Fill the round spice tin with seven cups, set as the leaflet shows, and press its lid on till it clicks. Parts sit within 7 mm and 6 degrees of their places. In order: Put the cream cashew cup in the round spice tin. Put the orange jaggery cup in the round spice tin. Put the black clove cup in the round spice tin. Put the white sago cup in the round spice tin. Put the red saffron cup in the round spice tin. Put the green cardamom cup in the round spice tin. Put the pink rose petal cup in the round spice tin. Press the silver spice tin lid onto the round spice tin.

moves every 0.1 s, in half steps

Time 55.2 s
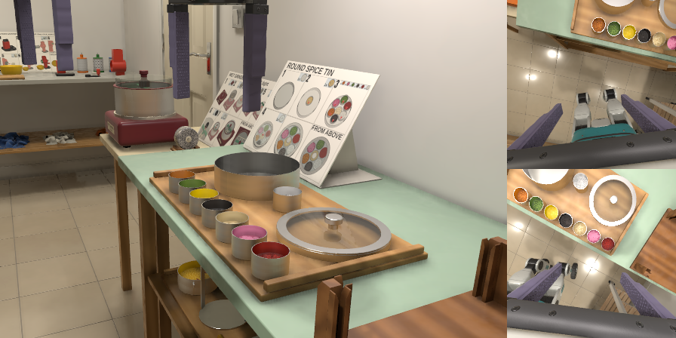C517 R485531412500600500574500432128e469470339 L405525468500600500574500433128e352469520

hold
B501500497
B505500488
B510500476
B515500464
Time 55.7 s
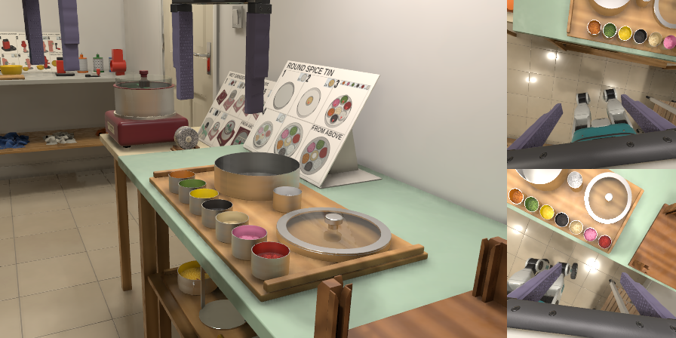C517 R486530408500600500570500429128e468470337 L410525467500600500570500429128e358469521

R502502499 B519499453
R500500497 L502500499 B522499444
B525498436
B527498430
B529498426
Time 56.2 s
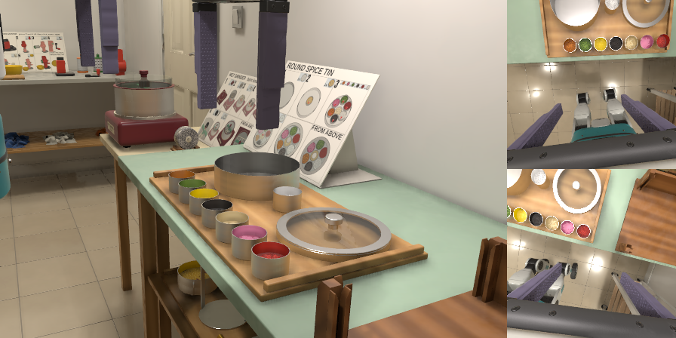C517 R493530386500600500552500414128e459471322 L433525462500600500552500415128e392469527

B530498424
B531498424
B530498426
B528498429
R499500498 B525498435
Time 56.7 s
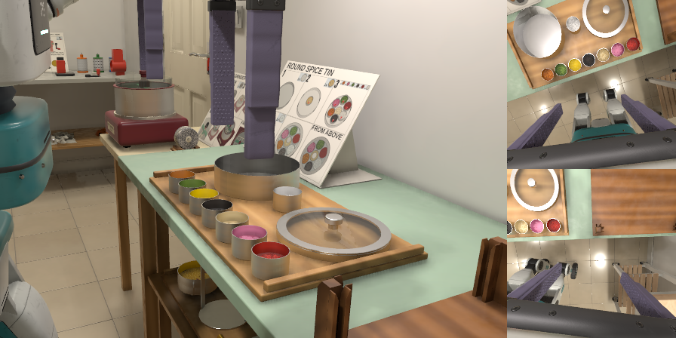C517 R494531360500600500526500403128e443471307 L457525449500600500526500403128e437469523

B523499442
B520499451
B515499461
R501500502 B511500472
B506500484
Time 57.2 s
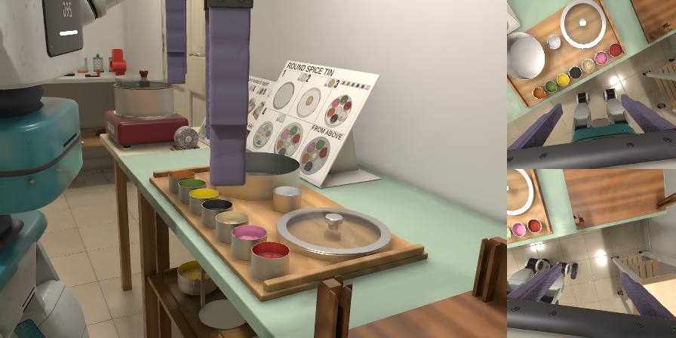C517 R491531345500600500511500401128e432471301 L469525439500600500511500401128e462469514

R501498504 L500500503
hold
hold
hold
hold
L511516502500488500460
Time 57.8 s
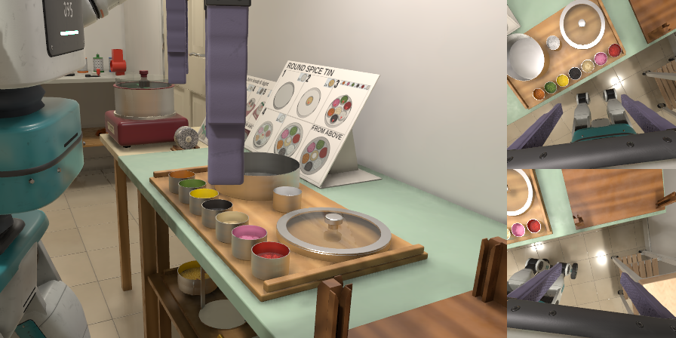C517 R491530345500600500510500401128e431470301 L469525439500600500511500401128e463469513

L522534503500474500460
L534552505500458500460
L540564507500444500500
L543566508500436500460
L542564506499434498460
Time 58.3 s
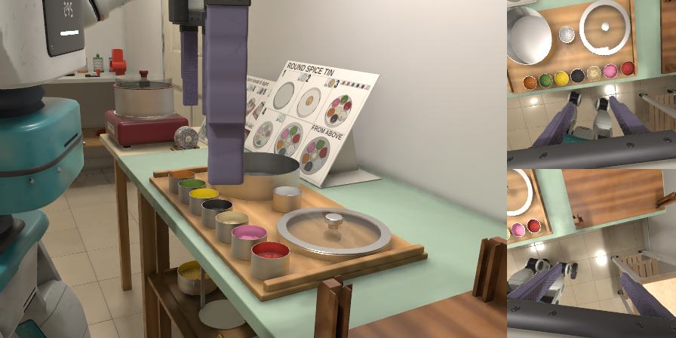C517 R491530345500600500510500401128e431470301 L478539441499600500551501414067e466474515

L539562506499434498460e506512501
L538562507500434500475
L538560507502436499500
L536562505500436497500
L535564504499434498500
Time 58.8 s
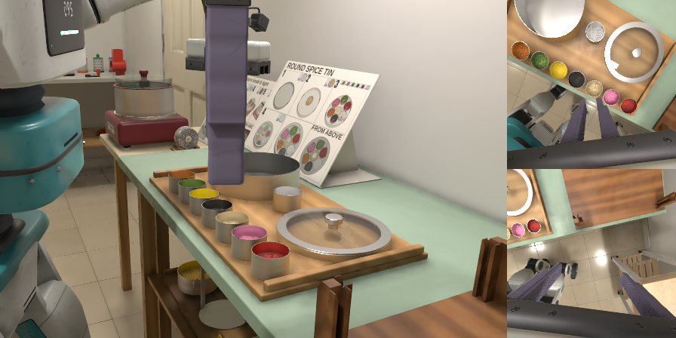C517 R491530345500600500510500401128e431470301 L488557442500600501592500460023e468479514

L535568506499434498500
L535572506500436500500
L531574504500442500500e512526489
L522562503499462498500
L511544502499482498500
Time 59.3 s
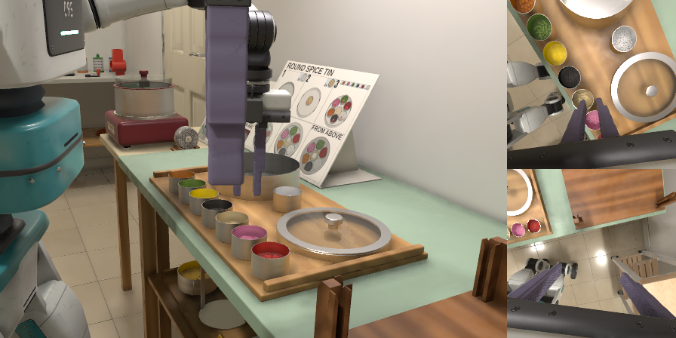C517 R491531345500600500510500401128e431470301 L497575444499600500599501513023e472486511

L506522501
hold
hold
hold
hold
L499520498
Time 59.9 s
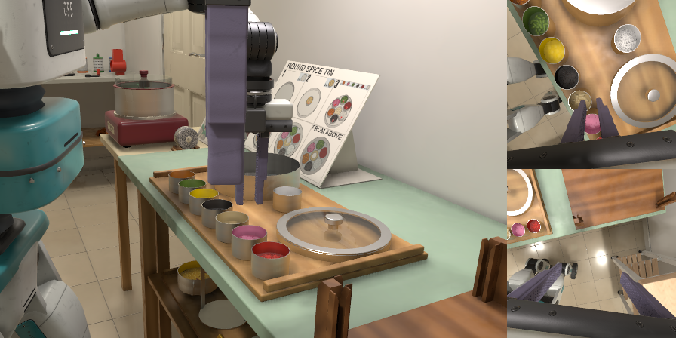C517 R491530345500600500510500401128e431470301 L497578444500600500599500515023e472488511

L496540498500498500500
L496544498
L498534501
L500518500
L500506500
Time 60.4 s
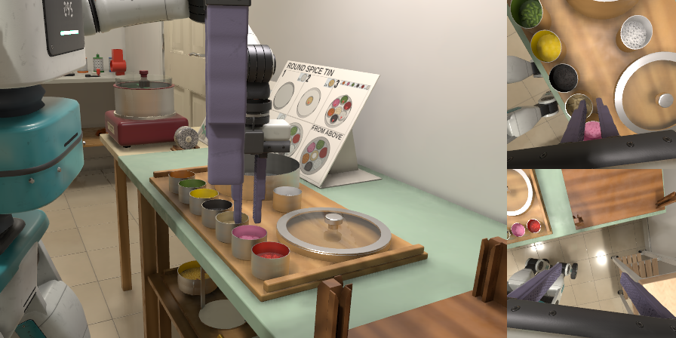C517 R491530345500600500510500401128e431470301 L497587444500600500599500516023e473493510

hold
hold
L500500500500500500478
hold
hold
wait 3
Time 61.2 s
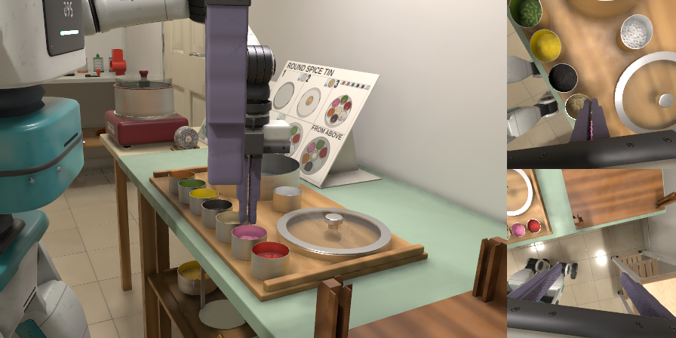C517 R491530345500600500510500401128e431470301 L497587443500600500599500516005e473493510

hold
hold
L500488500
L500468500
L501442504
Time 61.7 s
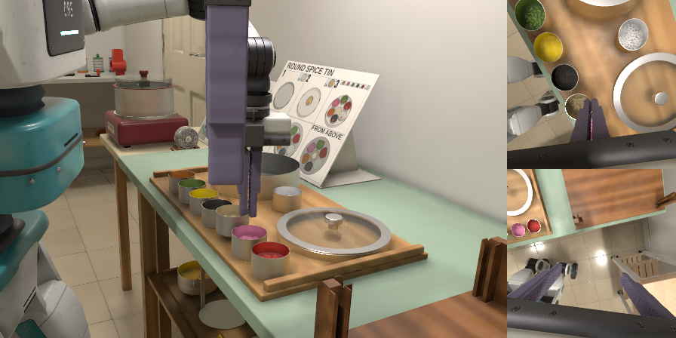C517 R491530345500600500510500401128e431470301 L497584444500600500599500516004e473491510

L502420509
L506424531
L509450566
L513476590e465484566
L516492598
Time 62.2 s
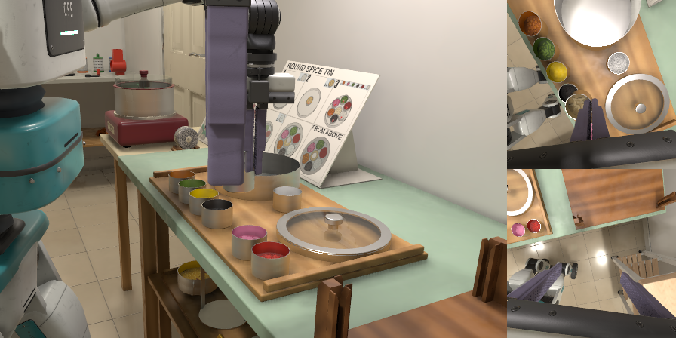C517 R491531345500600500510500401128e431470301 L499568459500600499599500516004e466483522

L516498598
L516500601
L516500601
L517500600502500499500
L517500600
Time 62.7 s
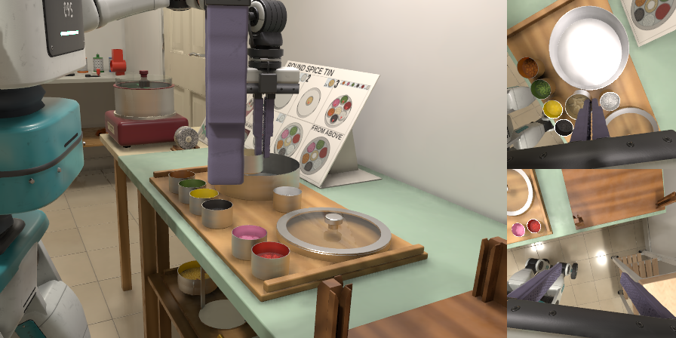C517 R491530345500600500510500401128e431470301 L503568484500600499599500516004e455486539

L516500601e460504540
L515500599
L516500598
L514506582
L509514558
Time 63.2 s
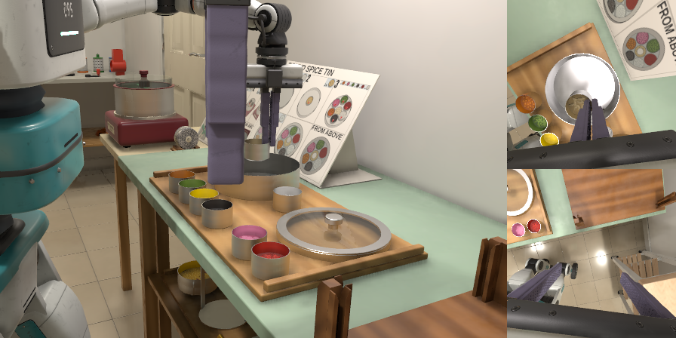C517 R491530345500600500510500401128e431470301 L508569511500600499599500516004e445489549

L505514534
hold
L501502502
hold
hold
L500522500
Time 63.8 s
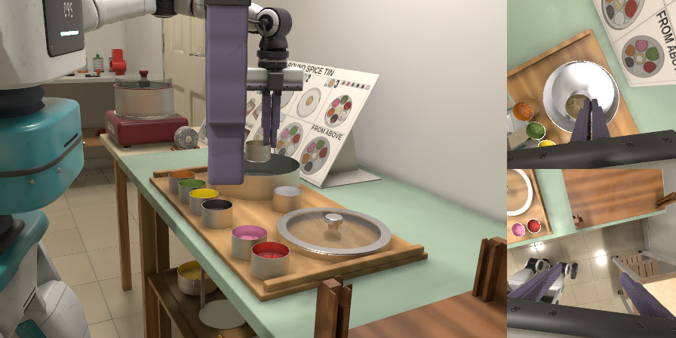C517 R491530345500600500510500401128e431470301 L508571514500600500599500516004e444490550

L498546501
L498558501
L500556500
L502544499
L502528499
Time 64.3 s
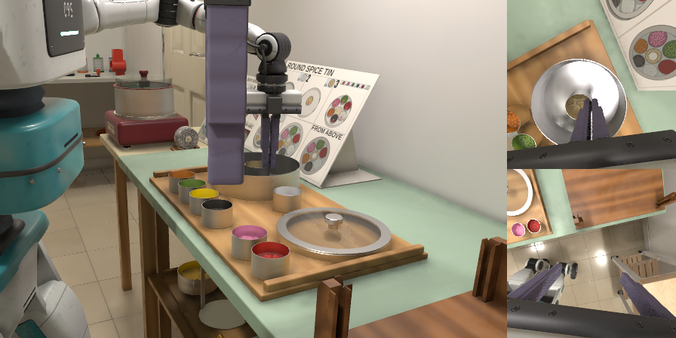C517 R491530345500600500510500401128e431470301 L508584514500600500599500516004e446496550

L500514500
hold
hold
L500500500500500500518
hold
hold
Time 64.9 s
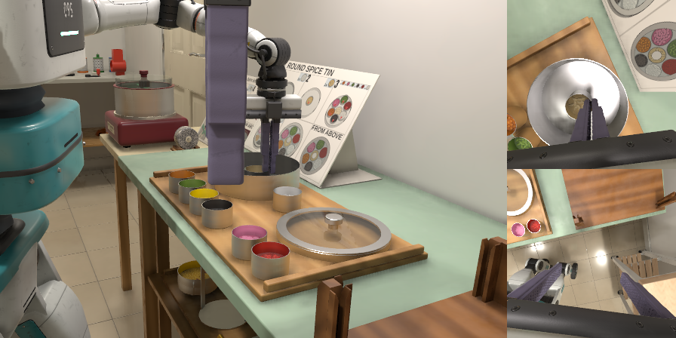C517 R491530345500600500510500401128e431470301 L508586514500600500599500516004e446496550

hold
hold
hold
L500478500e497484500
L494456499
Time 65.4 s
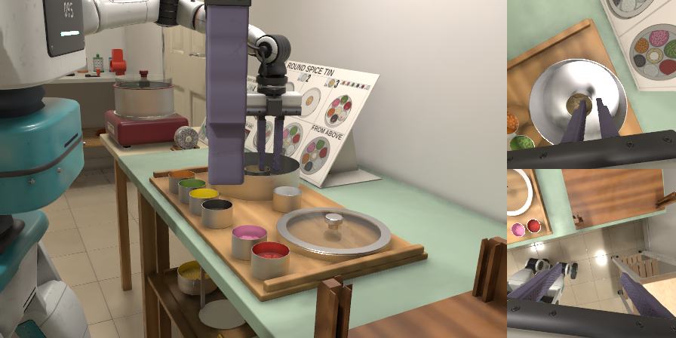C517 R491531345500600500510500401128e431470301 L508585514500600500599500516022e446495550

L475440494500498500500
L453438488500496500500
L427458483500494500500
L406482478501492502500
L398498477500492503500
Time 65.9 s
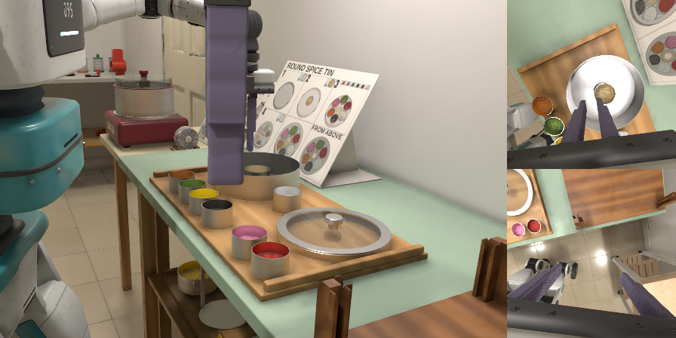C517 R491530345500600500510500401128e431470301 L490572510501600500598499521022e434491556

L398504477498492501500e442504526
L398512477498492501500
L405522477500492503500
L434534485500494503500
L464536492
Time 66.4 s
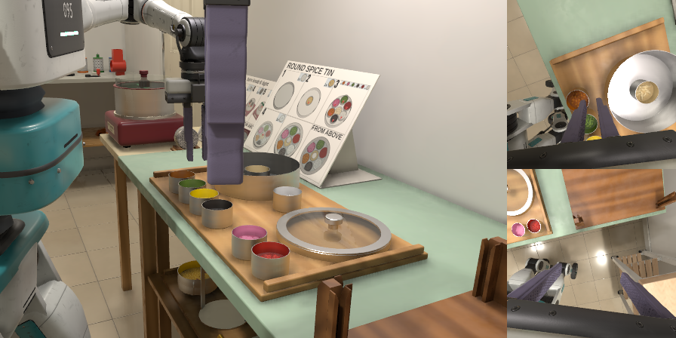C517 R491530345500600500510500401128e431470301 L468577505501600500596499527022e421495562

L485524496500498503500
hold
hold
hold
L499518498
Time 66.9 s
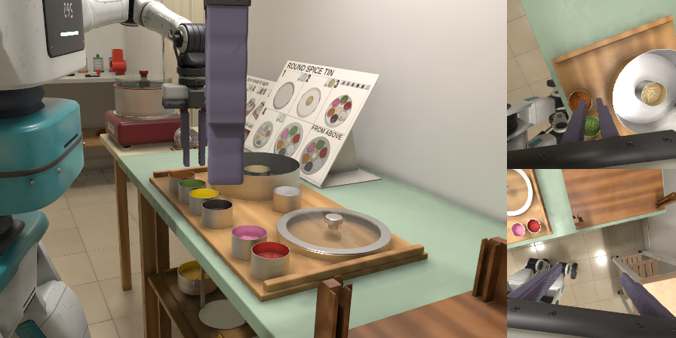C517 R491530345500600500510500401128e431470301 L467580504500600500596500528022e421496562

L499536498
L498536501
L498528501
L500516500
hold
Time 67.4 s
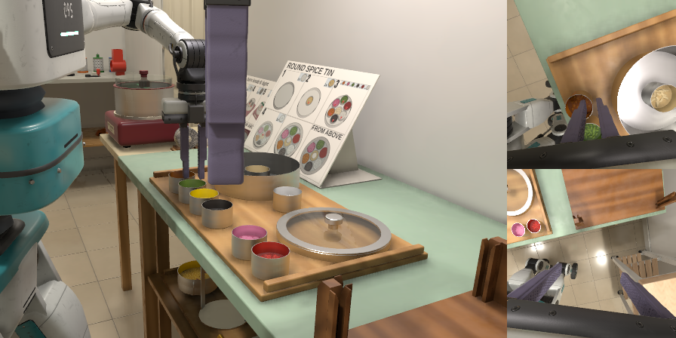C517 R491530345500600500510500401128e431470301 L466588504500600500596500528022e423498561

hold
hold
L500498500500500500478
hold
L500500500
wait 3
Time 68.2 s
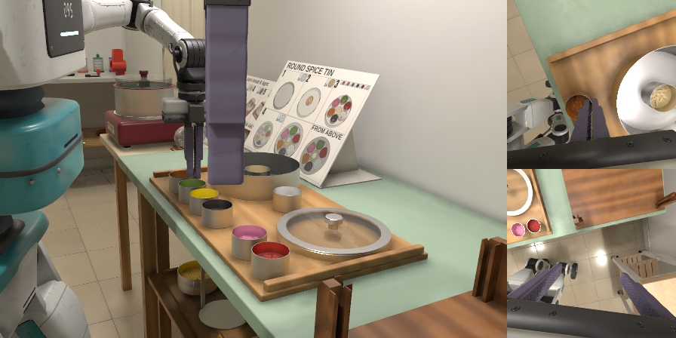C517 R491530345500600500510500401128e431470301 L466587504500600500596500528004e423498561

L500490500
L500470500
L503446500
L504424502e486474501
L520426513500498500500
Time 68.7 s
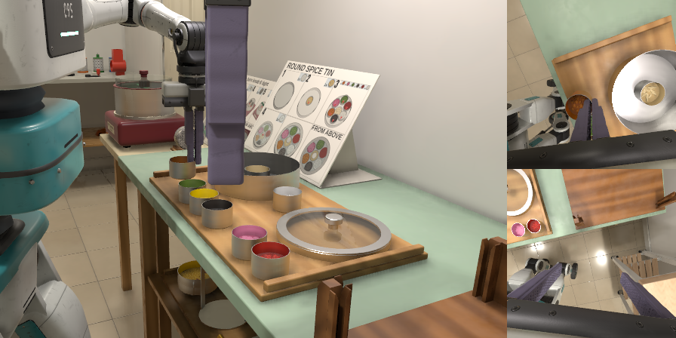C517 R491530345500600500510500401128e431470301 L467579504500600500596500528004e420495562

L547446532500494500500
L568470547501492502500
L577488552501494502500
L578498554502494499500
L577502555500494497500
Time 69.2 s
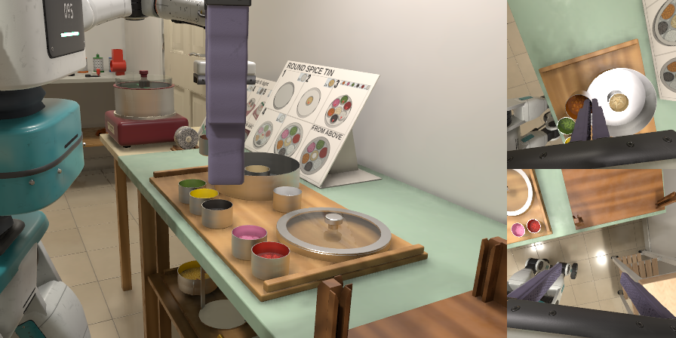C517 R491530345500600500510500401128e431470301 L482568515499600500595501532004e424492560

L565508546500496497500e529494488
L547514532502496499500e521492492
L526514518
L510508507
hold
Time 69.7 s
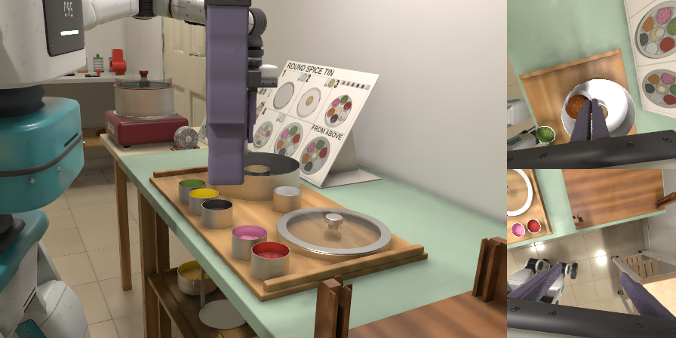C517 R492531345500600500510500401128e431470301 L495571524499600500593501536004e429492558

hold
hold
hold
L498524501
L498548501
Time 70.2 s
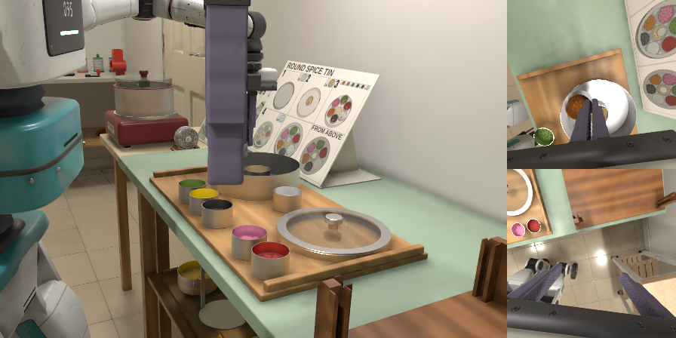C517 R491530345500600500510500401128e431470301 L495575524500600500593500536004e429492558

L498560501
L500556500
L500544500
L500530500
L498514501
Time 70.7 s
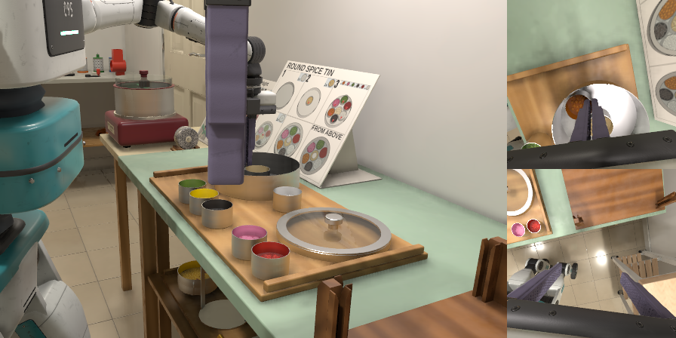C517 R491530345500600500510500401128e431470301 L494586524500600500593500536004e432496558

L500504500
hold
hold
L500502500500500500518
hold
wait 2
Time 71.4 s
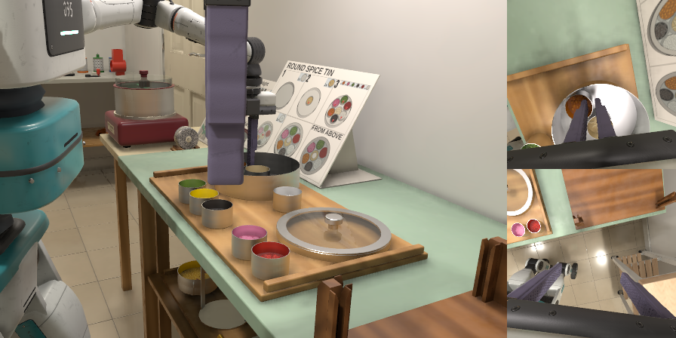C517 R491531345500600500510500401128e431470301 L494587524500600500593500536023e432497558

hold
hold
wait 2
L500478500
L499454496
L498438474500506500500
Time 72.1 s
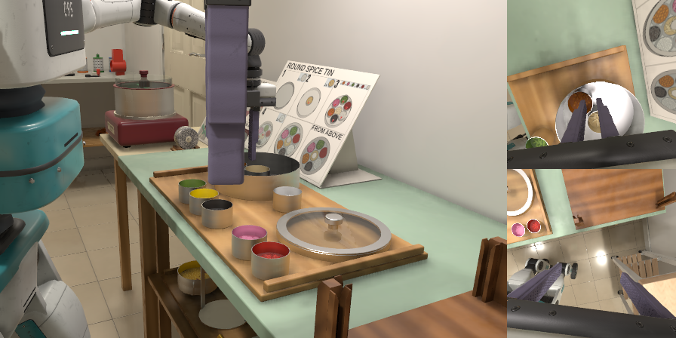C517 R491530345500600500510500401128e431470301 L494582524500600500593500536022e431495558

L497436450500514500500e508468491
L495456421500520500500
L491484402500524500500
L491498392498526501500
L493500390498528501500
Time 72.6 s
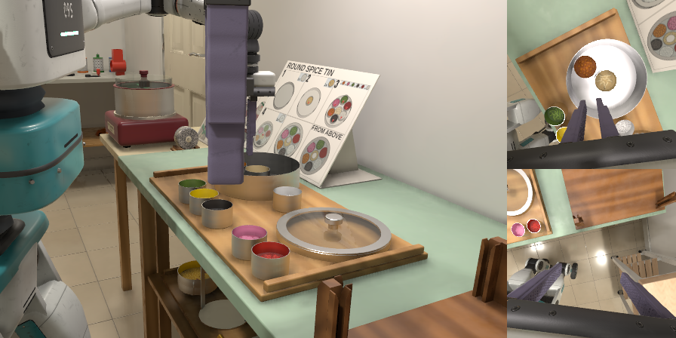C517 R491530345500600500510500401128e431470301 L493573499500600500599500515022e439490553

L491500392500528500500e564482449
L491502392500530500500e563482445
L493500390498530501500e565488436
L491502392498528501500e561494434
L491510394497526500500e557498429
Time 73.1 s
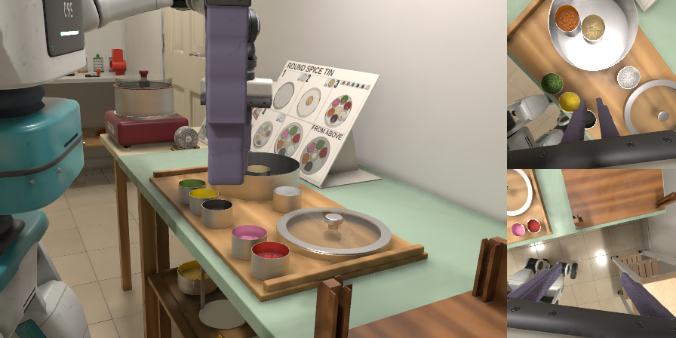C517 R491531345500600500510500401128e431470301 L490573469500600501599500487022e457486536

L493520400497522500500
L495532431499518498500
L498538461499512498500
L499526486
hold
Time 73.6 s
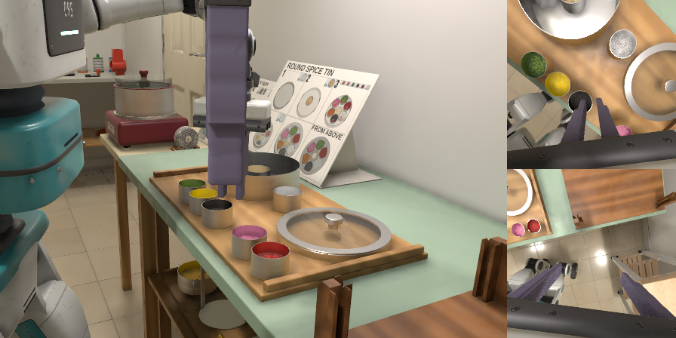C517 R491530345500600500510500401128e431470301 L489580456500600500597500476022e467489523

hold
hold
L500516500
L500534500
L500536500
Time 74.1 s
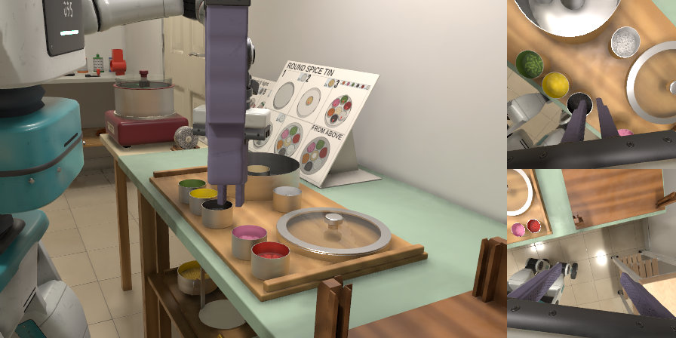C517 R491530345500600500510500401128e431470301 L489585456500600500597500476022e467491523

L500528500
L500516500
hold
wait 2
L500500500500500500478
hold
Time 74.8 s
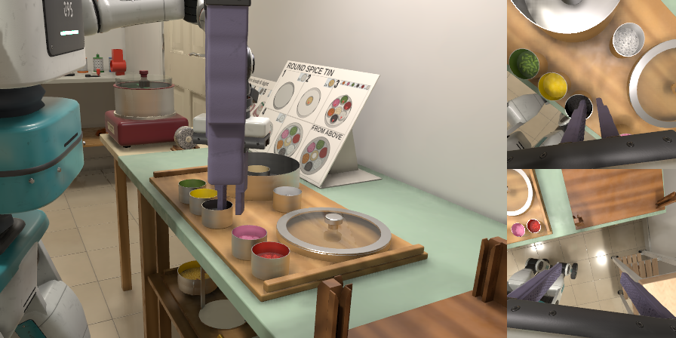C517 R491530345500600500510500401128e431470301 L489588456500600500597500476022e468493523

hold
hold
hold
hold
L500488500
L500468500
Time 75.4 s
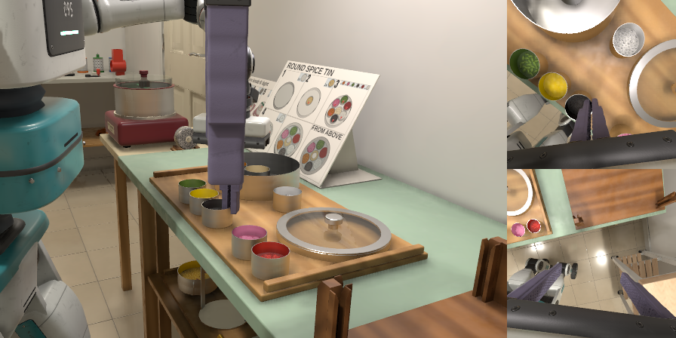C517 R491531345500600500510500401128e431470301 L489587456500600500597500476005e468493523

L500442503500502500500
L500420507
L503424528501504502500
L506448561501508502500e462474549
L508474587500510500500e451490565
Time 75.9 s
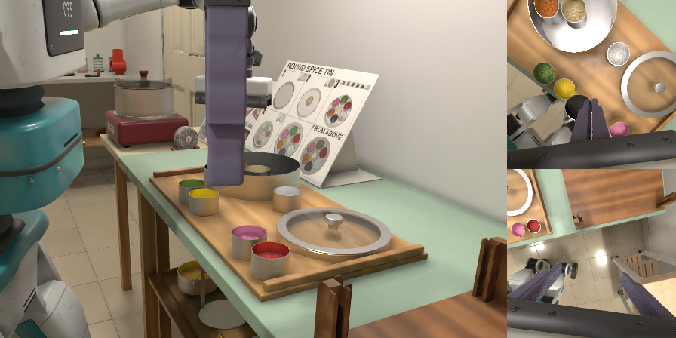C517 R491531345500600500510500401128e431470301 L490570463500600500596500473005e462485530

L508490597500512500500e446504568
L509498598501512502500e447512563
L511500597501512502500e446514558
L511500597501510502500e447510550
L509502598503510500500
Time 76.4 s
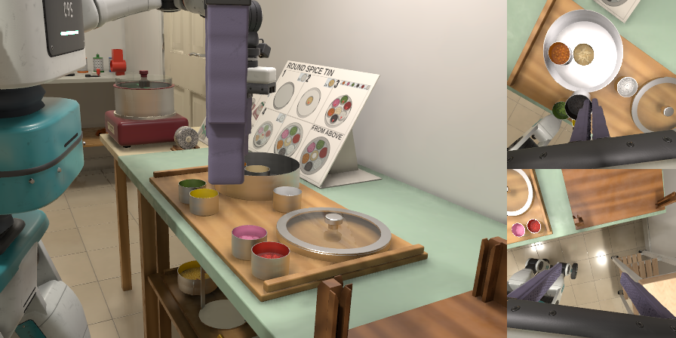C517 R491530345500600500510500401128e431470301 L492569489500600499593500462005e446487547

L508508584502508499500
L506514558500506500500
L504514532
hold
hold
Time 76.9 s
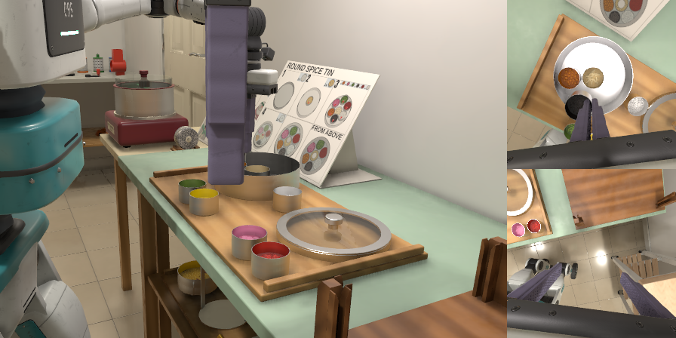C517 R491530345500600500510500401128e431470301 L494571503500600499591500458005e439491553

L500500500502500499500
hold
hold
L500522500
L500546500
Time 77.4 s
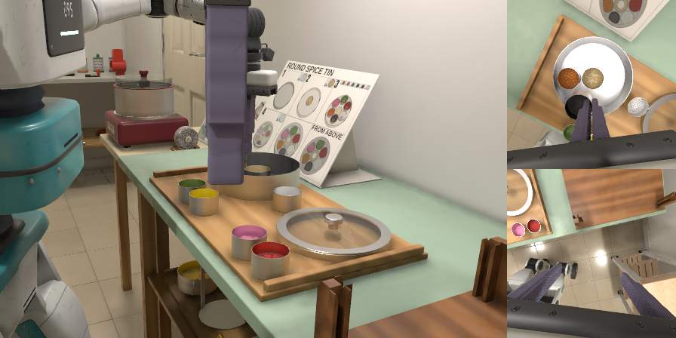C517 R491530345500600500510500401128e431470301 L494573503500600500591500458005e439491553

L500560500
L500558500
L500544500
L500530500
L499514498
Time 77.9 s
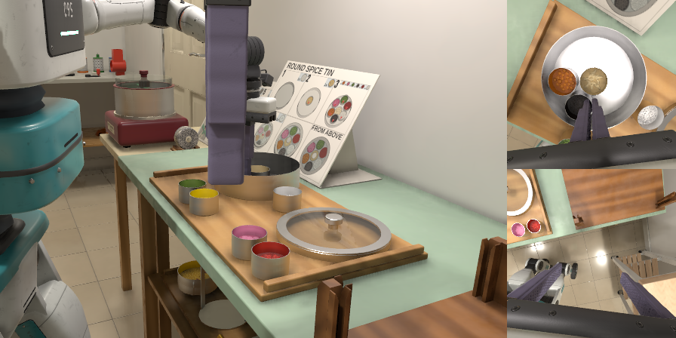C517 R491530345500600500510500401128e431470301 L494586503500600500591500458005e442496553

hold
L500500500
hold
L501500502500500500518
hold
L500500500
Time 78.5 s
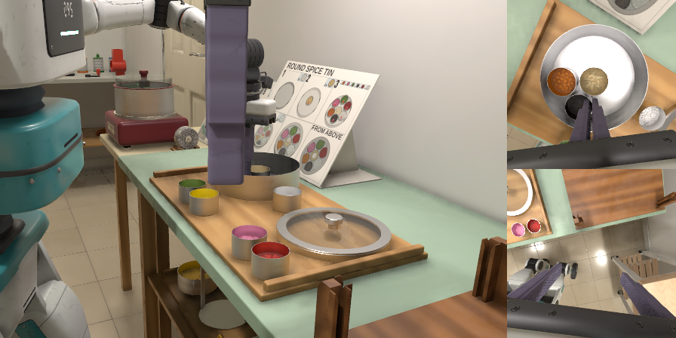C517 R491530345500600500510500401128e431470301 L494587503500600500591500458017e442497553

hold
hold
hold
L500482500
L503460498e496480501
L514442489500492500500e507468490
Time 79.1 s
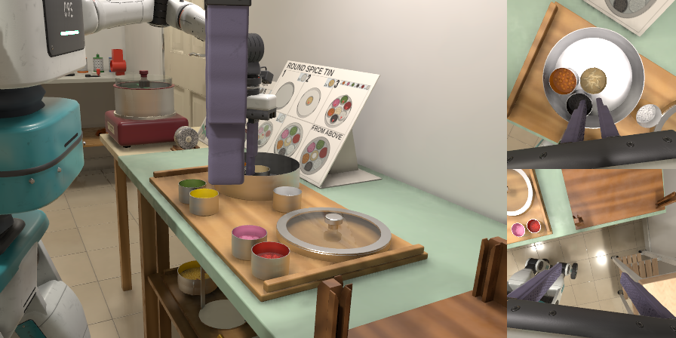C517 R491530345500600500510500401128e431470301 L494584503500600500591500458023e441495553

L526436478501484502500
L548454461500472500500
L567478447500462500500
L577496439500458500500
L579502438500458500500
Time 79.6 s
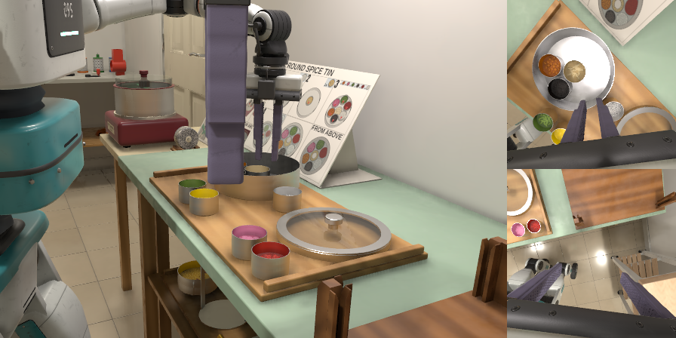C517 R491530345500600500510500401128e431470301 L508573492500600500599500485023e454490541

L575514441499458498500
L567524447499462498500
L548534464499472498500
L526536481500484497500
L509524496500492497500
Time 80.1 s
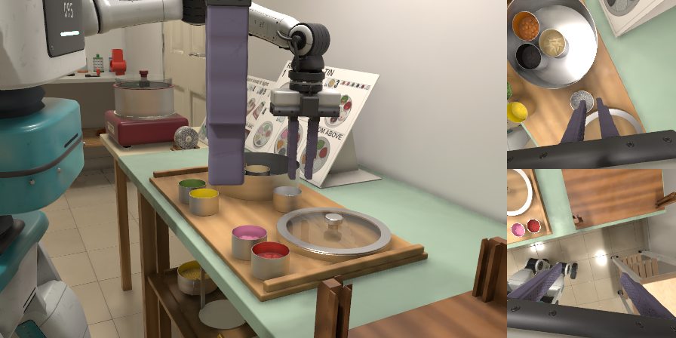C517 R492531345500600500510500401128e431470301 L523579480499600500599501514023e467494526

hold
hold
hold
L500518500
L500534500
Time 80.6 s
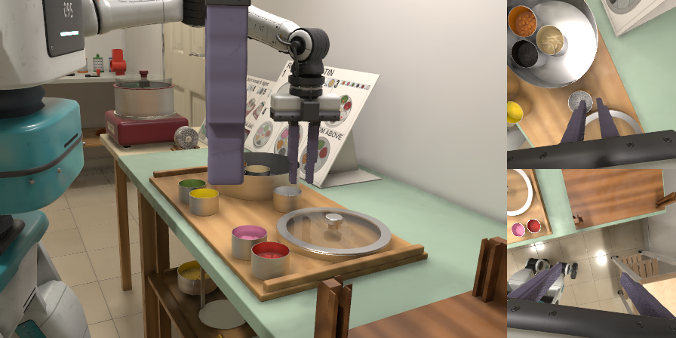C517 R491530345500600500510500401128e431470301 L523581480500600500599500516023e467495526

L500536500
L500528500
L500516500
hold
hold
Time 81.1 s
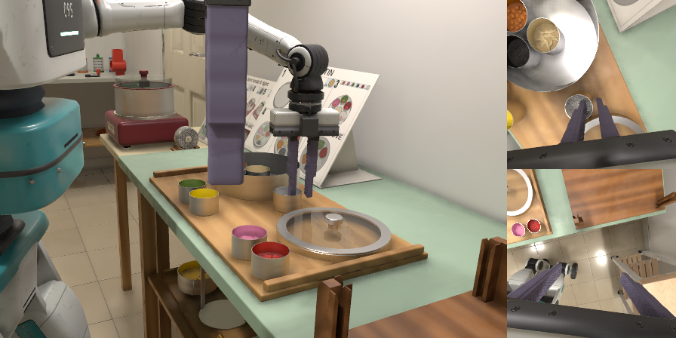C517 R491530345500600500510500401128e431470301 L523588480500600500599500516023e467498525

hold
L500500500500500500478
hold
hold
hold
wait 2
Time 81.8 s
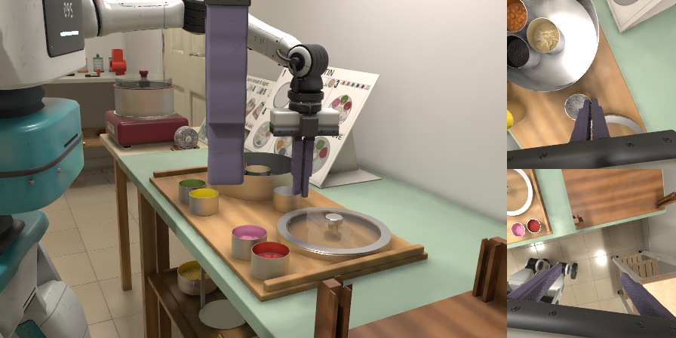C517 R491530345500600500510500401128e431470301 L523588480500600500599500516005e467498525

L500486500
L500464500e497472500
L502434499e494462502
L500410500e491458504
L486410515e480460520
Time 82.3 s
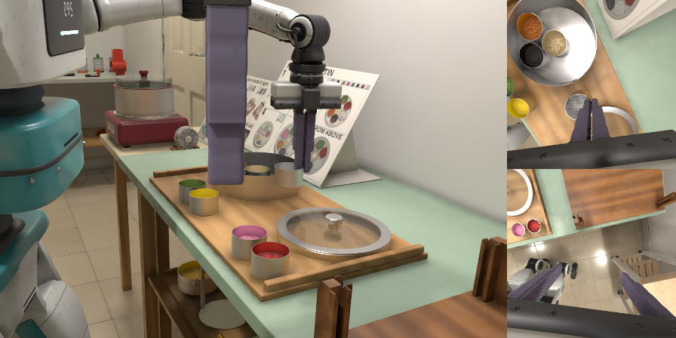C517 R491530345500600500510500401128e431470301 L523572480501600500599499516005e466491526

L466434538e464464542
L447468560
L437502573
L442524566
L459530548
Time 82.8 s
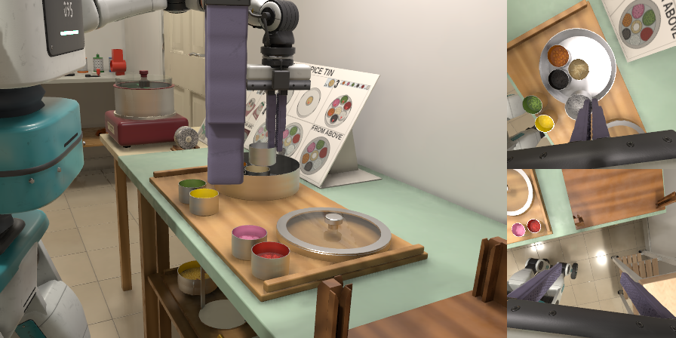C517 R491530346500600500510500401128e431470301 L509569496501600500599499516005e453487542

L476524525
L492512509
hold
hold
hold
L500522500
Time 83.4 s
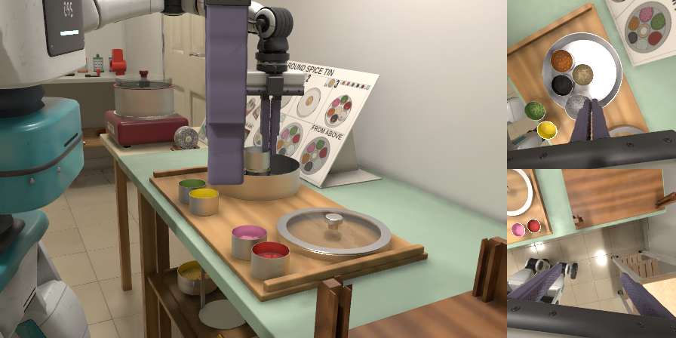C517 R491530345500600500510500401128e431470301 L507571498500600500599500516005e450489545

L500548500
L498560501
L500556500
L500544500
L500530500
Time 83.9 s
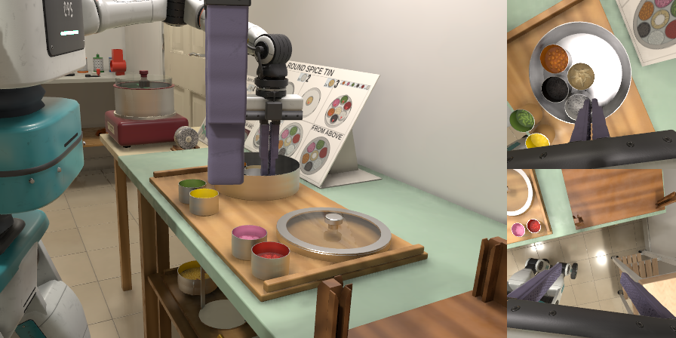C517 R491530345500600500510500401128e431470301 L507584498500600500599500516005e452495544

L500514500
L500504500
hold
hold
L500500500500500500518
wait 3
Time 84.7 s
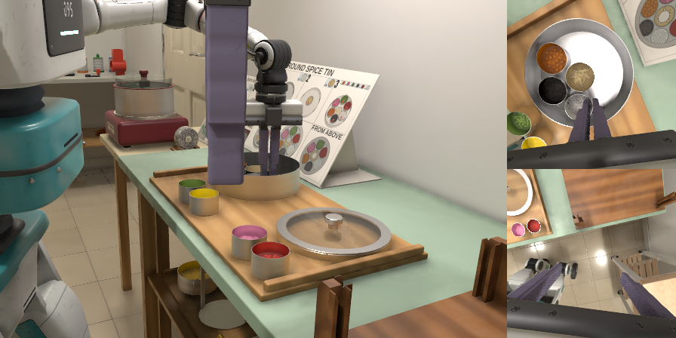C517 R491530345500600500510500401128e431470301 L507587498500600500599500516019e452496544

hold
hold
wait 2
L500478500e497484500
L499454496
L501438474500494500500
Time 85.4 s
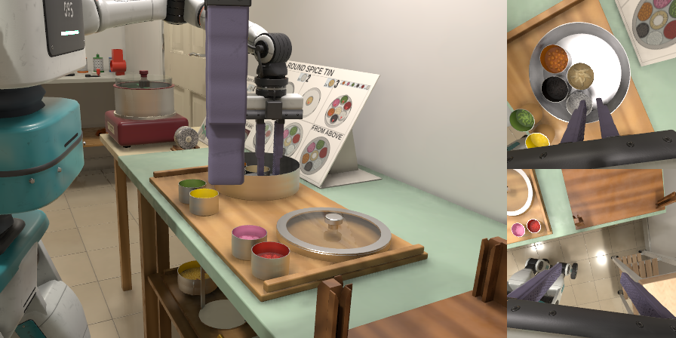C517 R491530345500600500510500401128e431470301 L507582498500600500599500516022e452493544

L503436448500488500500
L504458419500484500500
L504484399500482500500
L504498389500480500500e555488426
L506500388500478500500e551488421
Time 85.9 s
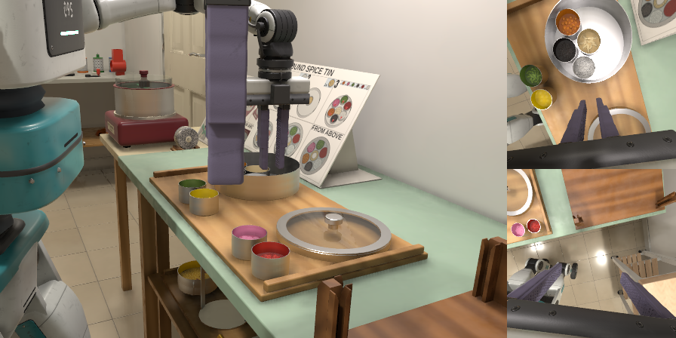C517 R491531345500600500510500401128e431470301 L508573476500600500595500531022e461488532

L504500389500476500500e547494420
L504500389498474501500e541500419
L505500391497476500500e536500415
L504500389499476498500
L504500389499476498500
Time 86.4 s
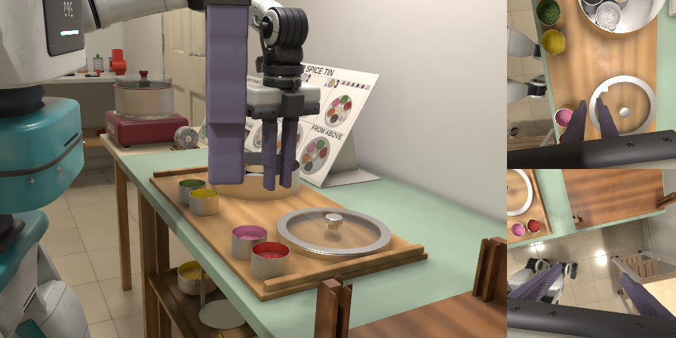C517 R491530345500600500510500401128e431470301 L510573445500600501585500552022e473487508

L504502389499478498500
L505510394499480498500
L504522399499482498500
L503534428499486498500
L503538460499490498500
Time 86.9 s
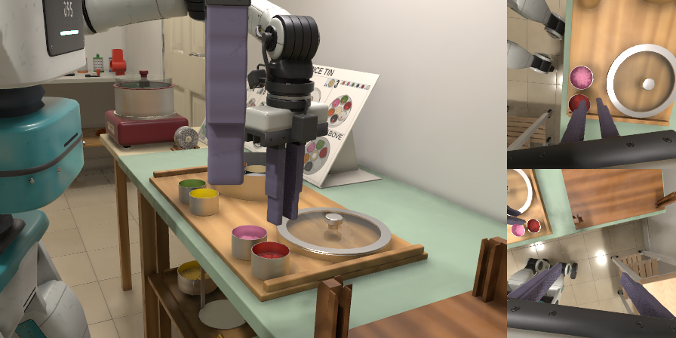C517 R491531345500600500510500401128e431470301 L510576420499600501575500566022e476492483

L505524486
L503508498
hold
hold
L500518500
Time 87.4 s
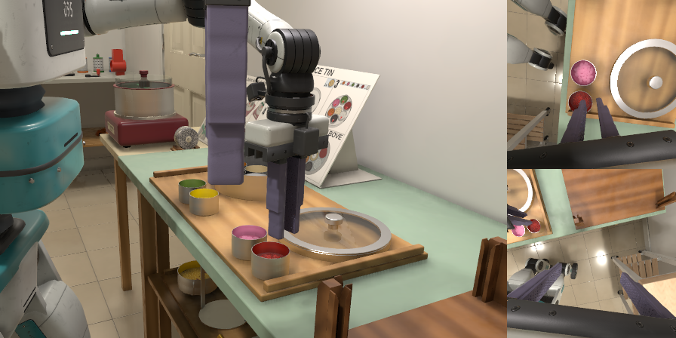C517 R491530345500600500510500401128e431470301 L511580417500600500573500568022e476494481

L500534500
L500536500
L500528500
L500516500
hold
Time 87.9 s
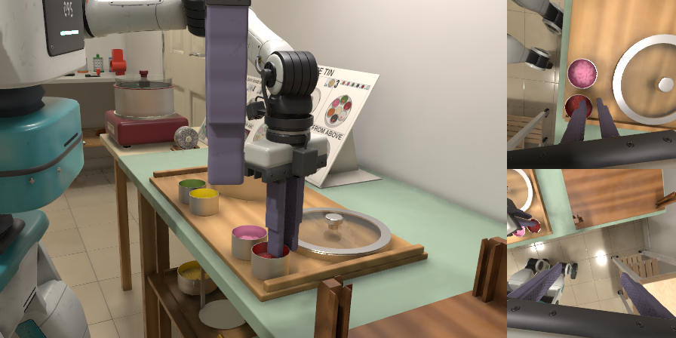C517 R491530345500600500510500401128e431470301 L511588417500600500573500568022e477499480

hold
hold
L500500500500500500478
hold
hold
hold
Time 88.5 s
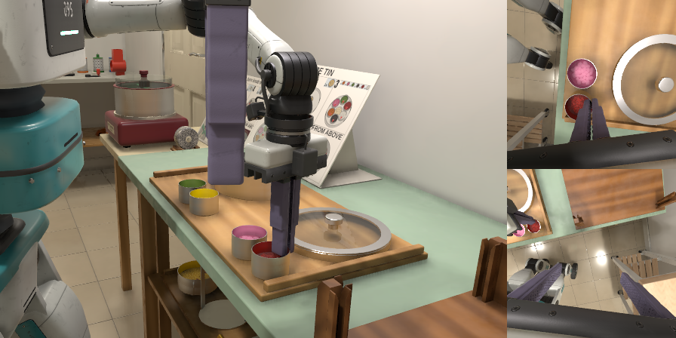C517 R491530345500600500510500401128e431470301 L511588417500600500573500568005e477499480

hold
hold
L500488500
L500466500
L500440503
L502418509500498500500
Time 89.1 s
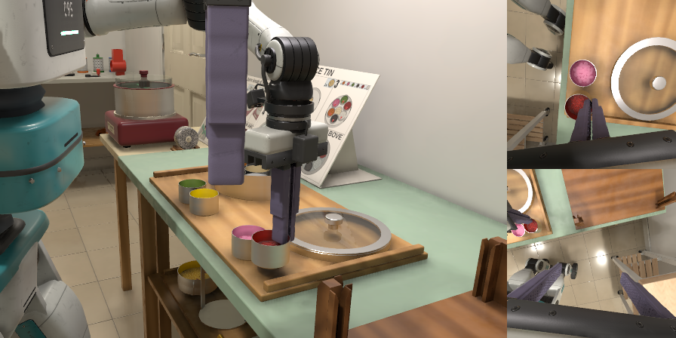C517 R491531345500600500510500401128e431470301 L511583417500600500573500568004e476495481

L502424533501496502500
L504448565501494502500e493460558
L507474590498492501500e492470579
L507492600498492501500
L507500602501492502500
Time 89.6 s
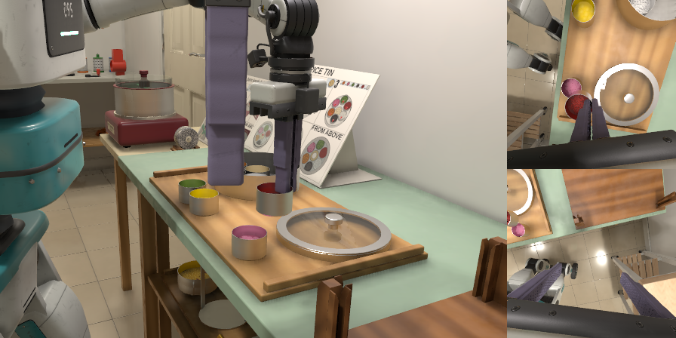C517 R491531345500600500510500401128e431470301 L512569432500600499570500572004e474485498

L509500601501492502500
L509500601501490502500
L507500602501490502500
L509500601503490500500
L509500601502490499500
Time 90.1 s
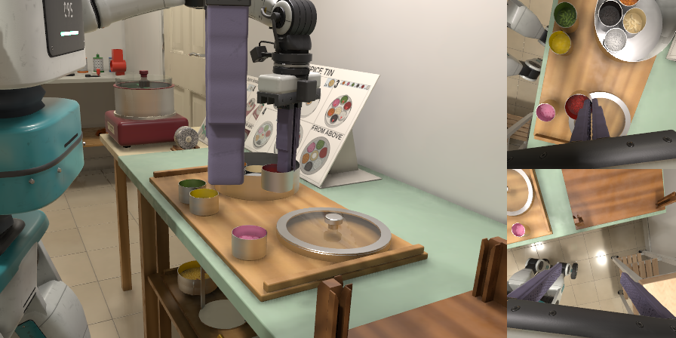C517 R491530345500600500510500401128e431470301 L515569463500600500563500578004e468485519

L507500600500492500500
L507500600500492500500e467498555
L509500601501490502500
L509498601500490500500
L507500600500492500500
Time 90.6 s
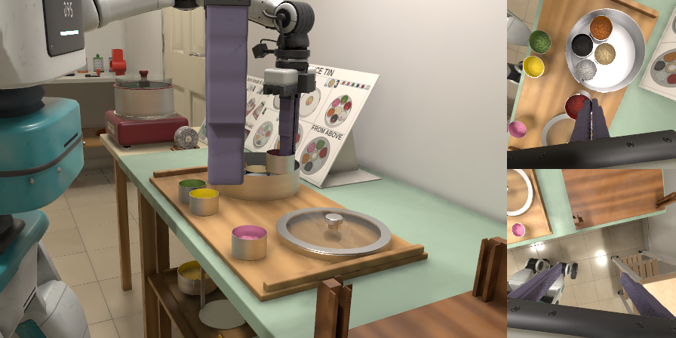C517 R491531345500600500510500401128e431470301 L517569491500600499555500583004e458486535

L507502600501494502500
L507506585503494500500
L506514561
L502514533502498499500
L501506512500498500500
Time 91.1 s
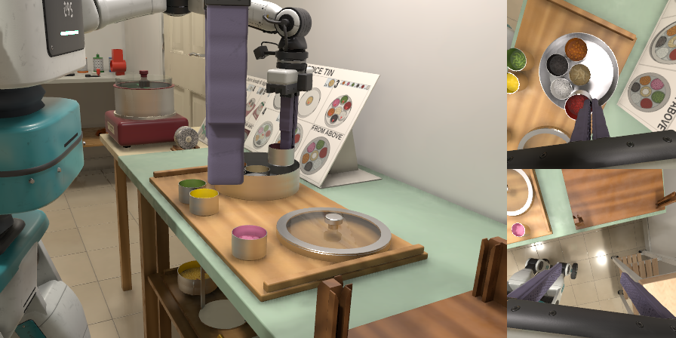C517 R491530345500600500510500401128e431470301 L518571510500600500552500585004e452489543

L500500503
L500500500
hold
L502512499
L499536498
L500554500
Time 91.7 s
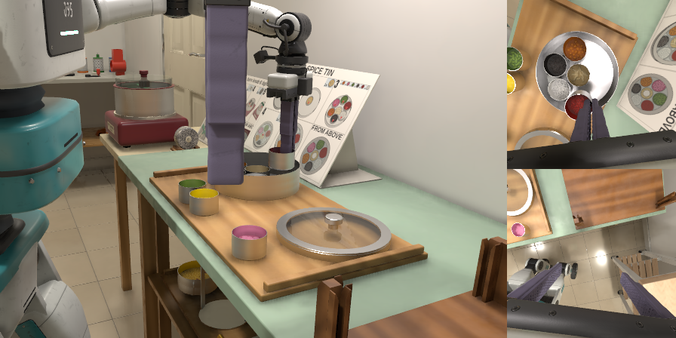C517 R491530345500600500510500401128e431470301 L518573510500600500551500586004e453491543

L500558500e509518496
L500550500
L500538500
L500522500
L500508500
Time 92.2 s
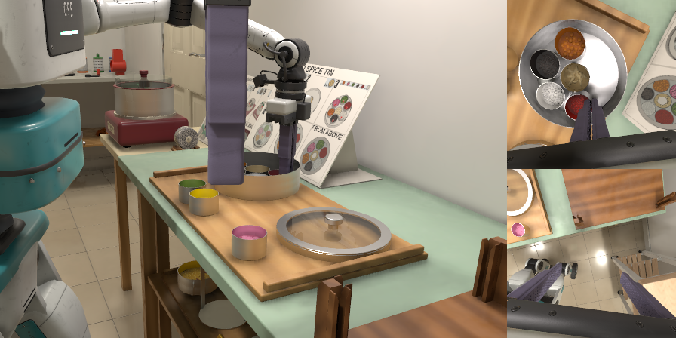C517 R491530345500600500510500401128e431470301 L518587510500600500551500586004e454495542

hold
hold
L500500500500500500518
hold
hold
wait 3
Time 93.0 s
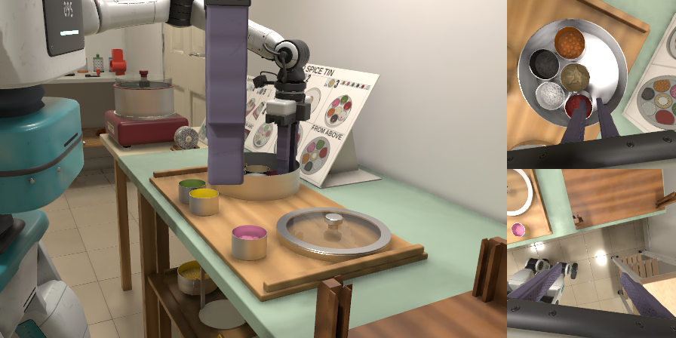C517 R491530345500600500510500401128e431470301 L518587510500600500551500586022e454495542

hold
hold
L500478500
L496454498500502500500
L478438491500516500500
L455436484500530500500
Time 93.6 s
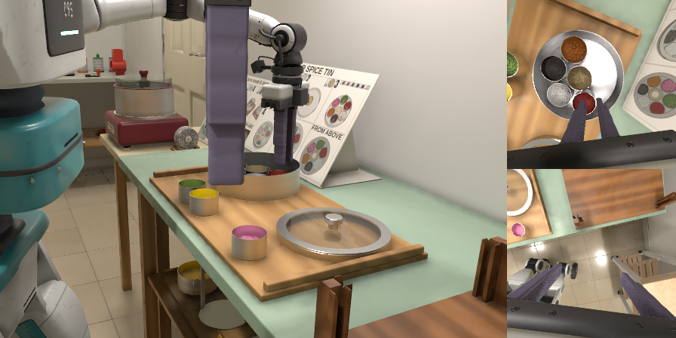C517 R491531345500600500510500401128e431470301 L515577509500600500558500581022e452492544

L429456476500544500500
L412482469501552502500
L410498467500556503500e460492527
L413500468498558501500
L413502468500558503500
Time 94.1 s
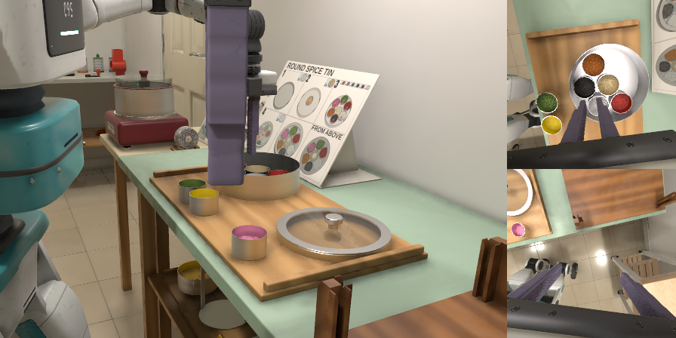C517 R491531345500600500510500401128e431470301 L492573501501600500590499543022e440488552

L414500469500558503500
L416502468500558503500
L414504469500558503500
L410512467500556503500e481502512
L413520468498552501500e486502508
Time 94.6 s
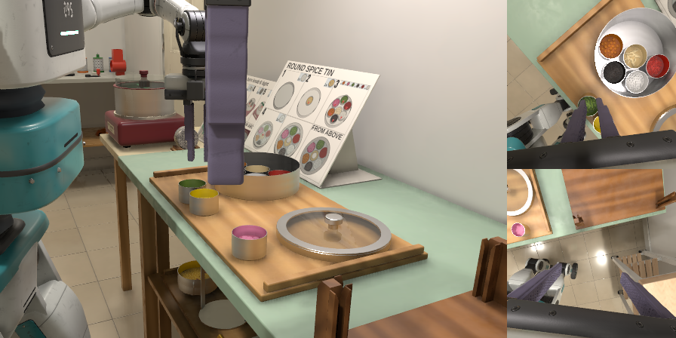C517 R491530345500600500510500401128e431470301 L468574492500600500599500490022e434490556

L438532477498542501500
L465538486500528503500
L484526495501514502500
L495508496500504500500
hold
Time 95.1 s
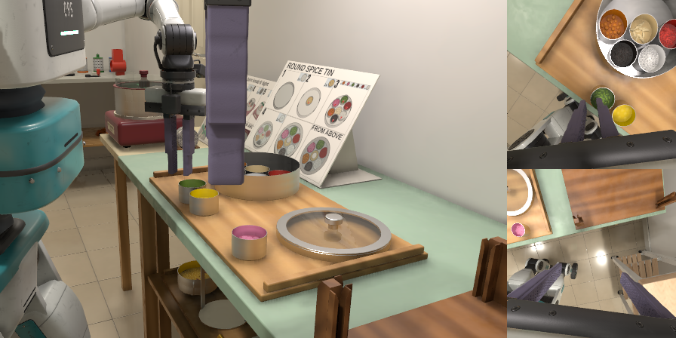C517 R491530345500600500510500401128e431470301 L461580489500600500596500472022e434492556

hold
L501518502
L500534503
L498536501
L499528498
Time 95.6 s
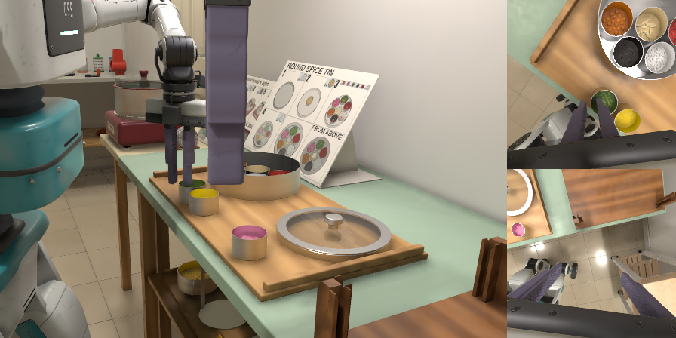C517 R491530345500600500510500401128e431470301 L461587489500600500596500472022e436494556

L500514500
L500504500
hold
hold
L500500500500500500478
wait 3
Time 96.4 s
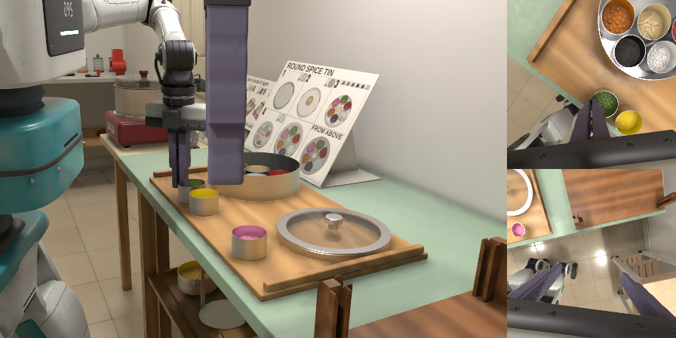C517 R491530345500600500510500401128e431470301 L461588489500600500596500472005e436495556

hold
hold
L500488500
L500468500
L504442502
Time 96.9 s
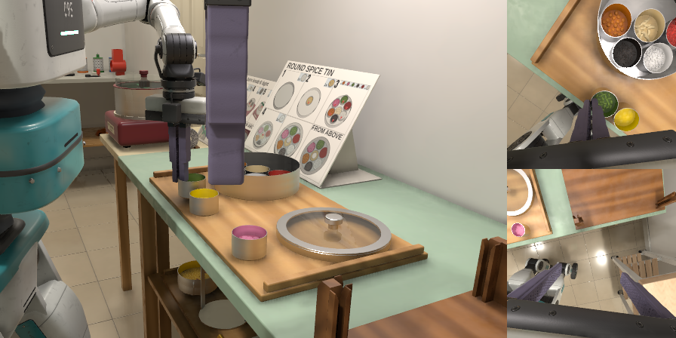C517 R491530345500600500510500401128e431470301 L461585489500600500596500472004e435494556

L506420505500502500500e475466506
L523424518500504500500e475468504
L552448536501506502500
L573474550501508502500
L581492557500510500500
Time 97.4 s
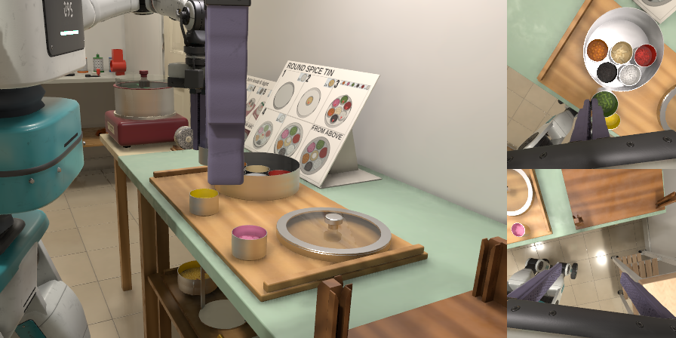C517 R491530345500600500510500401128e431470301 L471569496499600500595501468004e430489558

L583500557499512498500
L583500557502510499500e515500494
L583500557503510498500e522494489
L583500557502510499500e523494488
L583502557502510499500
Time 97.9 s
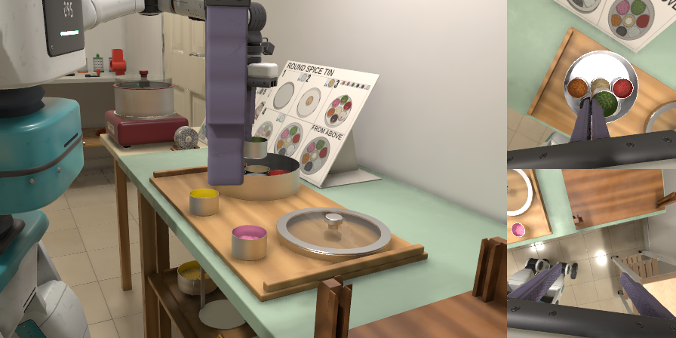C517 R491531345500600500510500401128e431470301 L496569514499600499591501458004e434489556

L581504557502510499500
L569506548500508497500
L550514533502506496500
L529514518
L512508509
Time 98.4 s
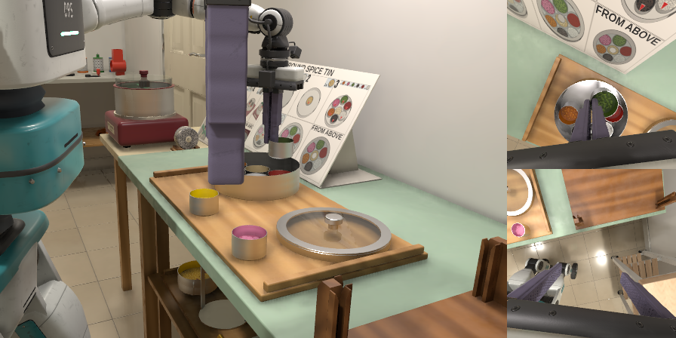C517 R491530345500600500510500401128e431470301 L509571523500600500588500453004e441491552

hold
hold
hold
L502522499
L502546499
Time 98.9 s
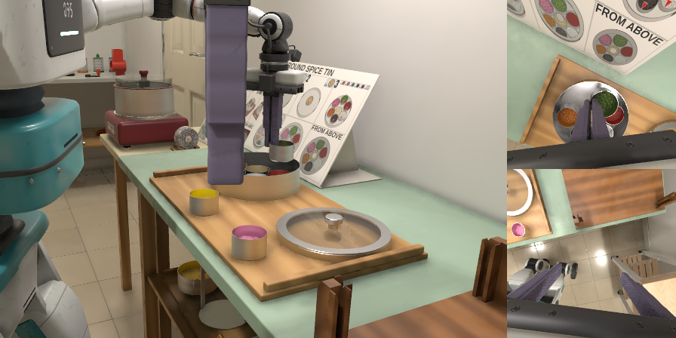C517 R491530345500600500510500401128e431470301 L510575523500600500588500453004e442492552

L500560500
L500558500
L500544500
L500528500
L500514500
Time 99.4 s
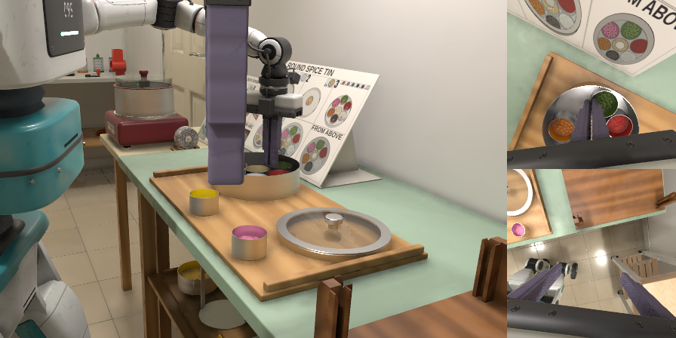C517 R491530345500600500510500401128e431470301 L510587523500600500588500453004e444497551

hold
hold
L500500500500500500518
hold
hold
hold
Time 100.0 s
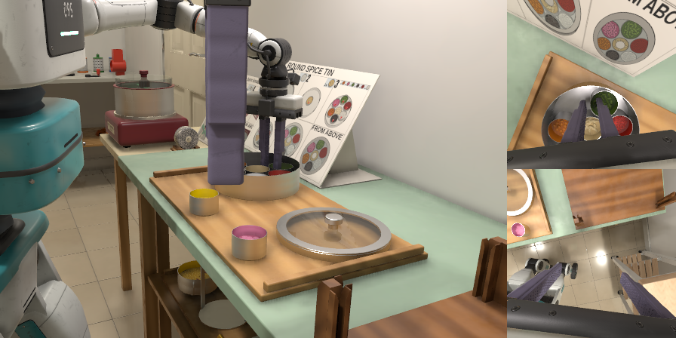C517 R491530345500600500510500401128e431470301 L510587523500600500588500453022e444497551

hold
hold
L500478500e499482498
L499454496e497478500
L500436473500494500500e498472497
L496436445498488501500
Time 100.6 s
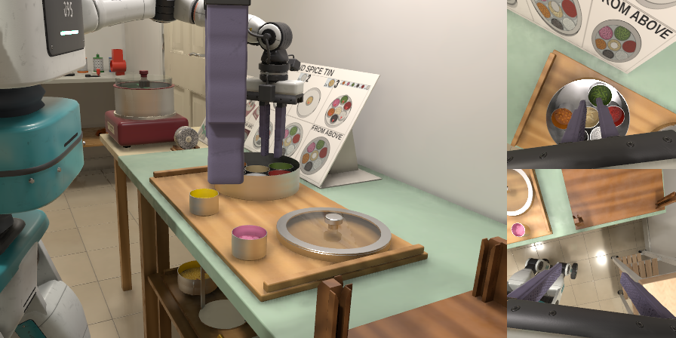C517 R491530345500600500510500401128e431470301 L510576519501600500590500456022e443493551

L496458418500484500500
L494484399500482500500
L493498390501480502500
L493502388498478501500
L493500388498476501500e547482447
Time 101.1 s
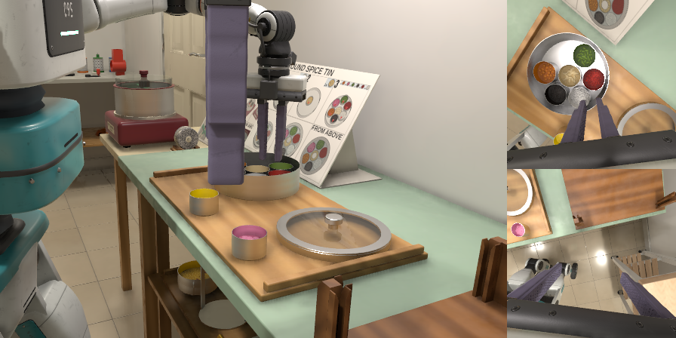C517 R491530345500600500510500401128e431470301 L508573491500600500596500473022e453489542

L494500389498476501500
L494500389499476498500
L493500390499474498500
L494500389500474500500
L494500389498476501500
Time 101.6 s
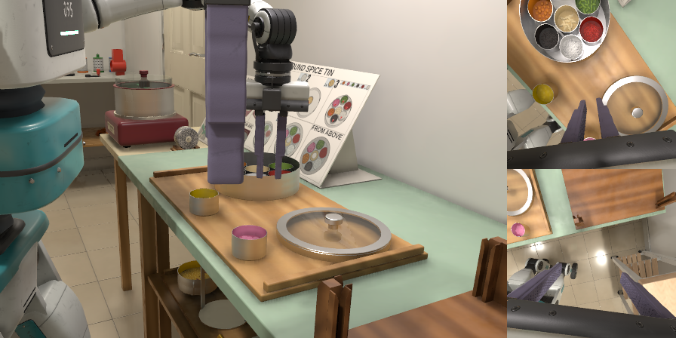C517 R491530345500600500510500401128e431470301 L506573464500600501600500495022e466486523

L494500389497478500500e534494419
L493502390499478498500
L494510392499480498500
L494522399499482498500
L496532428499486498500
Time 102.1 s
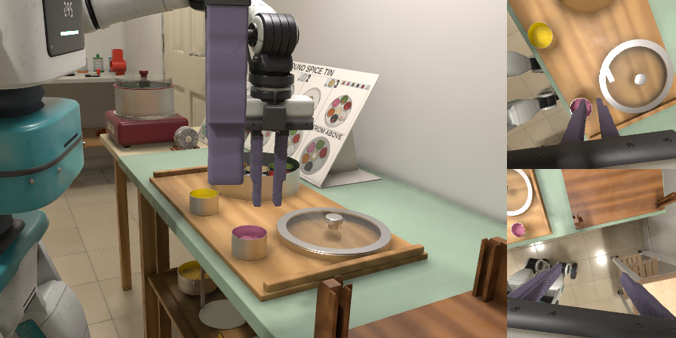C517 R491531345500600500510500401128e431470301 L505576432500600501599500516022e474487499

L497536460499490498500
L501524484
hold
hold
hold
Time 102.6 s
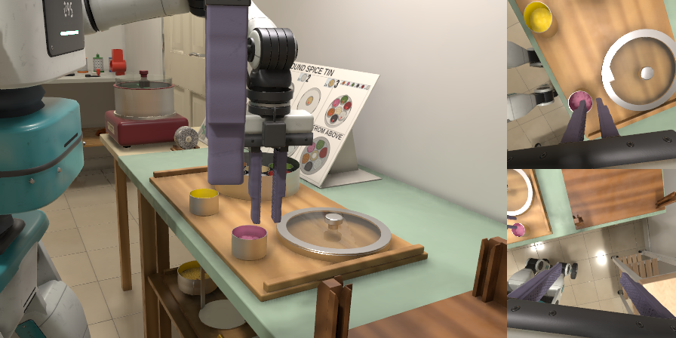C517 R491530345500600500510500401128e431470301 L504580429500600500598499519022e476490494

L500500500
L500504500
L500518500
L500532500
L500534500
L500528500
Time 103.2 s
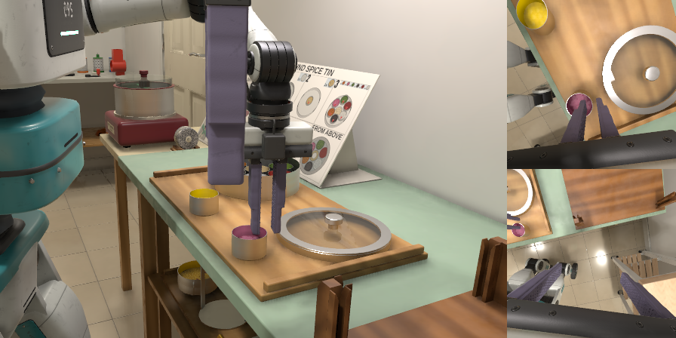C517 R491530345500600500510500401128e431470301 L504586429500600500598500519022e476493494

L500516500
hold
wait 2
L500500500500500500478
hold
hold
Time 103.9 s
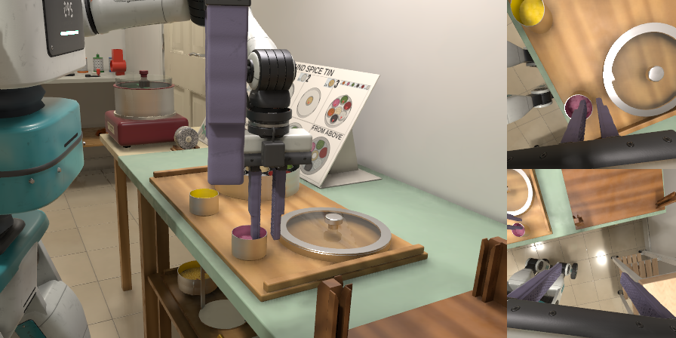C517 R491530345500600500510500401128e431470301 L505588429501600500598499519013e476494494

hold
hold
hold
L500486500
L500464500
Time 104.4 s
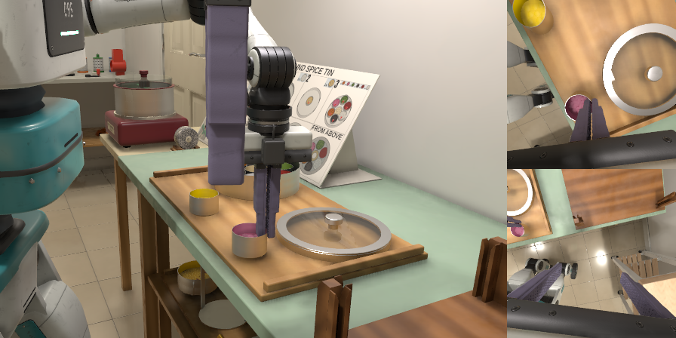C517 R491531345500600500510500401128e431470301 L504587429501600500598499519004e476493494

L499438506
L501414514e487450520
L503422540500498503500e483450538
L503452573e481470567
L505480599
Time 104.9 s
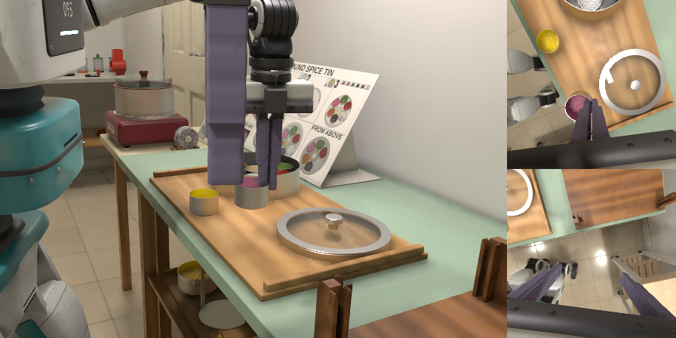C517 R491530345500600500510500401128e431470301 L505569441500600500598500519004e473483503

L506494608
L505500609
L503500608
L505500606
L505500606e458500567
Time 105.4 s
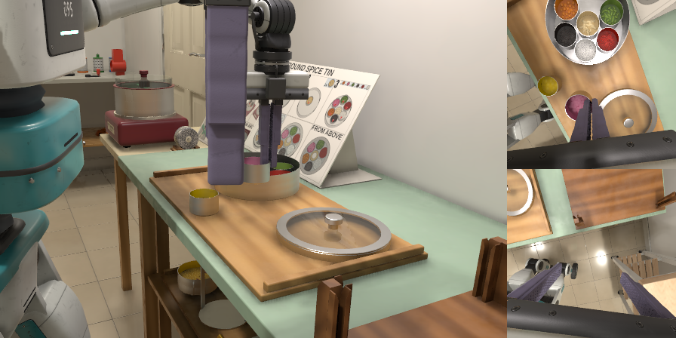C517 R491530345500600500510500401128e431470301 L506569467500600499598500519004e463484527

L506500608e455500564
L506500608
L503500608502498499500
L503502608
L505500606
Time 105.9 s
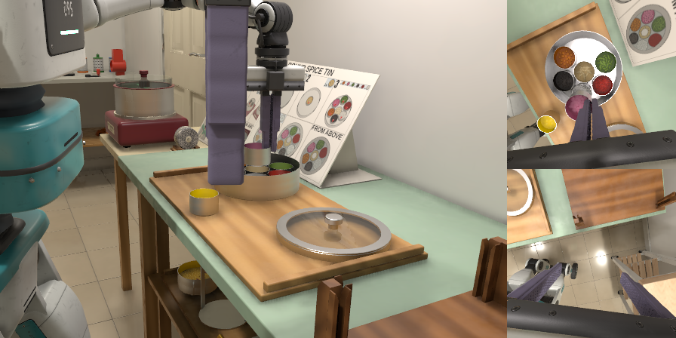C517 R491530345500600500510500401128e431470301 L508569500501600500598500520004e450486544

L506500608
L505500606e461510532
L505500606e465508526
L506504591e474508519
L504514565
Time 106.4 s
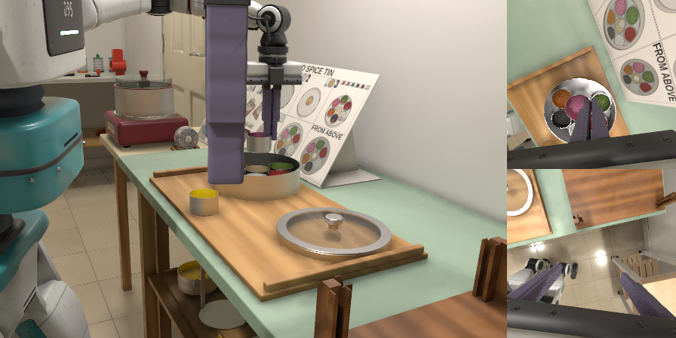C517 R491530345500600500510500401128e431470301 L509570527500600499598500520004e440489553

L500514537
L499506516
hold
hold
L500524500501498502500
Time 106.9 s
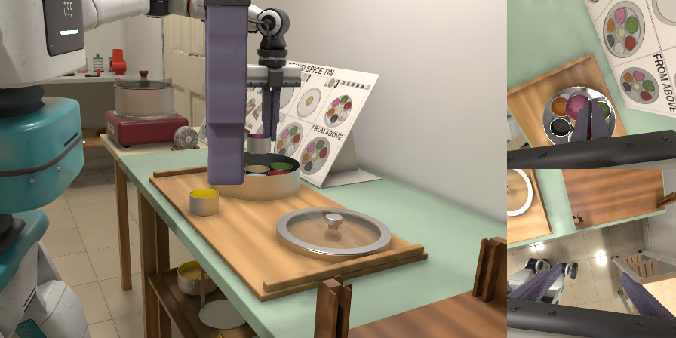C517 R491530345500600500510500401128e431470301 L509572530500600500598500521004e438490554

L501548502500496500500
L501560502
L498558501
L497544500
L500530500
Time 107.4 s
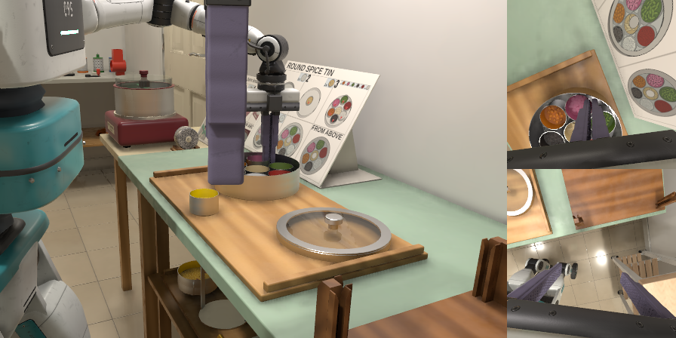C517 R491530345500600500510500401128e431470301 L509586530500600500598500522004e440495553

L502514499
hold
hold
L500500500500500500510
L500500500500498500508
hold
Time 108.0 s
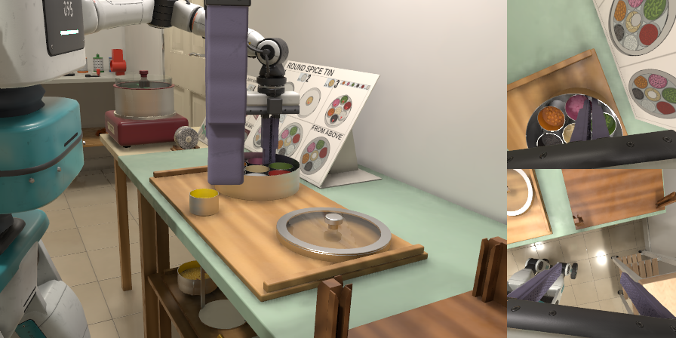C517 R491530345500600500510500401128e431470301 L509587530500600500597500523004e441496553

L500500500500500500500
hold
hold
hold
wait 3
L500488500
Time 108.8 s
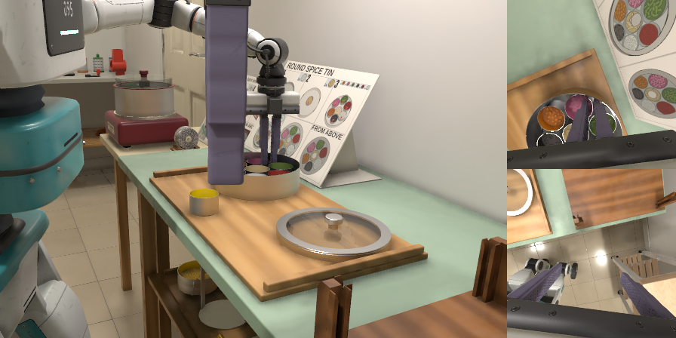C517 R491530345500600500510500401128e431470301 L509587530500600500597500523012e441496553

L500474500
L500458500
L502448496e496474498
L508448477
L513456458
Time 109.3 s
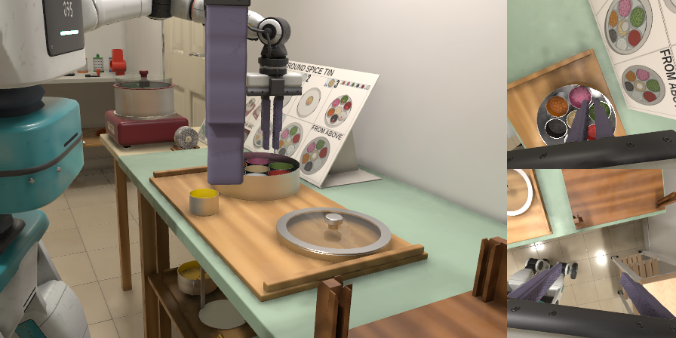C517 R491530345500600500510500401128e431470301 L510575527501600500597499523012e440491553

L514474455
L511490464
L506500481
hold
L500500500
hold
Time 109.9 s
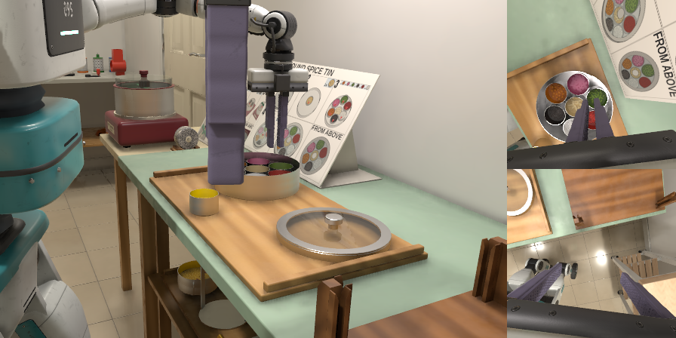C517 R491530345500600500510500401128e431470301 L512572521500600500597500523012e444490550

L502500496500500500540
L508500477
L515500454
L523500428
L529502408
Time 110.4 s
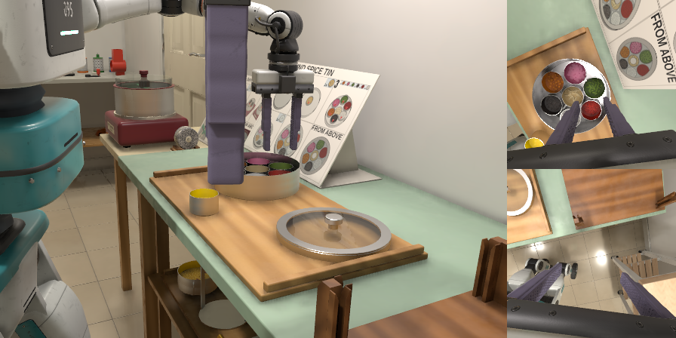C517 R491530345500600500510500401128e431470301 L515572511500600500597500523052e450489545

L530502400e557490439
L531500399
L533500398
L533500400
L533502400
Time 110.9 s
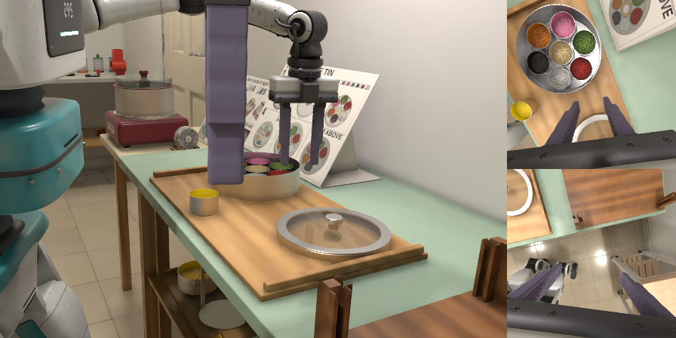C517 R491530345500600500510500401128e431470301 L524573484500600501597500523052e465488527

L533500398
L531502399
L531504399
L531512402
L530522410
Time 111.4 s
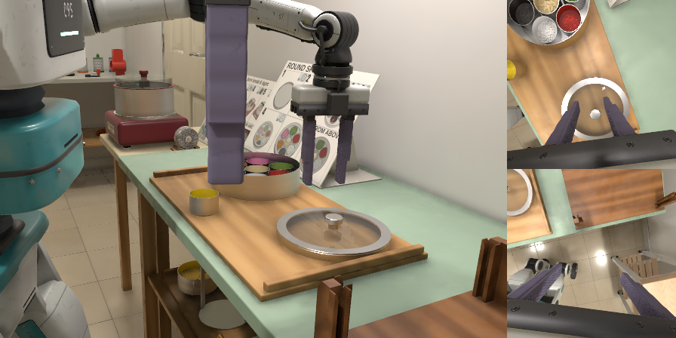C517 R491530345500600500510500401128e431470301 L532574456499600501597500523052e475493502

L520532437
L512536466
L506524488
hold
hold
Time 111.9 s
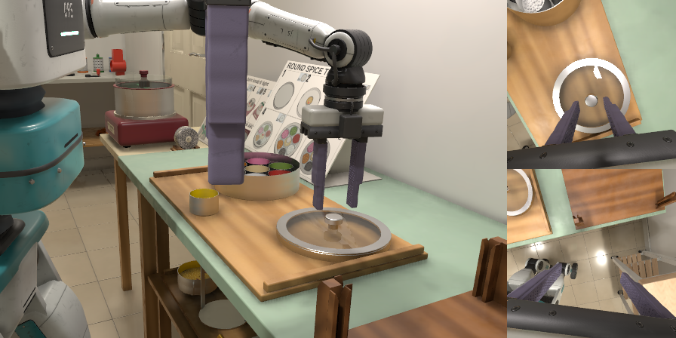C517 R491530345500600500510500401128e431470301 L535580447500600500597500523052e477499492

L501500502
L501502502
L500514500
L500528500
L500536500
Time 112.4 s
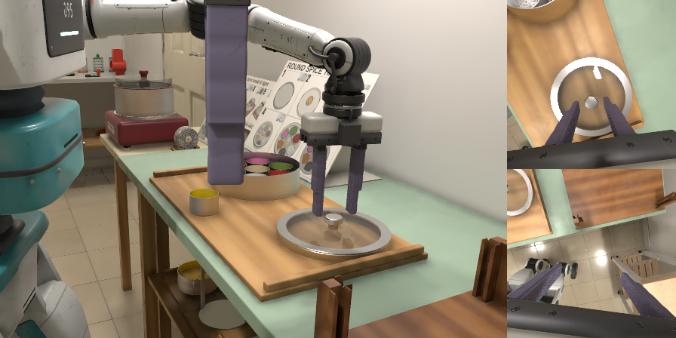C517 R491530345500600500510500401128e431470301 L535584447500600500597500523052e477500492

L500534500
L500528500
L500520500
L500510500
L500504500
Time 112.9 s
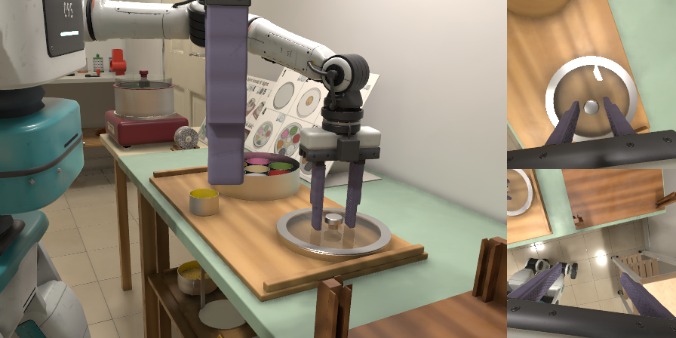C517 R491530345500600500510500401128e431470301 L535590447500600500597500523052e477504491

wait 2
L500500500500500500460
L500500500500500500460
L500500500500500500460
L500500500500500500460
L500500500500500500468
hold
L500496500
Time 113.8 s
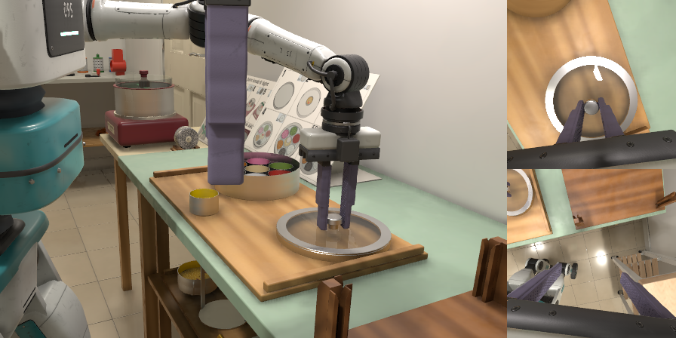C517 R491530345500600500510500401128e431470301 L535590447500600500597500523031e477504491

L500476500e500480500
L501452502
L498426507
L489414518
L476434548
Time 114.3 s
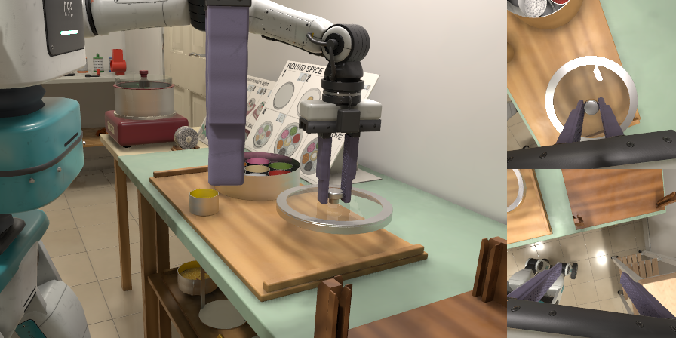C517 R492531345500600500510500401128e431470301 L534576449501600500597499523031e476495495

L461466577
L454488592
L453498593
L453500593e459482588
L453500593
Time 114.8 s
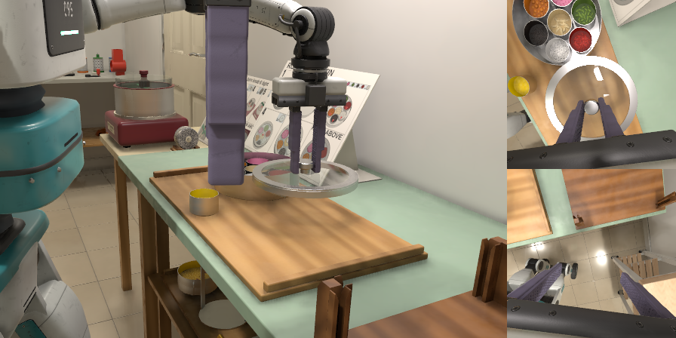C517 R491531345500600500510500401128e431470301 L523571472501600500597499522031e468487521

L453500593
L453500593
L453500593
L453500593
L454500592e434500562
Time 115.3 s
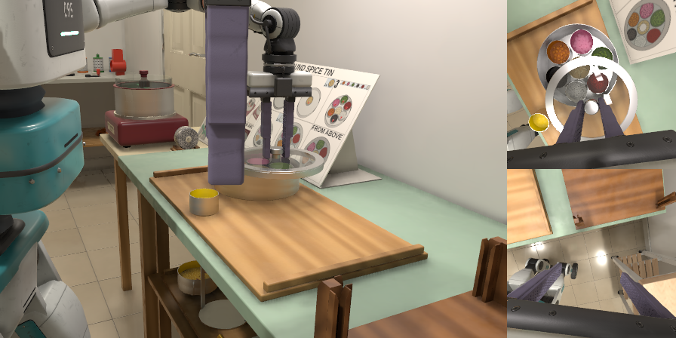C517 R491530345500600500510500401128e431470301 L510572497501600500597499522031e452487543

L455500586e435500554
L465506566
L476512545
L490510523
hold
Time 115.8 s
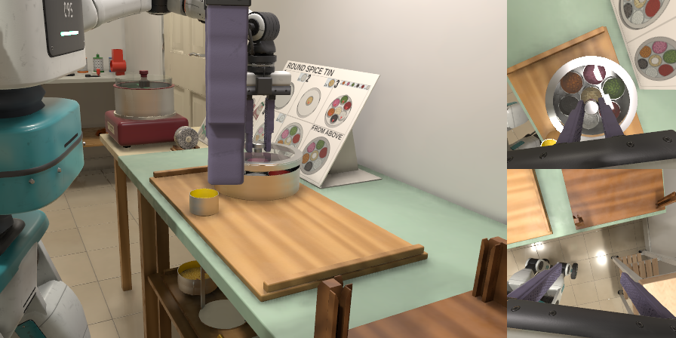C517 R491530345500600500510500401128e431470301 L502574513500600500597500523031e440489552

hold
hold
L500504500
L500510500
L500512500
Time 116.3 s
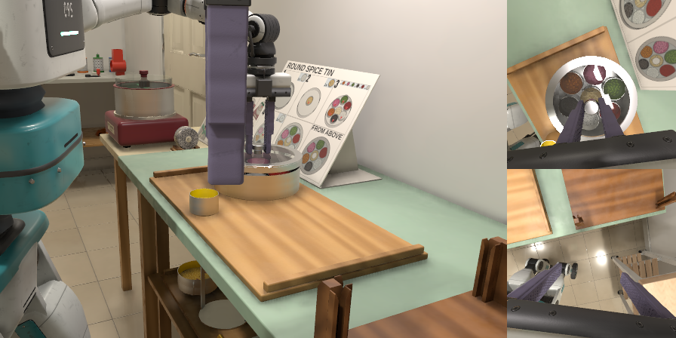C517 R491530345500600500510500401128e431470301 L502575513500600500597500523031e440489552

L500512500
L500512500
L500512500
L500512500
L500510500
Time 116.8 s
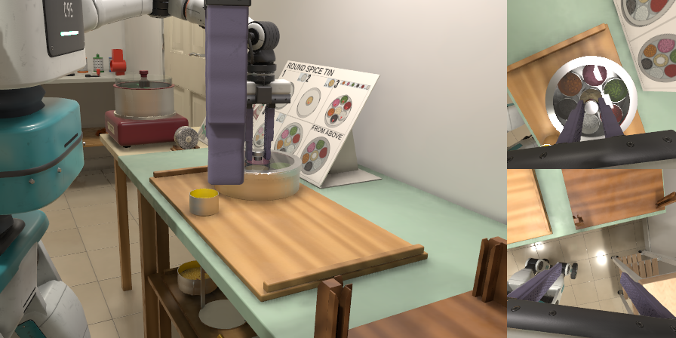C517 R491530345500600500510500401128e431470301 L502578513500600500597500523031e441490552

L500506500
hold
hold
L500510500
L500518500
L500526500
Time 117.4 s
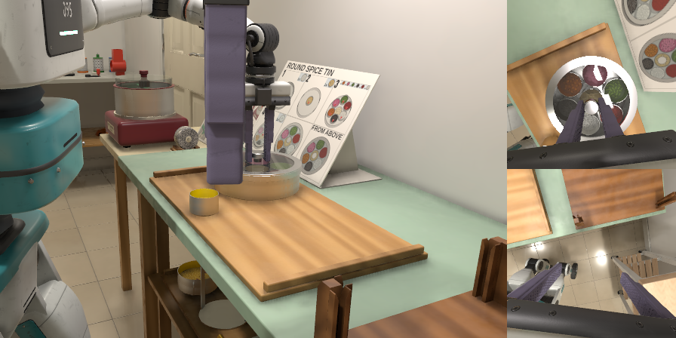C517 R491530345500600500510500401128e431470301 L502579513500600500597500523031e441491552

L500532500
L500532500
hold
hold
L501520502
L501512502
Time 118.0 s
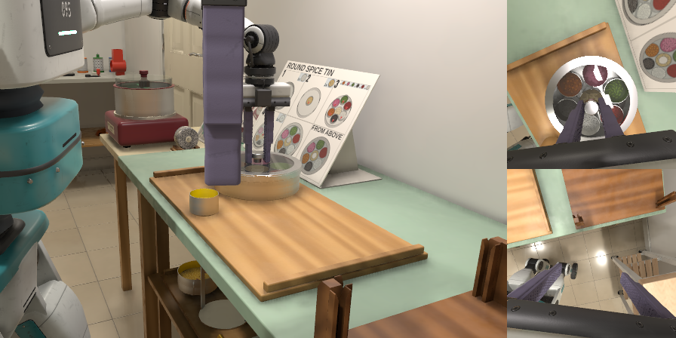C517 R491531345500600500510500401128e431470301 L502580513500600500597500523031e441491552

L500502500
L502494499
L502492499
hold
hold
L502494499500500500529
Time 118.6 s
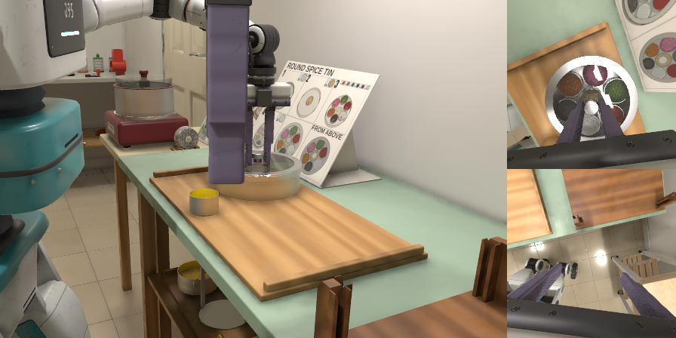C517 R492530345500600500510500401128e431470301 L502580513500600500597500523031e441491552

L500494500
hold
L500494500
hold
hold
L498490501
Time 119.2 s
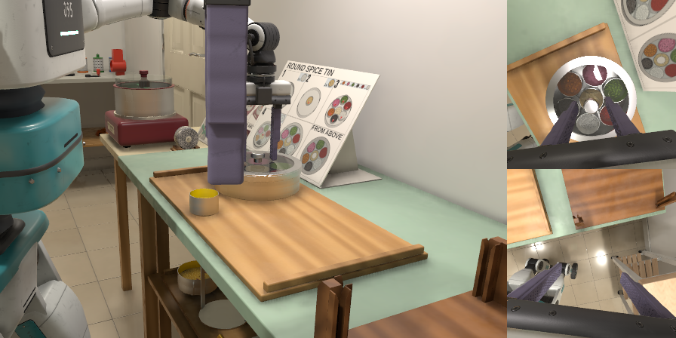C517 R491530345500600500510500401128e431470301 L502579513500600500597500523060e441491552

L498468501
L495444496e488476501
L483424490e481470504
L468414484e473468508
L453418478e469470508
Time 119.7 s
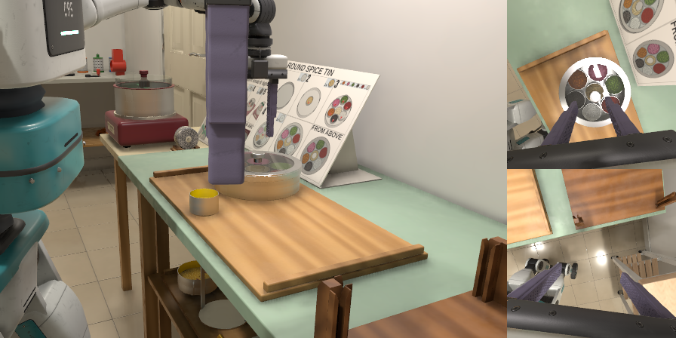C517 R492530345500600500510500401128e431470301 L498562511501600500597499523060e436485553

L452434476
L460452480
L475472486
hold
L499498498
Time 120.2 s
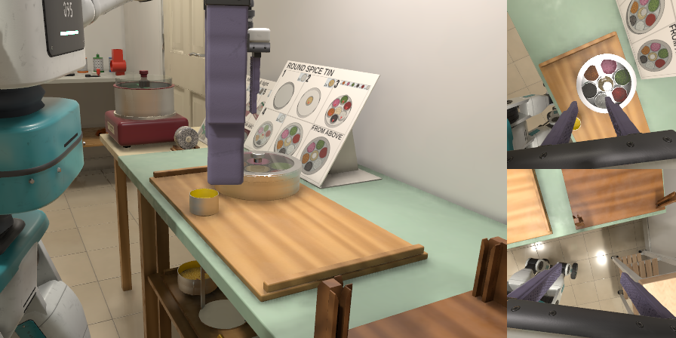C517 R491530345500600500510500401128e431470301 L490551507500600500597500523060e432481555

hold
hold
hold
hold
hold
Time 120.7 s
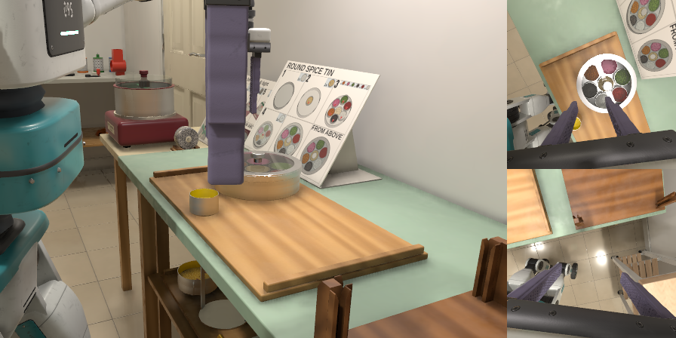C517 R491530345500600500510500401128e431470301 L490551507500600500597500523060e432481554

hold
hold
hold
hold
hold
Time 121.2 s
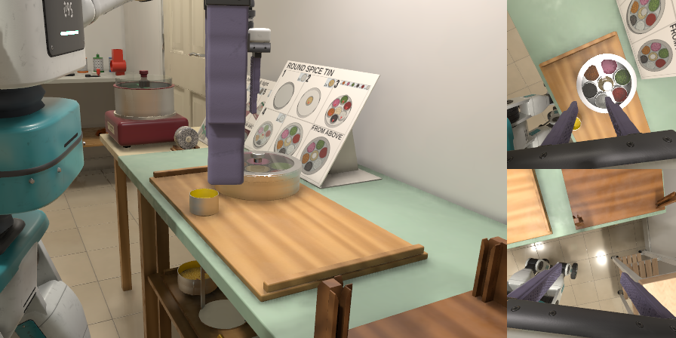C517 R491530345500600500510500401128e431470301 L490551507500600500597500523060e432481554

done
